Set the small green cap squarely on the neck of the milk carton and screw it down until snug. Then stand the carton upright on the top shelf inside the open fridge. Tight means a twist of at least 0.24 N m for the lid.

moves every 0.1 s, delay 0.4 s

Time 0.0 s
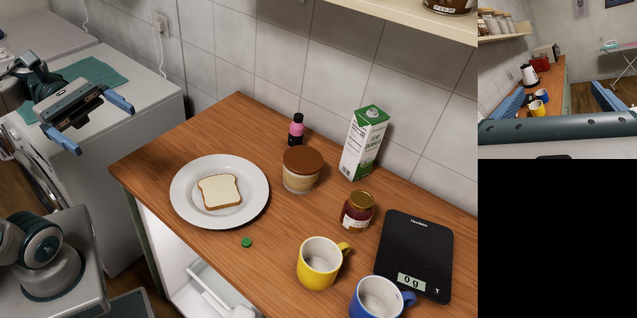C544 R442598372579507439439512422110e355598330

hold
R500498500
R500492500e500492500
R500485500e500484500
R500478500e500478500
R500473500e500478500
R500473500e500478500
R500475500e500478500
R500478500e500478500
R500479500e500478500
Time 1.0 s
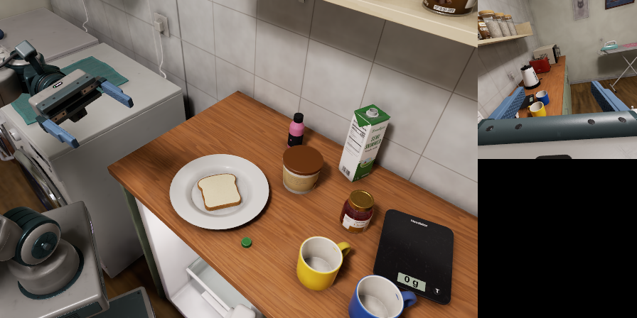C544 R442593372579507439439512422110e355592330

R500480500e500478500
R500479500e500478500
R500478500e500478500
R500478500e500478500
R500481500e500478500
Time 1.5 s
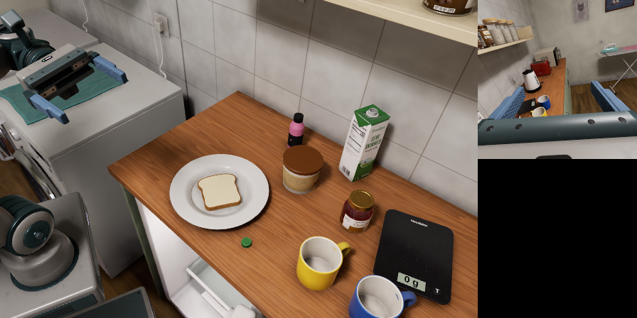C544 R442580372579507439439512422110e355581330

R500487500e500481500
hold
hold
hold
hold
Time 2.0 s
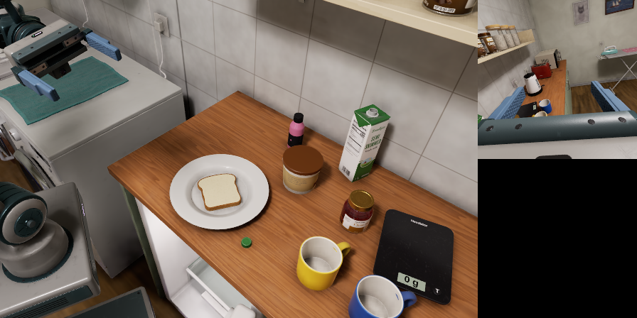C544 R442569372579507439439512422110e355570330

hold
R508504503500498501500
R518508507501496502500
R529514513502494504500
R537518517502492505500
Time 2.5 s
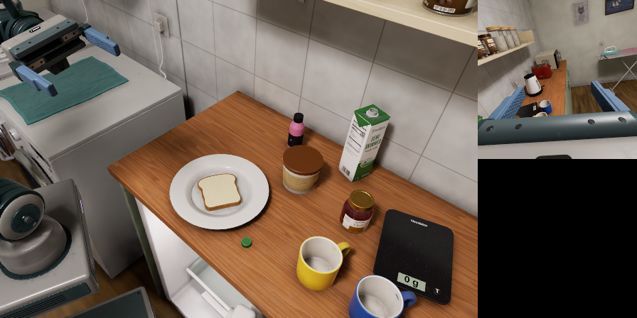C544 R442568372579507439439512422110e355568330

R545523521502489506500
R552526524503487507500e520490516
R556528526503486508500e522489519
R558528528502486508500e522489524
R557529528501486507500e521489528
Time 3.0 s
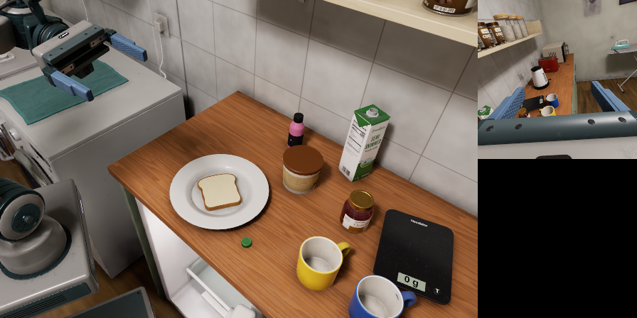C544 R454574377584512447446510417110e358566333

R556529528501485507500
R556530528501484507500
R556529527501484507500
R556530527500485507500
R555530528499485506500
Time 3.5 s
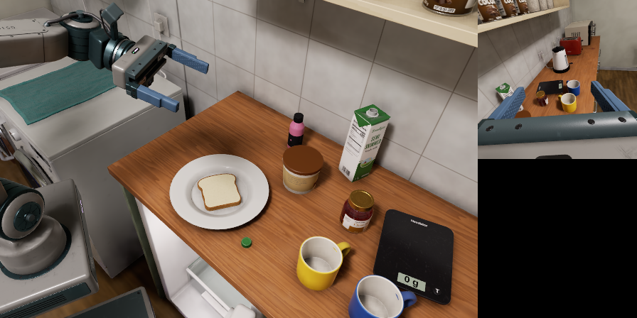C544 R483588390591525468465508407110e368560344

R555530528499484506500
R554530528499483505500
R554530527499483504500
R554533527498483504500e543520564
R553533527498482504500e547528566
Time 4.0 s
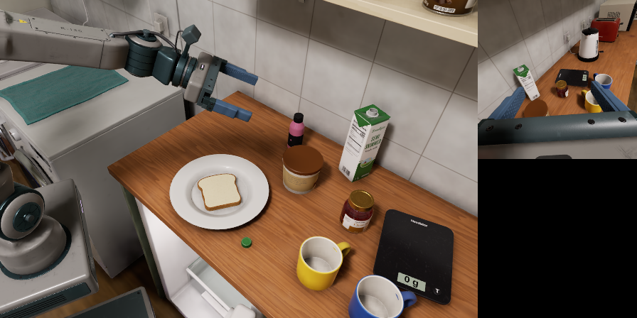C544 R511604404593536492489505401110e380556367

R553531529498482502500
R552530529498483501500
R552532528498484501500
R551532527499485501500
R549531527499486501500
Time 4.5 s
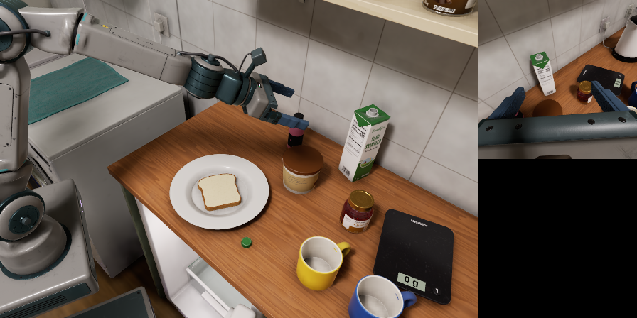C544 R538620417588544517518502402110e400564398

R544528524499489500500
R537523520499493500500
R527516515500496500500
R519510510
R510505505
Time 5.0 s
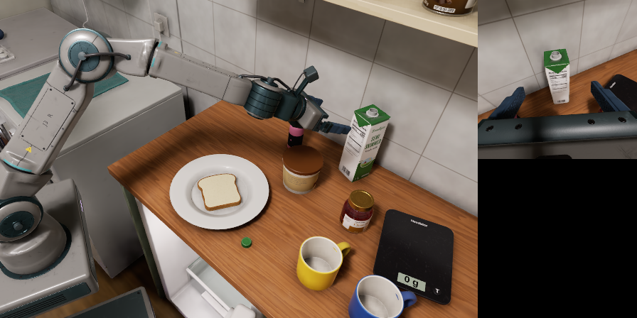C544 R563636431580547538542501409110e428584411

hold
hold
hold
hold
R507505503501500498497
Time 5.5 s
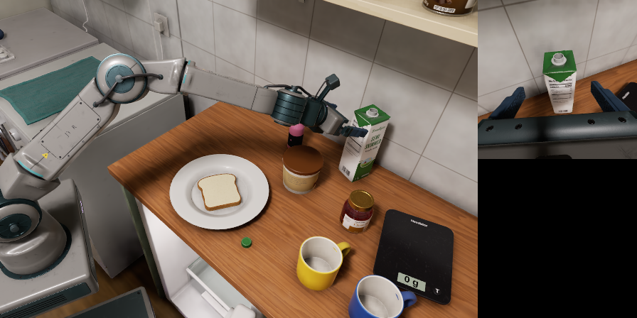C544 R574643436578548541547500412110e441597412

R513510506501500497495
R522517508502501496500
R527517510503501495497
R529518512503501495500
R529517512502501495500
R524514512
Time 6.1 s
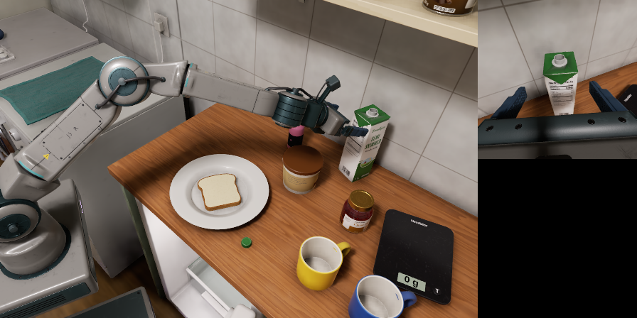C544 R576644437579545542547500412105e443600412

R519510510501501498495
R516506507
R513506506
R508504504
hold
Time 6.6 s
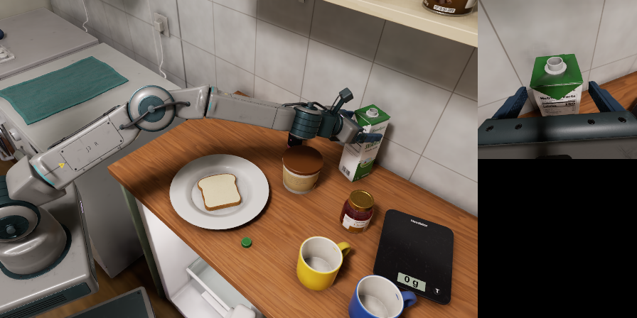C544 R589653443582538542545500411102e454616410

hold
R499499500500500500494
R500500500
R500500500500500500494
hold
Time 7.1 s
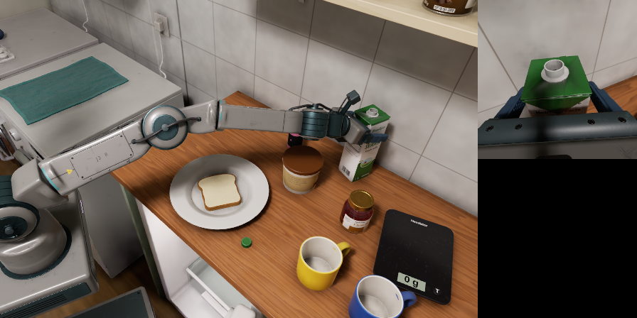C544 R595656445583537541545500411097e459626408

R500500500500500500494
hold
R500499500500500500494
hold
R500500500500500500494
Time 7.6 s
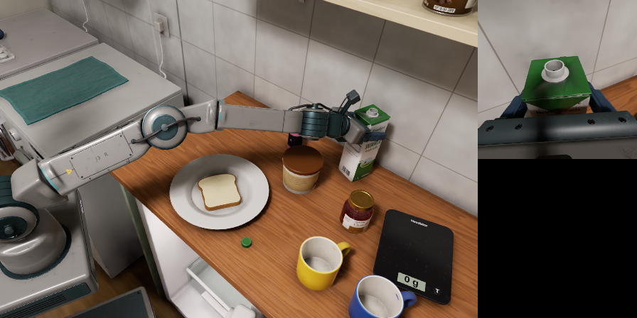C544 R595656445583537541545500411085e459626408

hold
R500500500500499500494
hold
R500500500500500500500
hold
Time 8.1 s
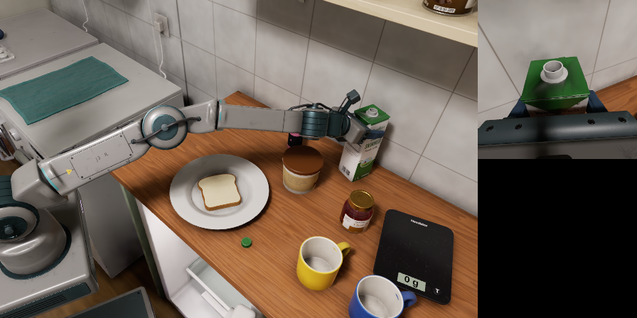C544 R595655445583537541545500410069e459626408

R499500500500500500494
hold
hold
R499492500
R498483499500499500500
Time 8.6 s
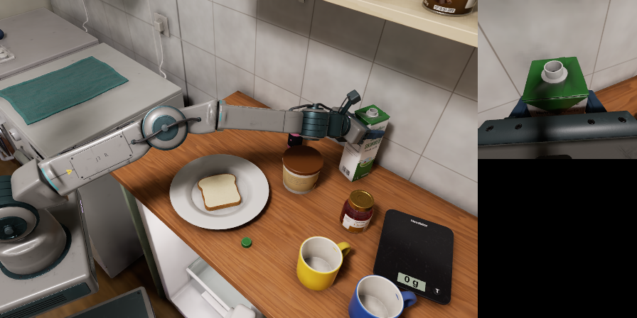C544 R595655445583537542545500411067e459627408

R496470496500497499500
R492461493500495499500
R486455487500492499500
R481453482500489499500
R475453476501487499500
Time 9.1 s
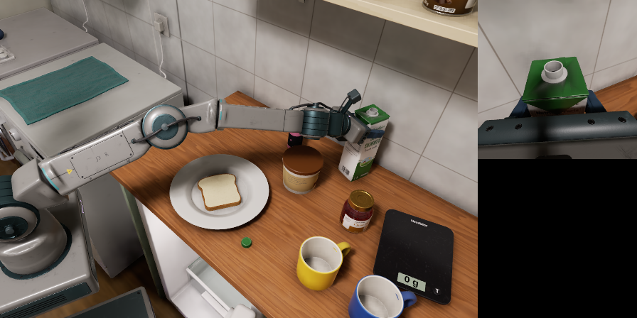C544 R594654445582538542546500411066e459625408

R471458471501487499500
R466466469500488499500
R462473466500491499500
R459482464500494499500
R458488463501496499500
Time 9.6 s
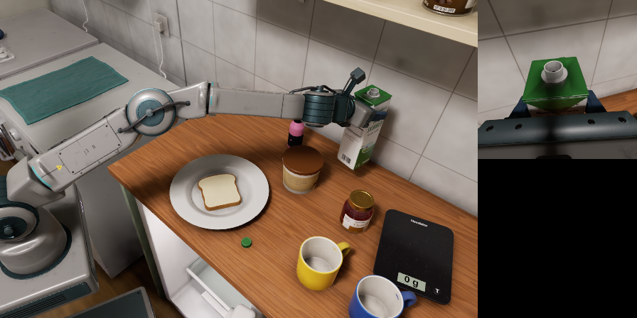C544 R587634438575538554558500419066e455610402

R457495463
R456499463501498500500e471469490
R455507465500498500500
R456514468500498500500
R459524475500498499500
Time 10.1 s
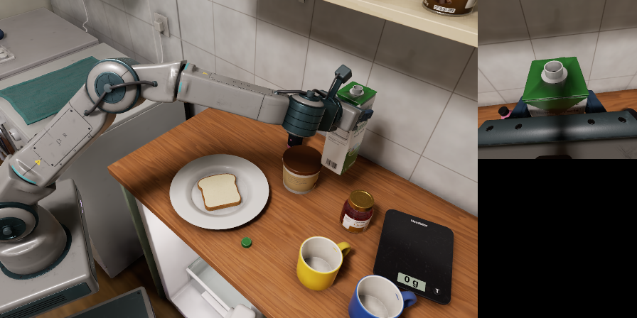C544 R568623422567537564569500428066e442589395

R462533481500498500500
R467542488500497500500
R474545492
R482542494500498500500
R488536496
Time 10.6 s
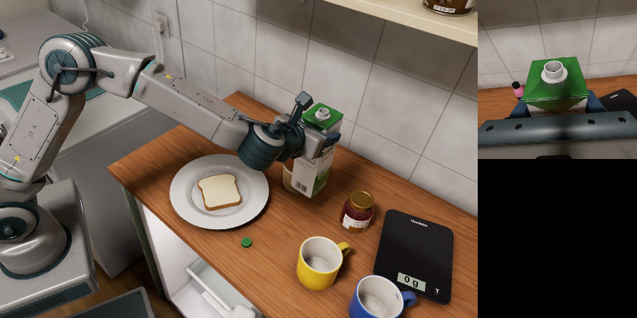C544 R547628405565537566571500430066e429576390

R493526497
R495519499
R497513500
R498511500
R499506499
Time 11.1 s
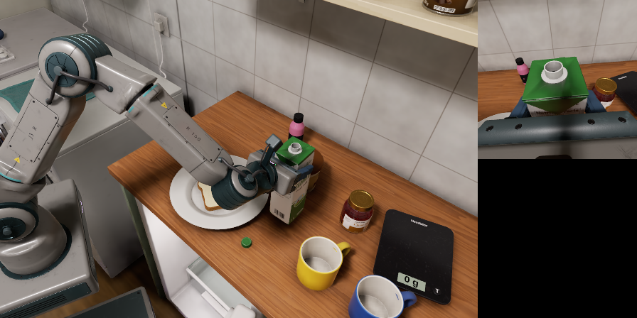C544 R535649402563537568574500432066e431577389

hold
hold
hold
R500502500499500501529
R499500499
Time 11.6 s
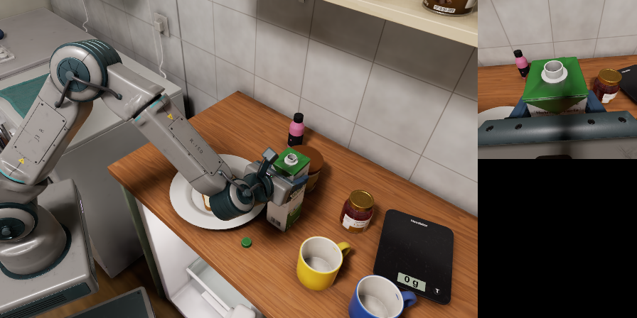C544 R534655401563536569574500432066e434579390

R493496493
R486492485
R480491477498500503500
R477493474496500506500
R478496475494501509500
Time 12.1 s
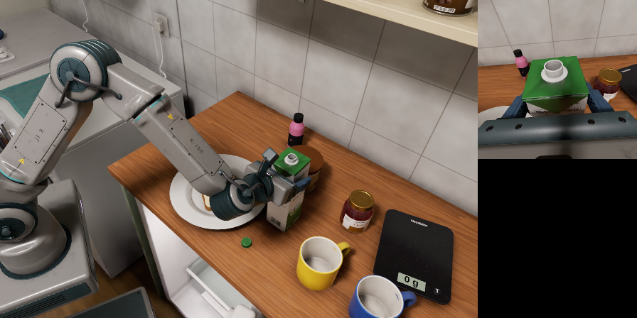C544 R534655401563537569574500433095e434579390

R481501480492502512500e483489500
R487508487488503517500
R492514492486505520500
R496517495485508522500
R496519496485511523493
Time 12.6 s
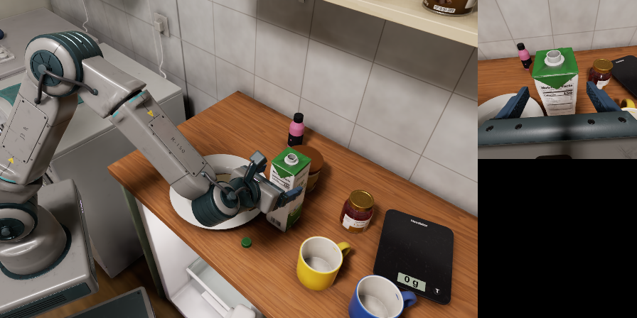C544 R525652391560545566573502432095e427573385

R495518496487517524500e501510530
R493516495489523524494e502513535
R490514494491529523500
R488512494493534522494
R486511493495539520500
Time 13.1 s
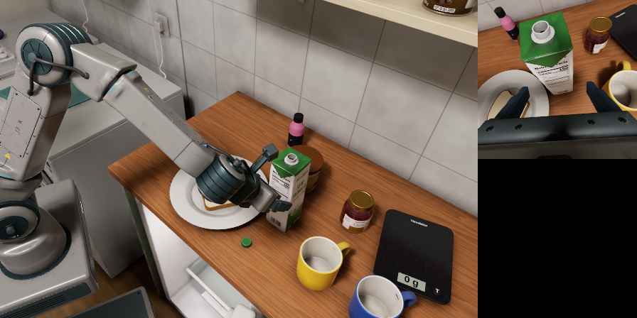C544 R520658386545576547563510423088e423572392

R485509492497543518494
R483511492498545517500
R483513492499545516494e510528529
R484519493499541514500
R486524495499535512494
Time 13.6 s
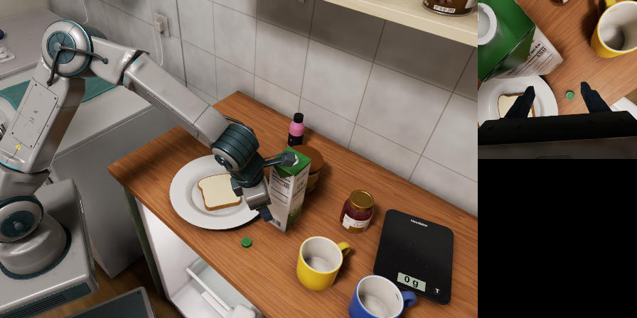C544 R515665383527595516512513402076e424580409

R489530496499527509500
R493533497500520507494
R496531498500512504500
R498523499500505502500
R499512500
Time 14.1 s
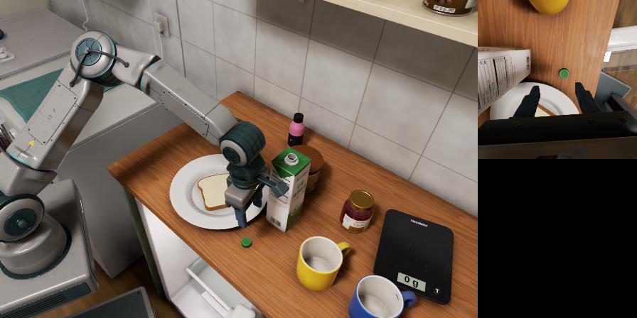C544 R507673380507600501442505419058e429592422

R499505500
hold
hold
hold
R502509499
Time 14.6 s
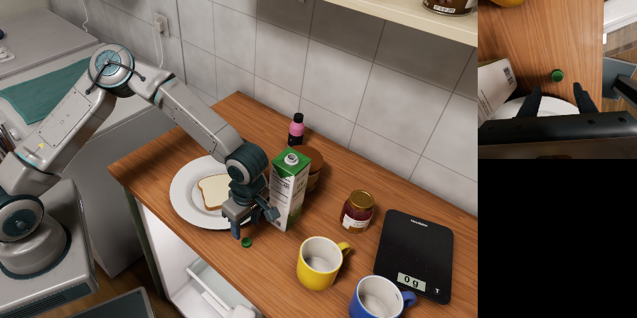C544 R505686379500600500427500432052e434600424

R503519498500500500497
R503527497
R502527498
R501522499
R500516500
R500508500
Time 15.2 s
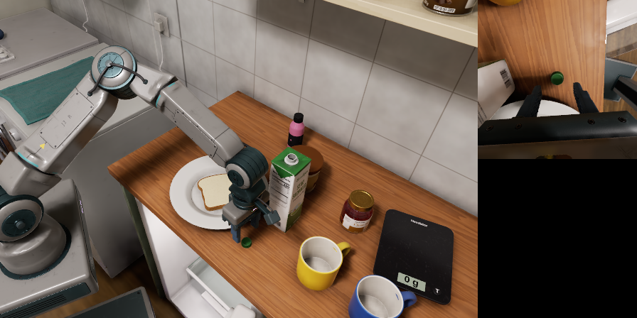C544 R505690379500600500427500432050e436602424

hold
R500500500
hold
hold
R500499500500500500492
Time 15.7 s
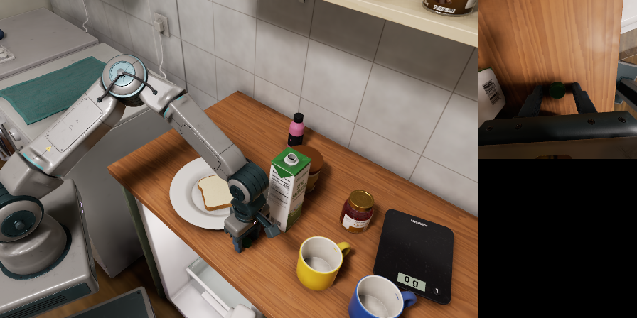C544 R506700378500600500427500432049e439606424

hold
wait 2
R500500500500500500492
hold
R500500500500500500492
hold
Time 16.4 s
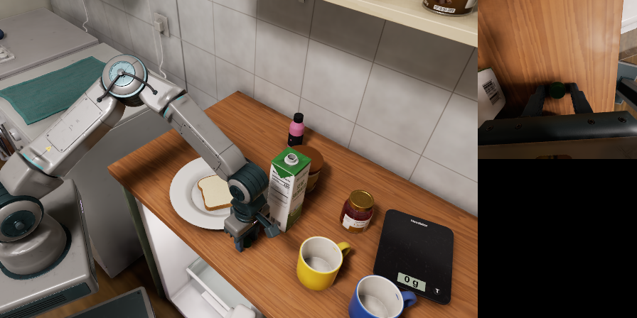C544 R506700378500600500427500432041e439606424

R500500500500500500492
hold
hold
hold
R500494500
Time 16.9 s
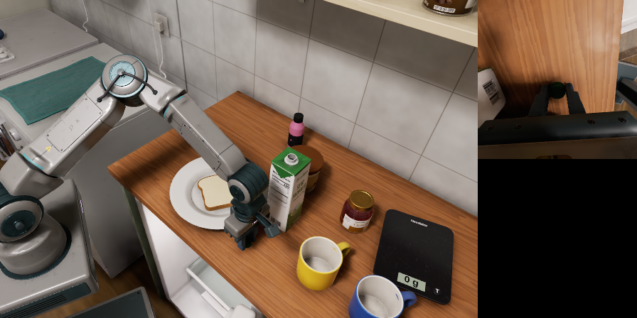C544 R506700378500600500427500432027e439606424

R500485500500498500500
R499473500500493500500
R499463500500487500500e489482496
R500457500500479500500
R500456500500472500500
R500459500500467500500
R500464500500466500500
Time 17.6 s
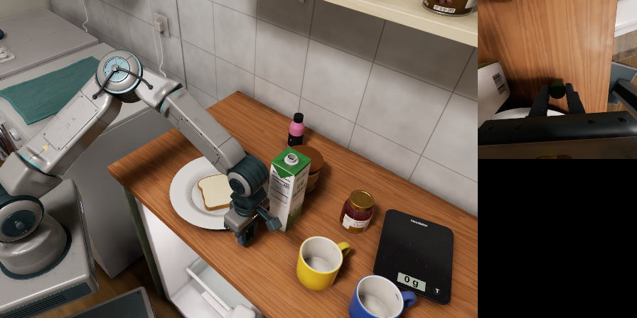C544 R505692378500600500431500427027e437603424

R500469500500466501500
R500471500500466500500
R500473500500466500500
R500474500500466500500
R501476500500467500500
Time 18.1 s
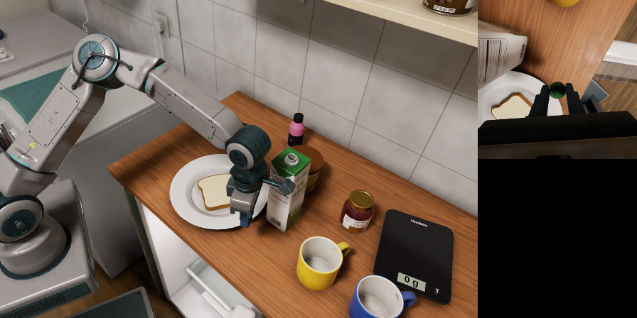C544 R505672378500600500476500403027e431591418

R502477500500467500500
R501477501500466500500
R502478502500466500500
R502479502500466500500
R503481503500466500500
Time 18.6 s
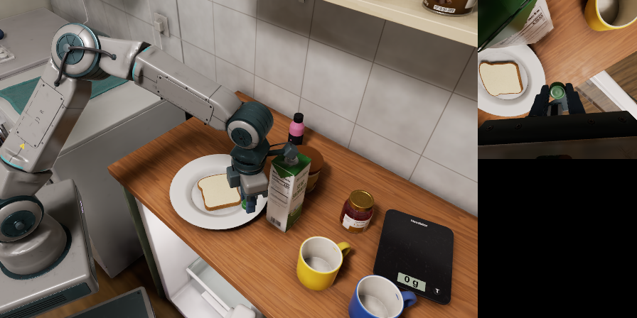C544 R506659378500600500534500406027e426582410

R503482503500466500500
R504483503500466500500e501499497
R505483503500466500500e502502501
R505485505500466500500e503502500
R505485504500466500500e503502500
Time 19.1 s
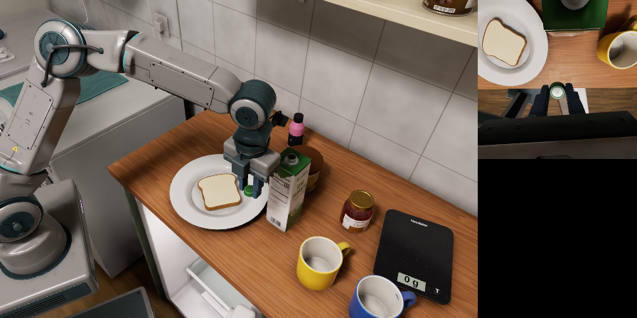C544 R507648379500600500581500442027e423576403

R506486504500466500500e504501499
R507487506500466500500e505501497
R509488507500466500500e507504499
R512488508500466500500e510507500
R516488511500466500500e514509497
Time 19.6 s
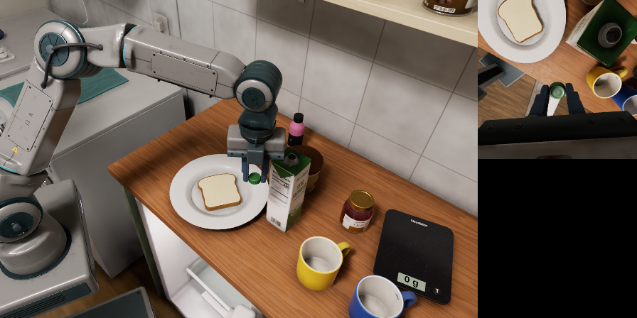C544 R509640381500600500600500497027e424576402

R521489514500468500500
R526491516500471500500
R531493519500476500500
R535496521500482500500
R532498519500489500500
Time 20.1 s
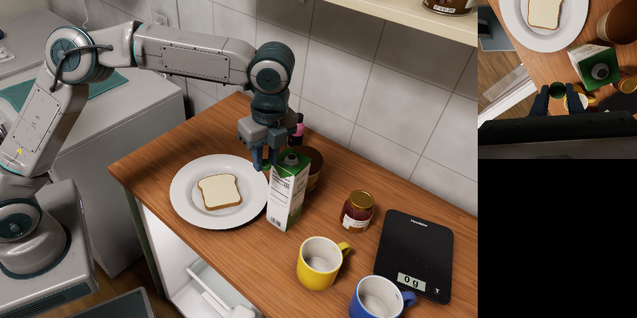C544 R515634386500600500584500554027e428578401

R525500515
R515500510501499499500
R507500505
hold
hold
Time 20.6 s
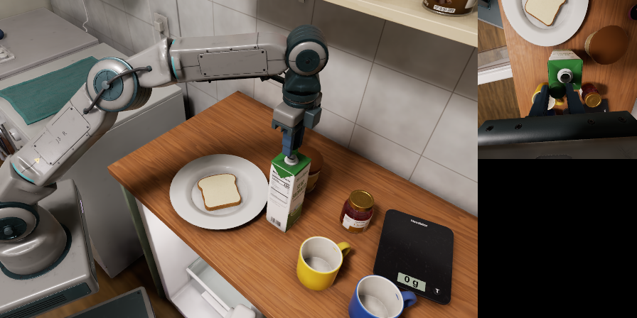C544 R531631395499600499562501578027e444591397

hold
R495505502
R492511503
R492515504
R496516502
R499514500
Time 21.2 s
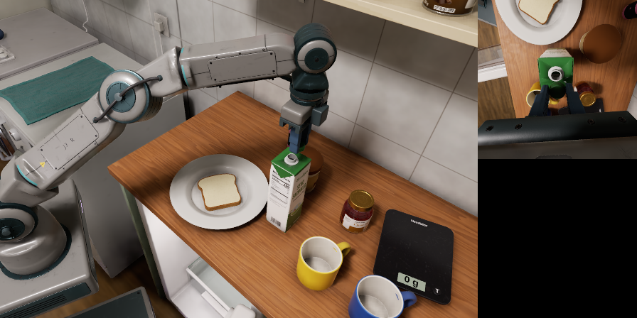C544 R534631397500600500562500578027e449596394

R500511499
R500508500
R500507500
R500506500
R500507500
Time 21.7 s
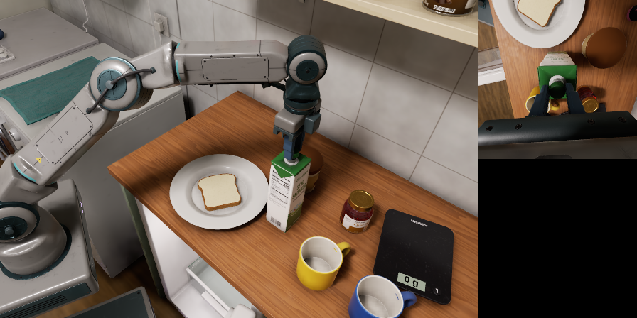C544 R531638398500600500562500578027e444593399

R500508500
hold
hold
R500503500499499501500
R500500501
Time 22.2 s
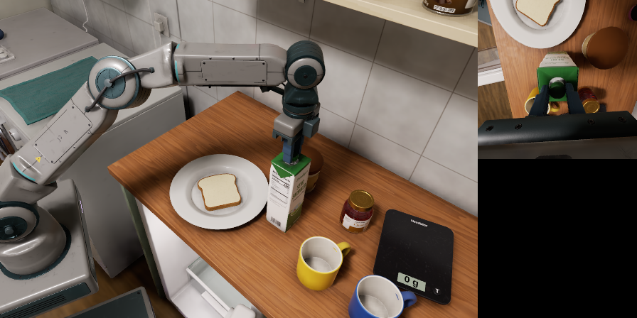C544 R531640398501600501562499578027e444592400

hold
hold
R500501500
R500502499
R500503500
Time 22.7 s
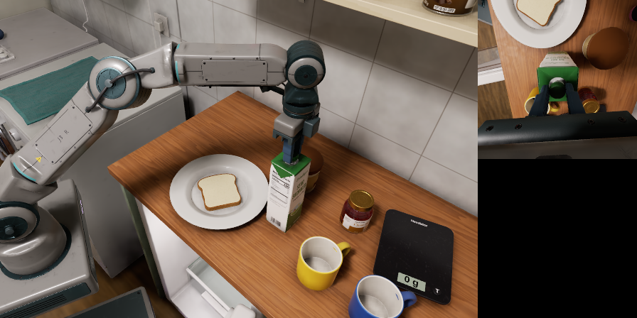C544 R531640398500600500562500579027e444592400

R500503500
hold
R500501500
hold
hold
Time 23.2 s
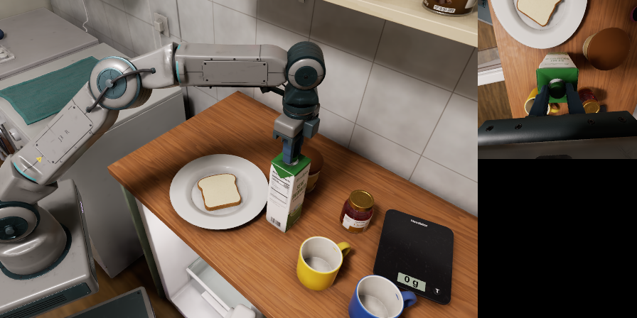C544 R531641398500600500562500579027e444593400

R500502500500512500490
R500502500501525500500
R501503501501539500500
R501503501500547500500
R501503501500552500500
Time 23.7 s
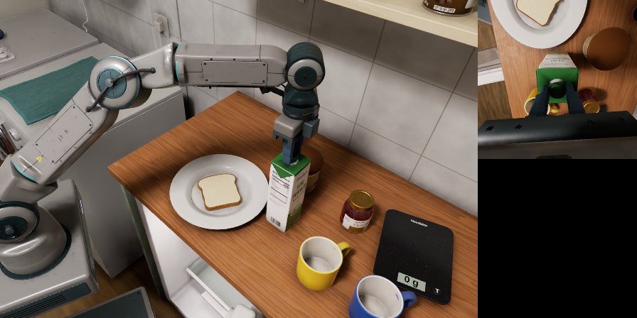C544 R531641398500600500562500579027e444593400

R501503501501554500500
R502503501501555500500
R502503501500555500500
R502504501500554499500
R502504501500554499500
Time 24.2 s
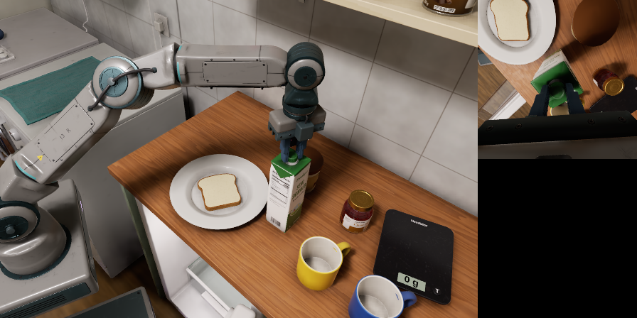C544 R531641398500600499597500525026e444595403

R502504500500554499500
R503504500500554500500
R503504500500555499500
R503504500500555499500
R502505500500555499500
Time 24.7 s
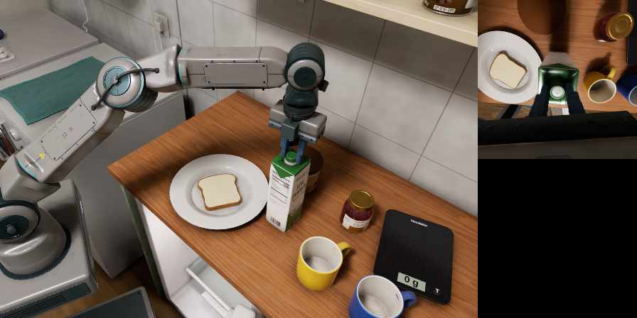C544 R531641398500600500578500437026e445597405

R502506500500554499500
R502508499500554500500
R502509499499554500500
R503511500499555500500
R502513500499555500500
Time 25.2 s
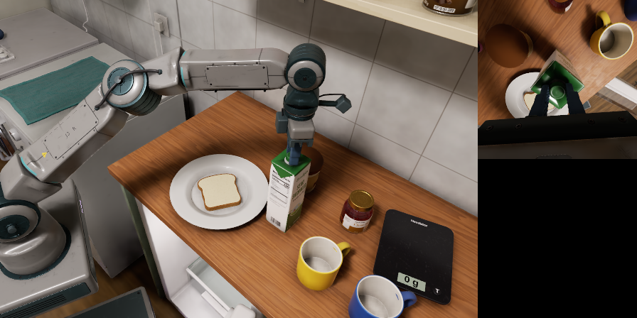C544 R531641398500600500496500400026e446600407

R502514500500555500500
R502516500500554501500
R502517500500554501500
R502519501500554501500
R502520501500550501500
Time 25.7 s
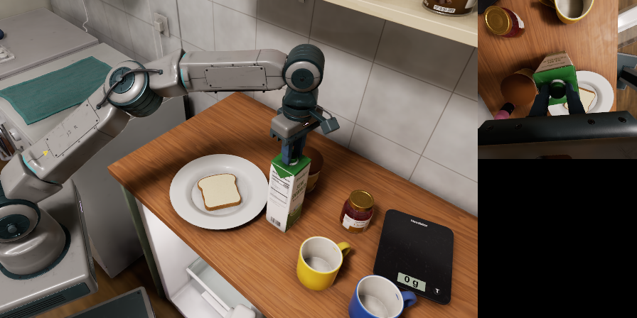C544 R531642398501600500417501444026e447603410

R502520501500544502500
R502520501500536502500
R502520501500531501500
R502520501500527501500
R502520501500524501500
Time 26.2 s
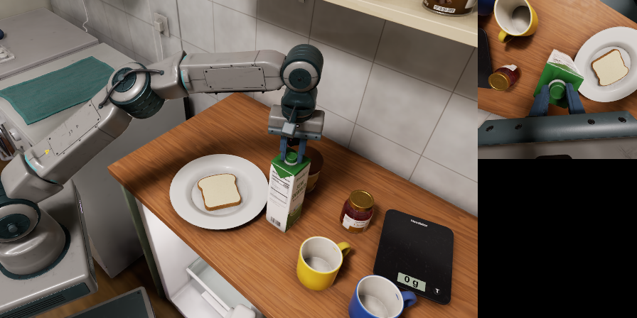C544 R531642398501600500405501531026e447605412

R502520503501515502500
R502519503500508502500
hold
hold
R502513502
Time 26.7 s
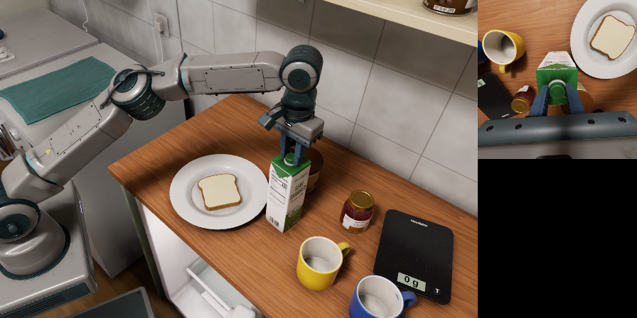C544 R531642397502600500432501573027e447607413

R501507500500501502527
R501503500
R500496499
R496487497501501499500
R494483495
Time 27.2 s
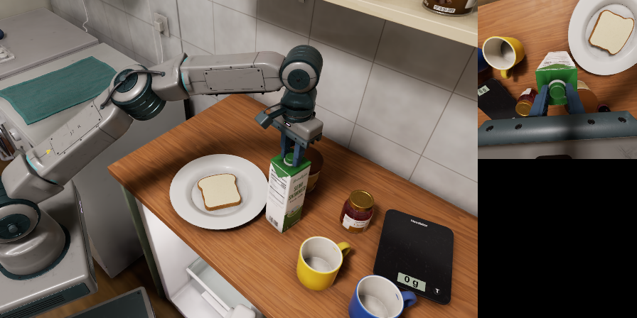C544 R531642397501600499437501577026e447607413

R488484489501500498500e489490507
R480489481501499497500
R470496472502499495500
R462503466504499494508
R457512461505498494500
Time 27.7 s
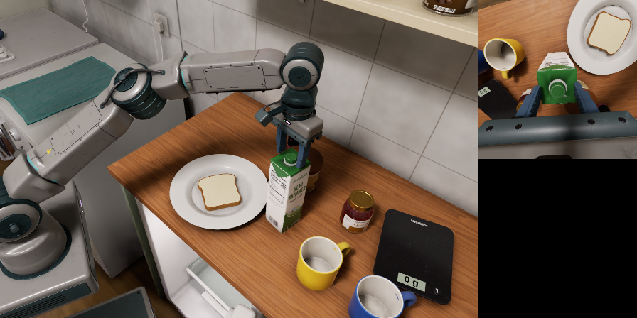C544 R530639396501600500438500578053e447605412

R456519460506497495508
R457525462506496496500
R459530463506494496508
R460535465506492496500e491487493
R461538467506491496508e497488489
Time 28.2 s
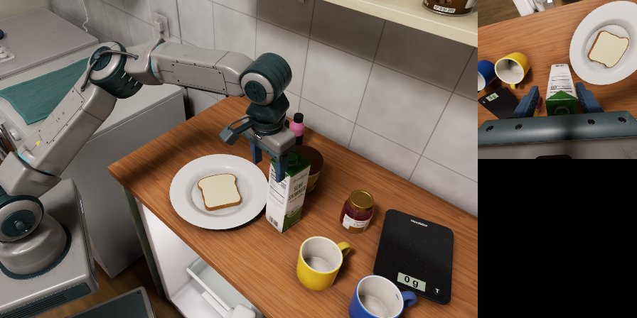C544 R514638383509599506436501577061e434596421

R463541469505490496500e502489484
R465542470505488495508e506489479
R466544472504488495500
R469542474504488495507
R474538478503489495500
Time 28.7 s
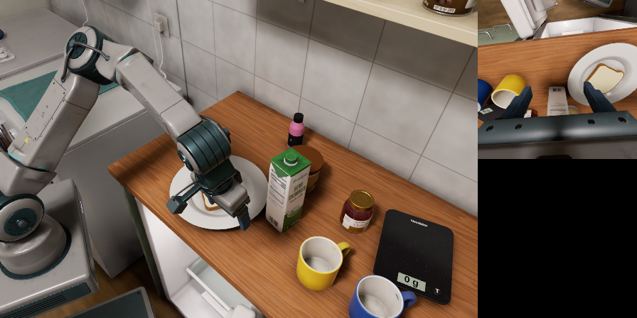C544 R493654365515597519428498569085e426588419

R479531482502491495500
R485523487501493497500
R489516492501495498500
R495509496
hold
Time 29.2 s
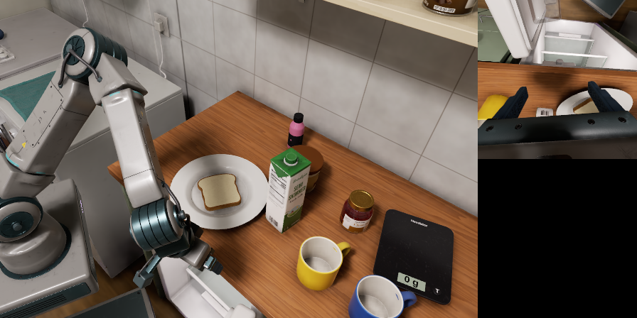C544 R477675352519593530415500553100e432584406

hold
hold
hold
R503499502503501498500e502501498
R508498506506501495500
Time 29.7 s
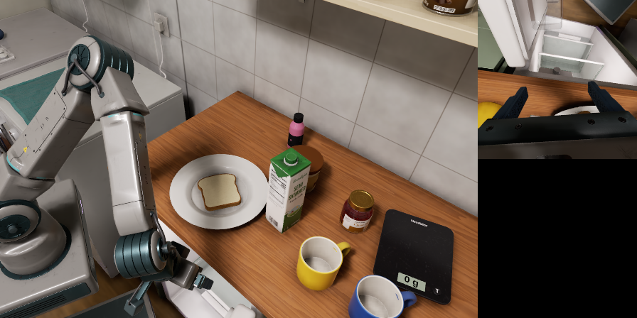C544 R472682348521592533412503547100e435584400

R513497510510502493500
R518496514512503491500
R523493518515504488500
R528491523518505486500e503497483
R534488528519507485500e504499487
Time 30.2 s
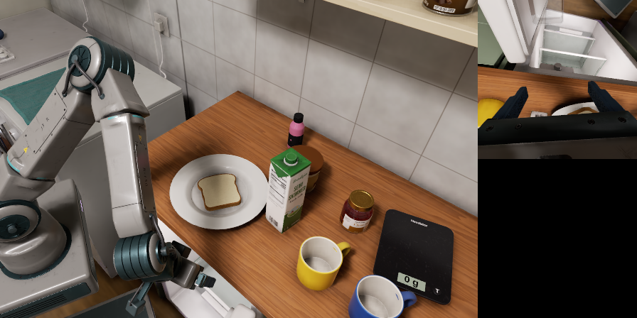C544 R475682349525589537412504548100e436584399

R538486532519508485500e503500492
R542482536519510485500e501499497
R544480539519510486500e500501502
R544480539517510489500e498501507
R542481538515509491500e497501510
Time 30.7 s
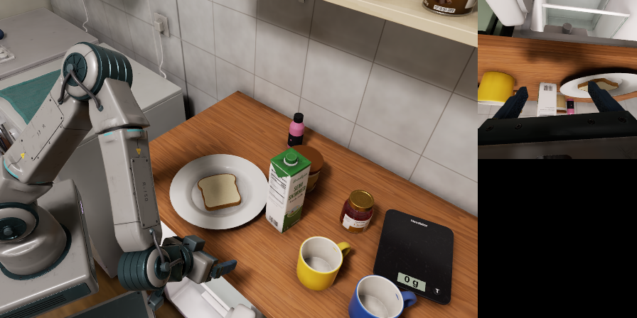C544 R488678360547568557419508557100e437582391

R536483533512508494500e496500510
R529485528510507496500e497500509
R521489520507505497500e497500508
R515492514505503498500
R508497507
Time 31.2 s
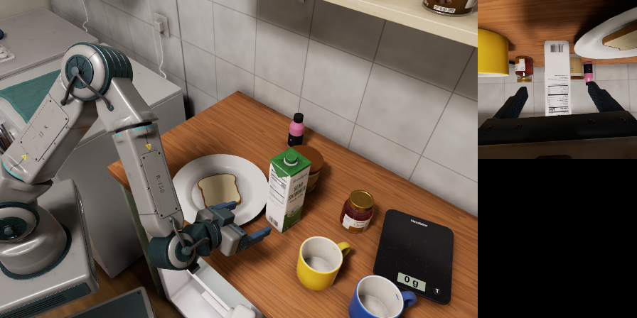C544 R510668379567539563430505572100e437582393

R503498503
hold
hold
hold
R506503506
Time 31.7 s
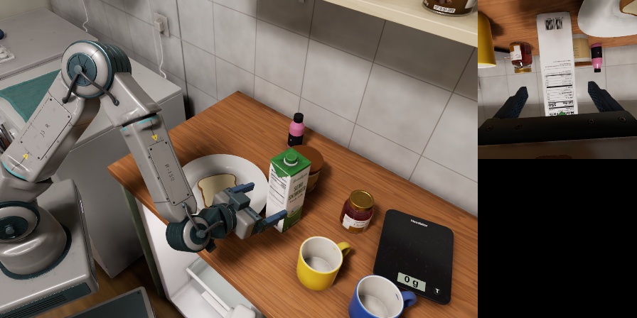C544 R518664387572531562435500576100e436583396

R513505512
R521509519
R524510521500500500497
R523509520
R519507516500501500497e506512511
R515506513
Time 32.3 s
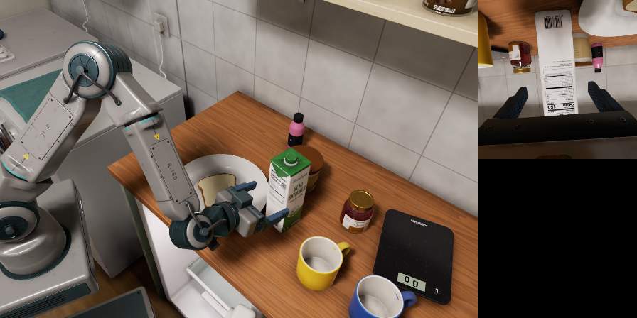C544 R521665389572530562435500576100e436584397

R512505510
R507503506
hold
R500500500
R500500500500500500494
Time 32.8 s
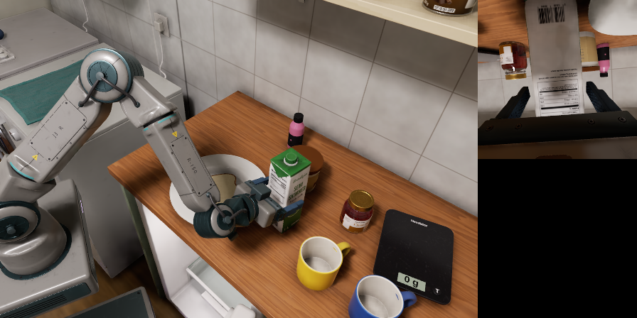C544 R531669398573531561436500576094e440590402

R500500500
R500500500500500500494
hold
R500500500500500500494
hold
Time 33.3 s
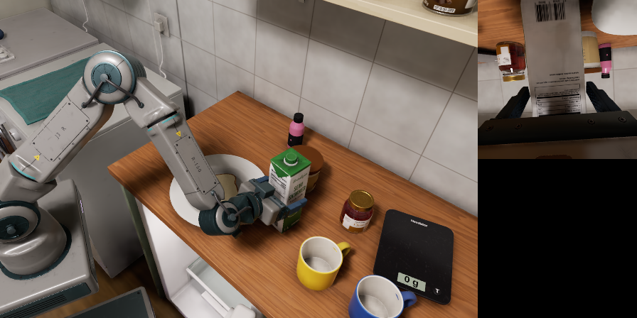C544 R533670399573531561436500577088e441591402

R500500500500500500494
hold
R500500500500500500494
hold
R500500499500500500494
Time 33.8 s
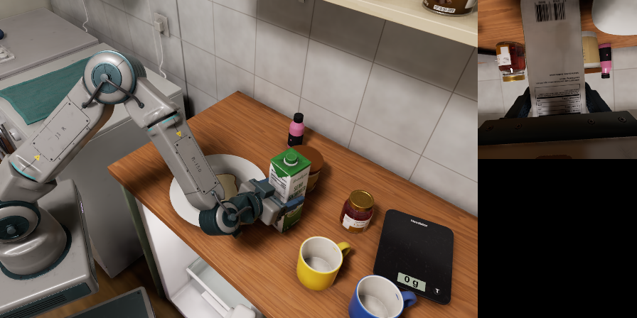C544 R533670399573531561436500576076e441591402

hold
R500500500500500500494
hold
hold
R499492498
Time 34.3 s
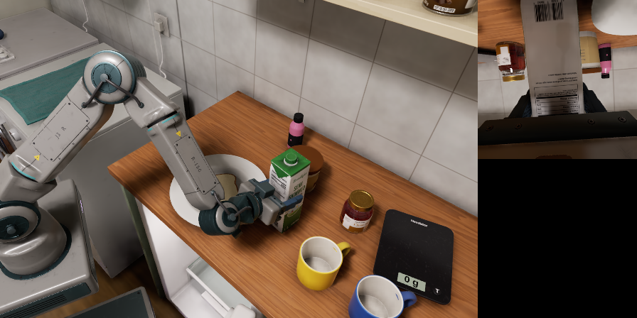C544 R533670399573531561436500576067e441591402

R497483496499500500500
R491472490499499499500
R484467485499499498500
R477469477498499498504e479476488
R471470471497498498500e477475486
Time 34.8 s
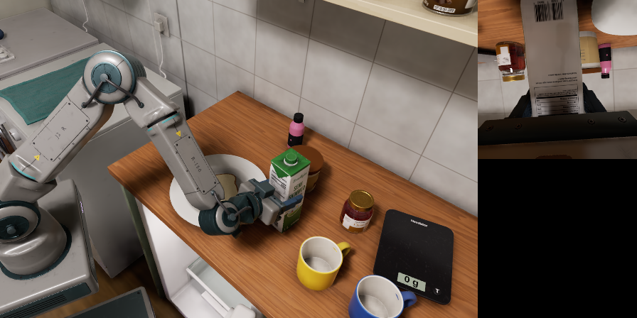C544 R533670399573531561436500576067e440590402

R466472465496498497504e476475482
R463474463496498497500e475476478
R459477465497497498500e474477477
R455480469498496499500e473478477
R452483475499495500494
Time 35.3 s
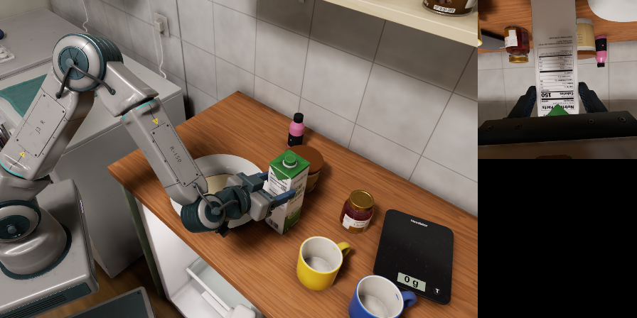C544 R524655391573531561434504575069e431579397

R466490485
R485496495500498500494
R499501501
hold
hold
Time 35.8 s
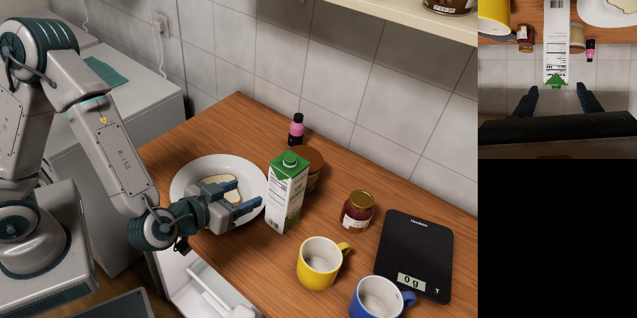C544 R503644374571531564431510572063e417567386

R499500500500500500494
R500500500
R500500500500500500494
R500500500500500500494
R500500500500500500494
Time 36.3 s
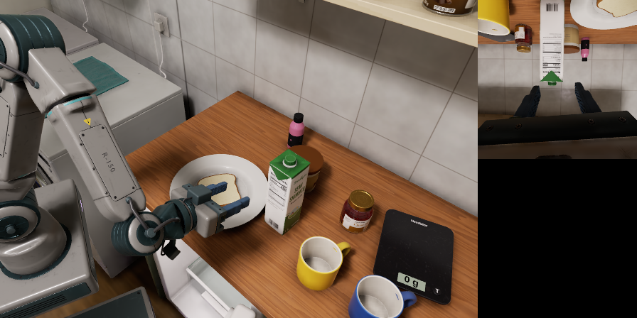C544 R499643373569531565430510570057e414566384

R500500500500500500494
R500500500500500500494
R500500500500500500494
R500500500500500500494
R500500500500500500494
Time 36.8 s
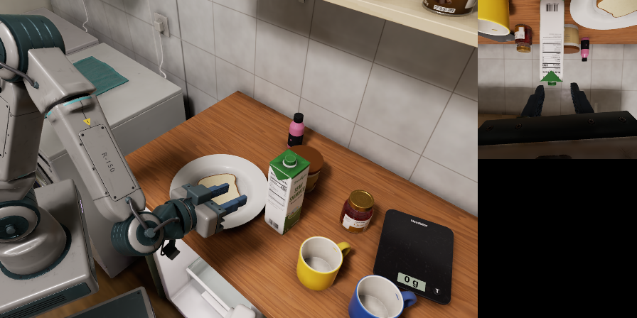C544 R499643373569532565430510570043e414566384

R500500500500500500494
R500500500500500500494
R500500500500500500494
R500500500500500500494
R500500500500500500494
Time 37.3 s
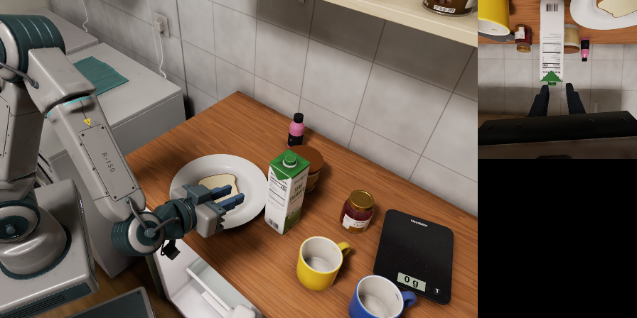C544 R499643373569532565430510570027e414566384

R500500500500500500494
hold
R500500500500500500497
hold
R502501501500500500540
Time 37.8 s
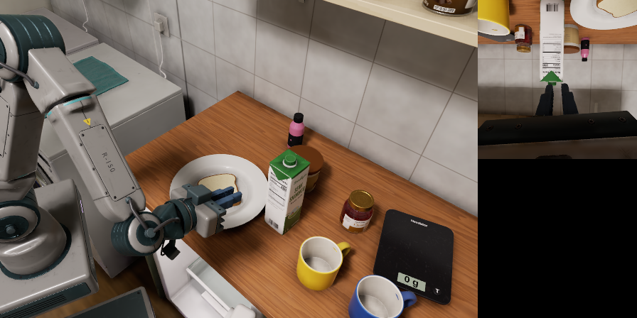C544 R499643373569532565430510570013e414566384

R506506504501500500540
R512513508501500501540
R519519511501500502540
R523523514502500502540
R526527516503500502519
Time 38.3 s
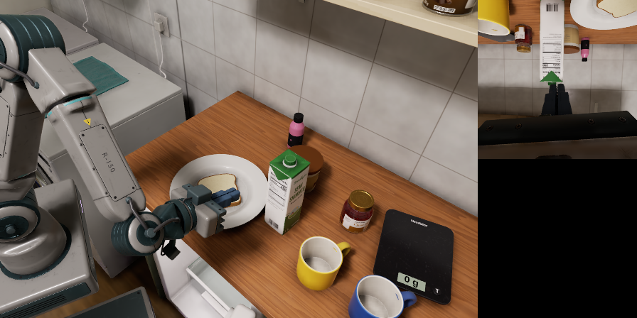C544 R499643373569532565430510570013e415566384

R527528517503501503500e531524515
R525525516503501503500e526523514
R520520514502501502500
R515515509502500501500
R510510506501500501500
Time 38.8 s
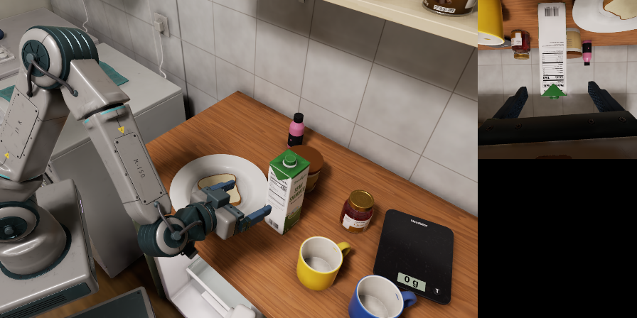C544 R509652379568531566429506571100e427573388

hold
hold
hold
hold
R507503506501501500500
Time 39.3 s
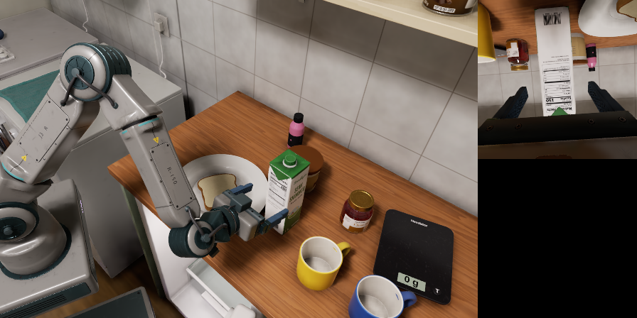C544 R518662385568531567430500571100e437582393

R513505513
R520509521
R524510523500501500497
R522510522e508513514
R519508519500501500497
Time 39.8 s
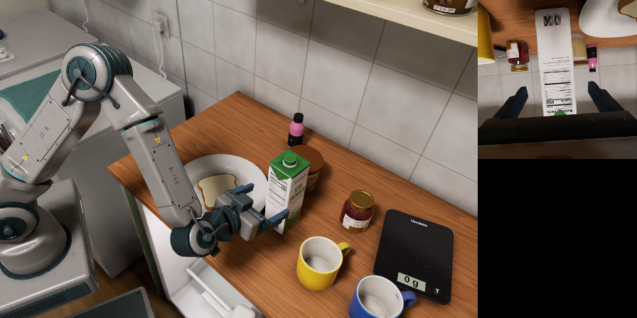C544 R519663386568531566430500571100e437583393

R515506515
R512505512
R507503506
hold
hold
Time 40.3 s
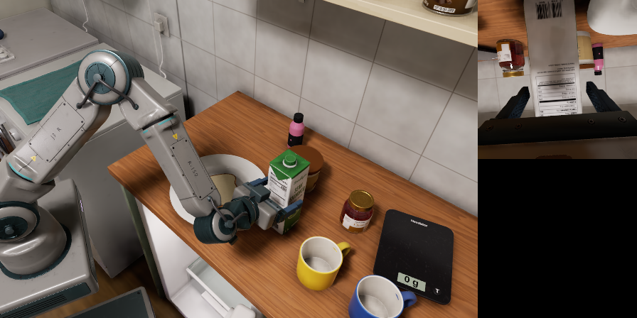C544 R530667396569531566431500572094e441588399

R499500499500500500494
R500500500
R500500500500500500494
hold
R500500500500500500494
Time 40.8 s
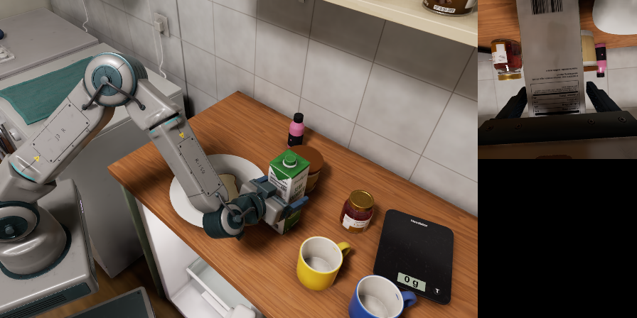C544 R533669399569531566431500572094e442590400

hold
R500500500500500500494
hold
R499500500500500500494
hold
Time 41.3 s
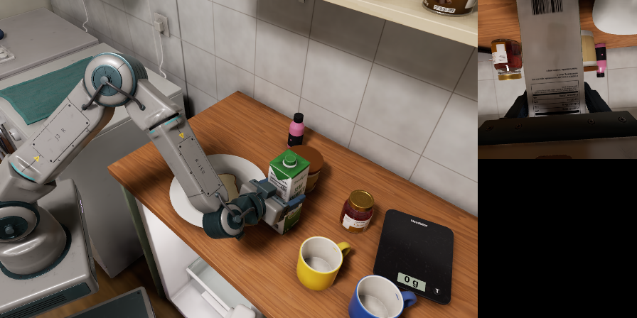C544 R533669399569531566431500572076e442590400

R499500500500500500494
hold
R500500500500500500494
hold
hold
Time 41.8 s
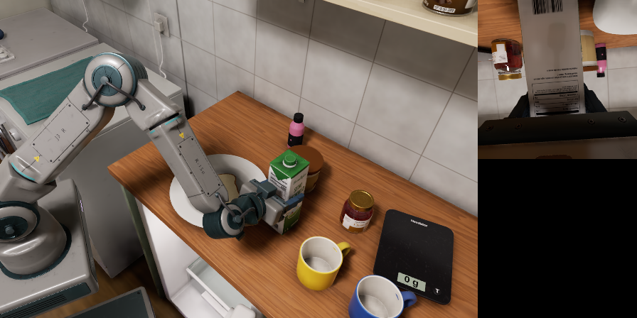C544 R533669399569531566431500572067e442590400

R498492499
R495484497
R490473493499499499500
R483468487498498498500
R475467480497498497500e477476491
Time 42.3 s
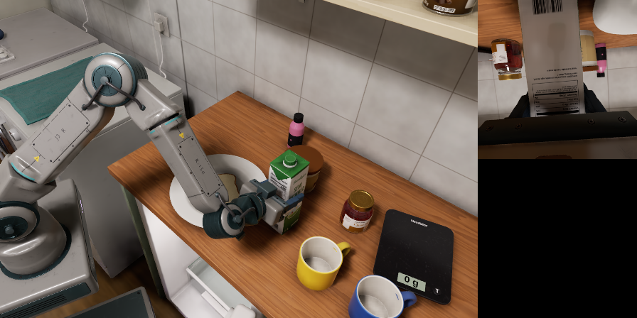C544 R533669399569531566431500572067e442590400

R467468475497498497500
R462470472496497496500
R459472470496497496500
R457476471496497497500
R454478473497496498500e469478480
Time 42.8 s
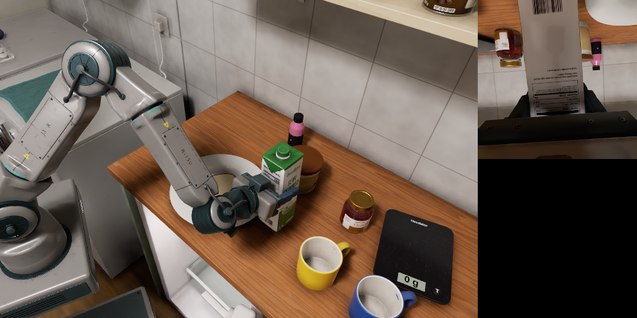C544 R527658394568532566430503571067e434581397

R451481476499496498500
R450484478500496499500
R448486481501496500500
R446487483502495500500
R445488486503495501500
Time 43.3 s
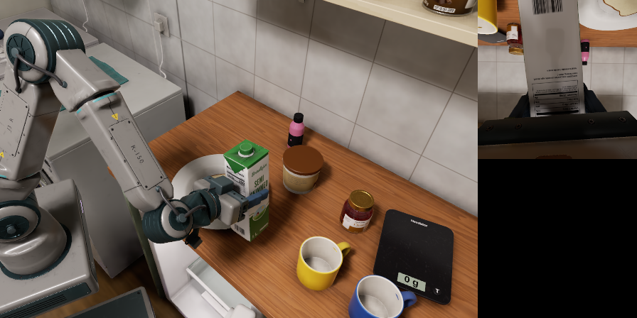C544 R506645381566534567427511567067e418568387

R446490488504495502500
R450492491504496502500
R457494494503496501500
R468495496503497501500
R478497497502498501500e472500481
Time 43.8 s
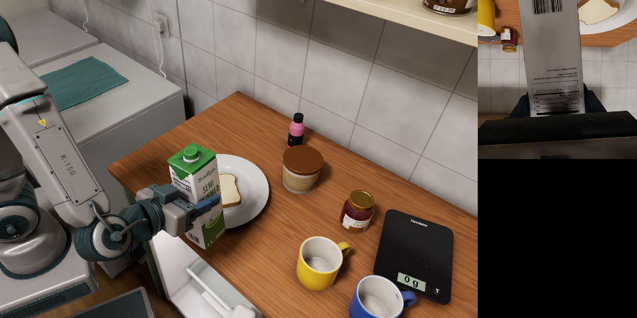C544 R480639372561533572422509562067e398559374

R488498499e484501489
Re493501495
Re499501499
Re500501499
R500498499501500500500e500501499
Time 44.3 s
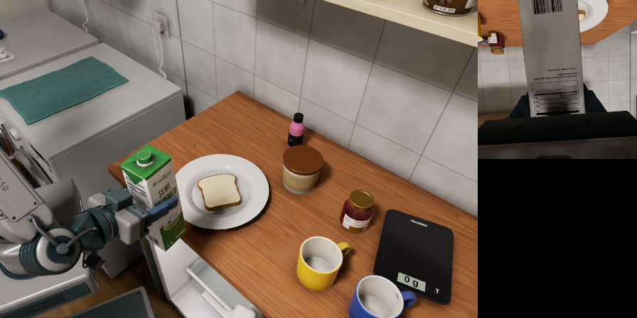C544 R460637368556531577419503558067e378556361

Re500501499
hold
R500499500
R500500500
R500503500e496504497
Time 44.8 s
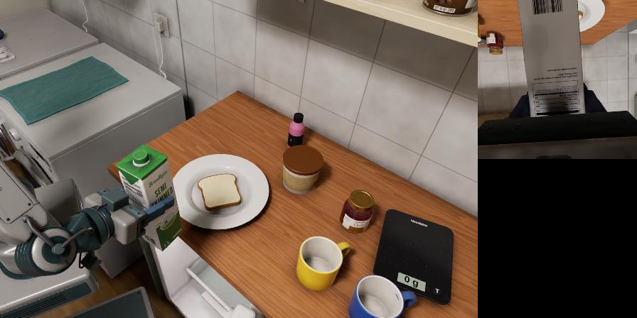C544 R459637369555531577418503558067e376557360

R499507500e494509496
R499512500e494515496
R499517499e497519498
R500521500e500522500
R500525499e507522505
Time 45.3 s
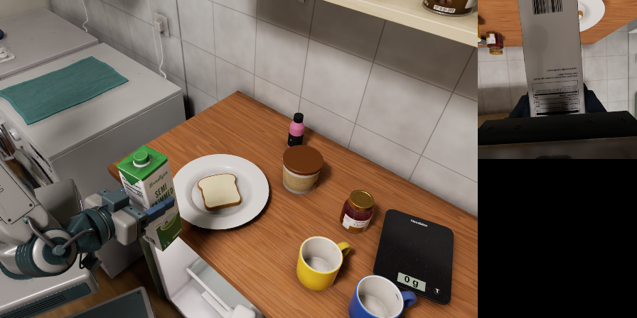C544 R460637369555531577418503558067e377557360

R500527499e513522509
R500526500e510523507
R500523500e501523501
R499521499e496523497
R500521500e496523498
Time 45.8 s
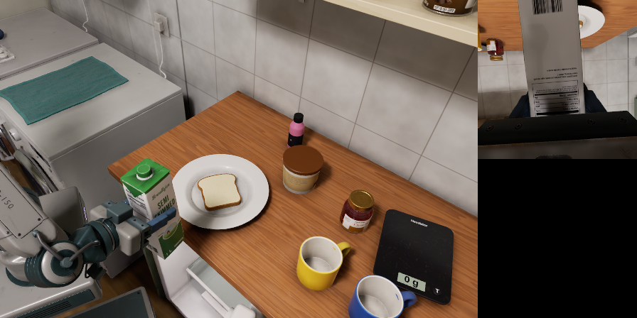C544 R459647368555531577418503558067e377566361

R500522500e497523499
R500522499e499523499
R499523499e501523501
R500523500e501523501
R500522500e497523498
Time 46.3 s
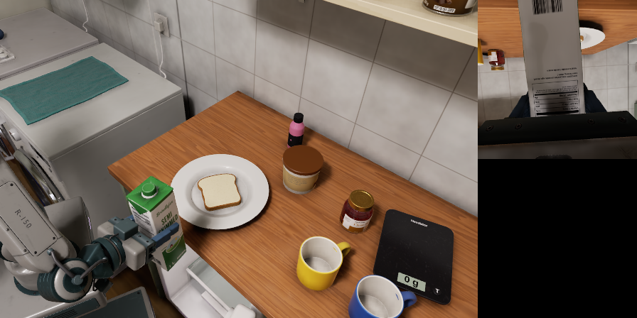C544 R459660369555531577418503557067e380578362

R500521500e498522499
R499520499e496522498
R500522499e499522500
R500522499e499523499
R500522500e498523499
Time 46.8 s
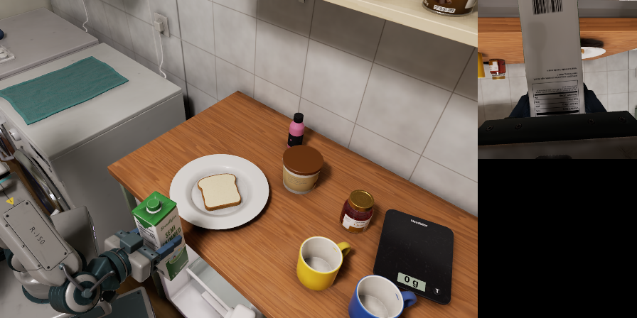C544 R459672369555531577418503557067e381590363

R500521500e496523498
R499521499e494523497
R500523500e498523499
R500522500e498523499
R500522500e498523499
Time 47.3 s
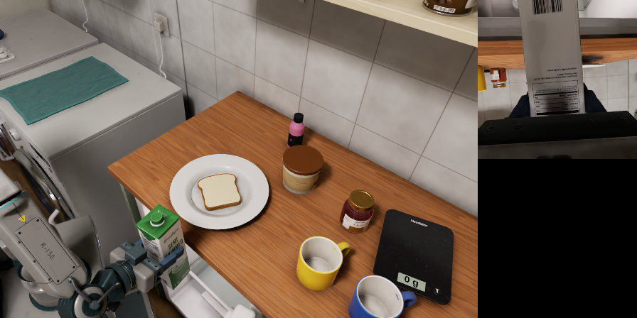C544 R460683369555531577418503557067e381601363

R499521499e496523498
R499521499e496523497
R500519499e490523494
R500515500e482523489
R500510499e488516493
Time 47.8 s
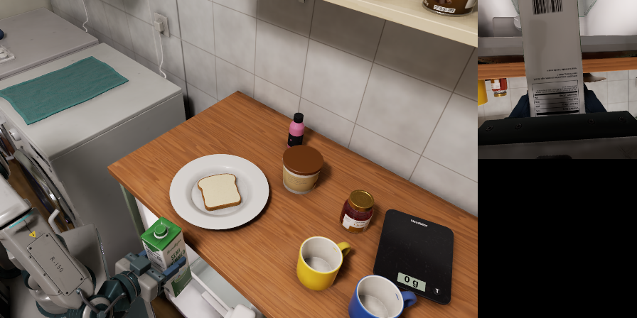C544 R459695369555531577418503558067e380613362

R499504500e496507498
Re502501501
hold
hold
hold
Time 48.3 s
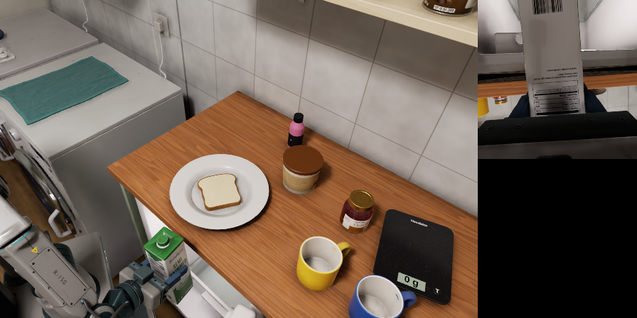C544 R459704369555531577418503558067e375624360

R500500499e500501500
R500503499e496504498
R500508500e496509497
R499513500e496514498
R500517500e498518499
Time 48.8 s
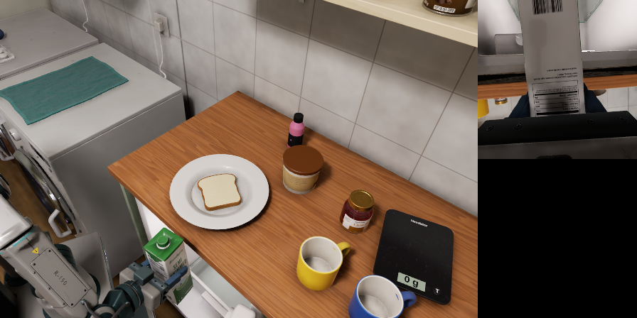C544 R459705369555531577418503557067e376625360

R500521499e501521501
R500525500e507522505
R500528500e512523509
R500526500e508523506
R500524499e504523503
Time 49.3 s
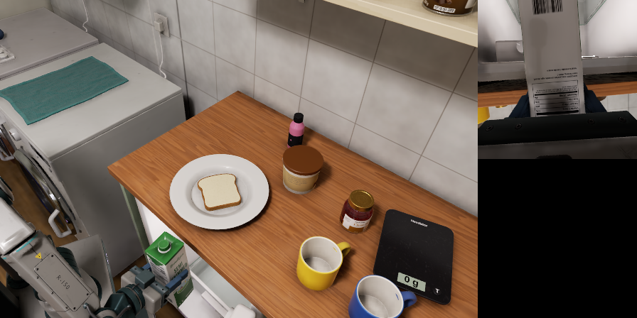C544 R459710369555531577418503558067e376630360

R499522499e500523500
R500523500e499523500
R500522500e498523499
R500521500e495523497
R500521499e496523498
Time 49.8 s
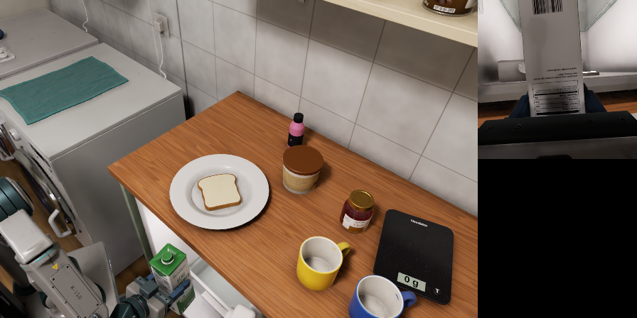C544 R459723369555531577418503558067e380641362

R499522499e498523499
R500522500e497523498
R499522500e497523499
R500522500e498523499
R500523499e501523501
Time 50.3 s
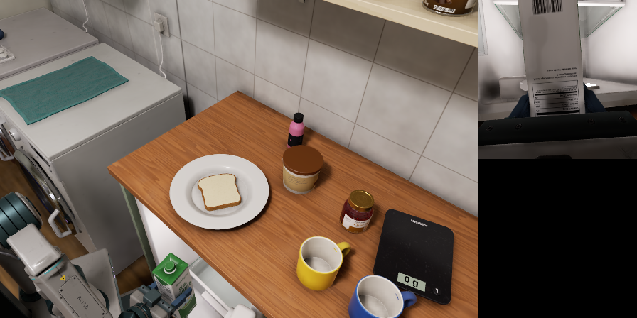C544 R459735369555531577418503558067e380653362

R500522500e500523500
R500522499e499523499
R500521499e497523498
R500522500e498523499
R500521500e495523497
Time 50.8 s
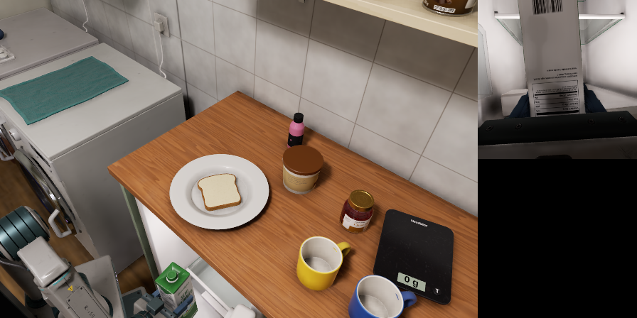C544 R459747369555531577418503558067e380665363

R499522500e497523499
R499522499e497523498
R500522499e497523499
R500520500e494523496
R500518499e488523493
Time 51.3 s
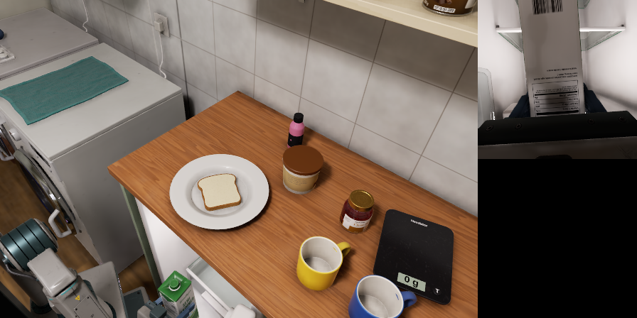C544 R459759369555531577418503558067e380677362

R499514500e483521489
R500510499e488515493
Re498507499
R500501500
hold
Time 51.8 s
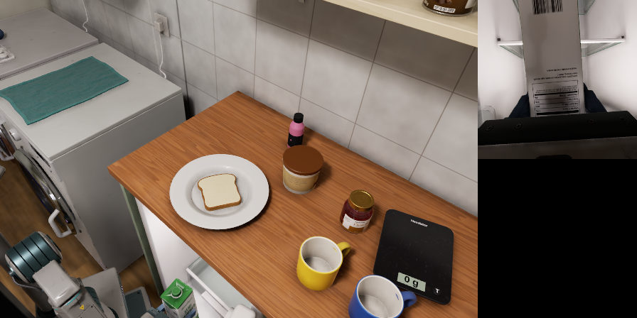C544 R459770369555531577418502557067e378689361

hold
hold
R503498509499499501500
R506497520498498501500
R509496532498496502500
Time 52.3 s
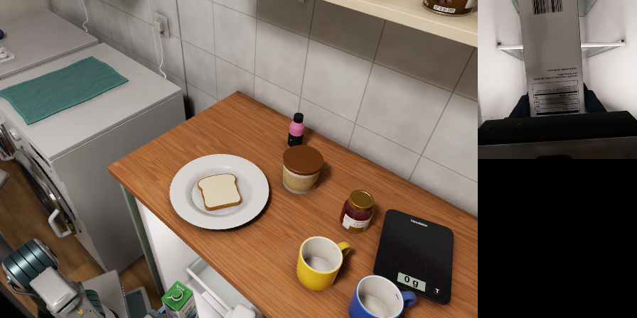C544 R459772369555531577418503557067e376693360

R511496538499496502500
R514495543499497502500
R515494544499498501500
R516493544
R516493544
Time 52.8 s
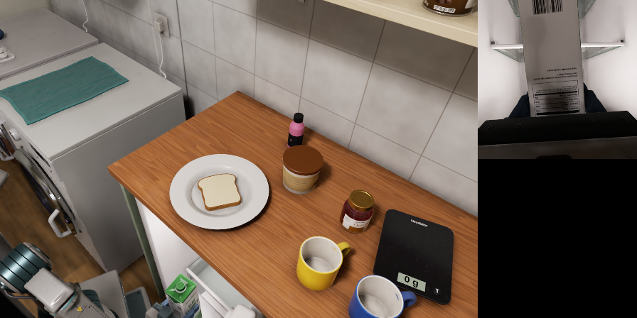C544 R462772375553534578417502555067e372693357

R517493544501500500500
R519494544
R520494543502501500500
R521494542502502499500
R521495538
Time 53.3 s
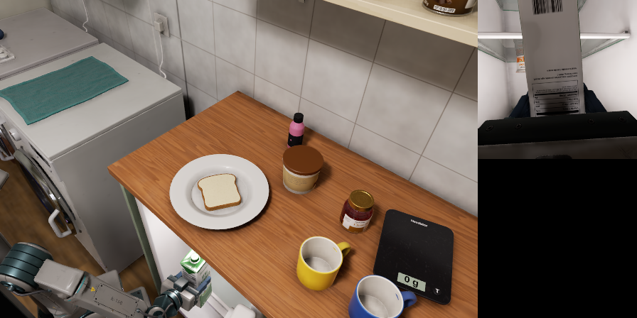C544 R470770398549536579415501552067e373693359

R520496534501501499500
R517497526
R514497520501502499500
R513498515
R512498515501501500500
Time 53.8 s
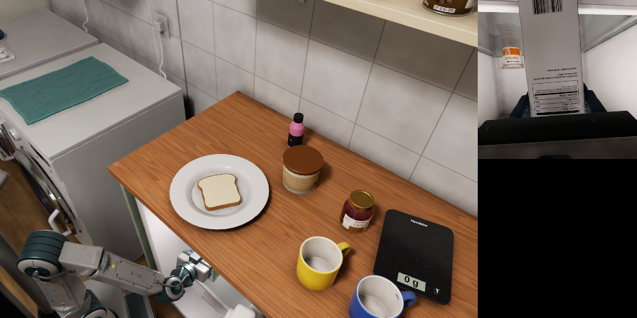C544 R480768419551534579416501553067e382692368

R511501515501501500500
R510503514
R509507512501501499500
R508509511
R506512508
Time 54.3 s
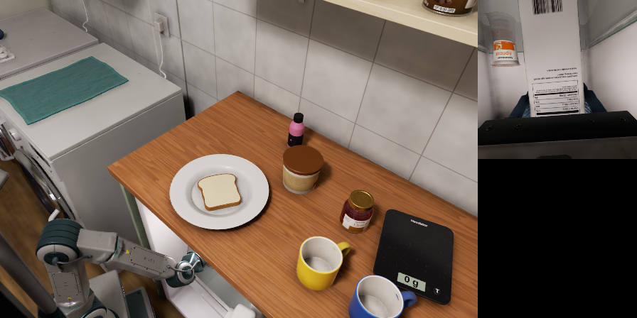C544 R487768430552533579417500555067e388693376

R503513504e510505517
R501510501500501500500
hold
hold
hold
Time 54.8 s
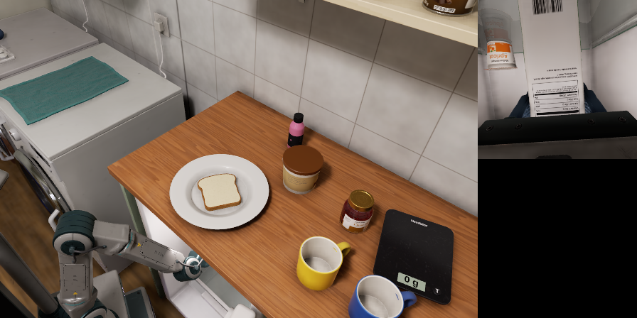C544 R492772436554531579417500556067e395695384

R502507501498500501530
R501502500
R496500493
R488495483
R482495473
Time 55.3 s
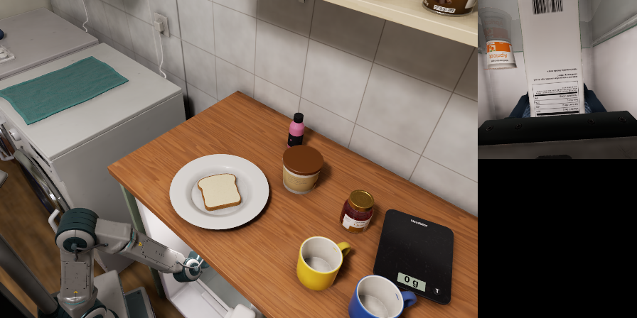C544 R492772436554529579418500557067e395695386

R477494467500500501500
R473491460
R470491456
R471490457
R474491462
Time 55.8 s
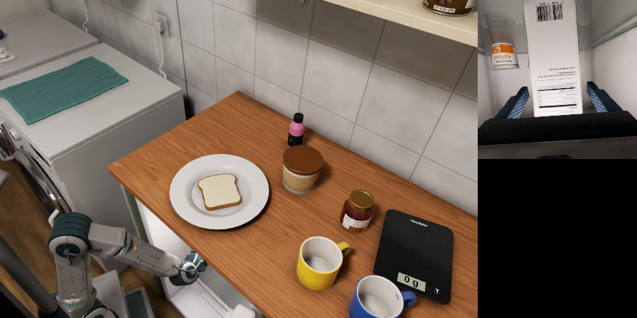C544 R488771430554531578418500557097e391694380

R480493471
R485495479
R492498490
R497499496
hold
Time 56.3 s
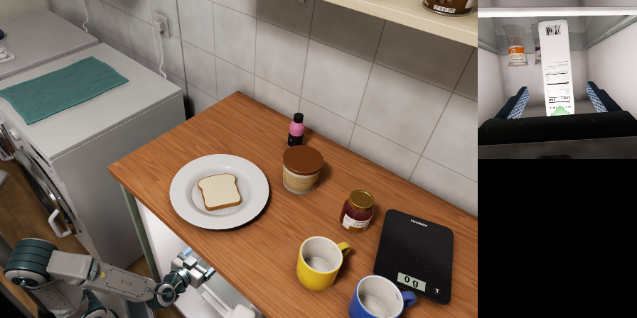C544 R474766410554531578418500557097e374693359

hold
hold
hold
hold
hold
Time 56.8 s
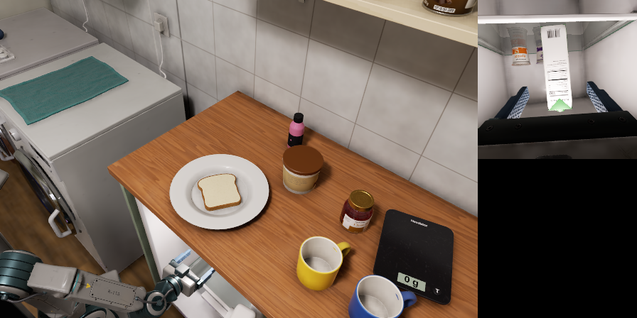C544 R470765405554531578418500557097e368694354

hold
hold
hold
hold
hold
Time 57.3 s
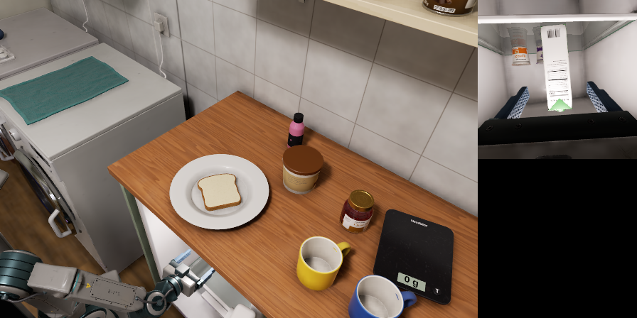C544 R470765405554531578418500557097e368694354

done
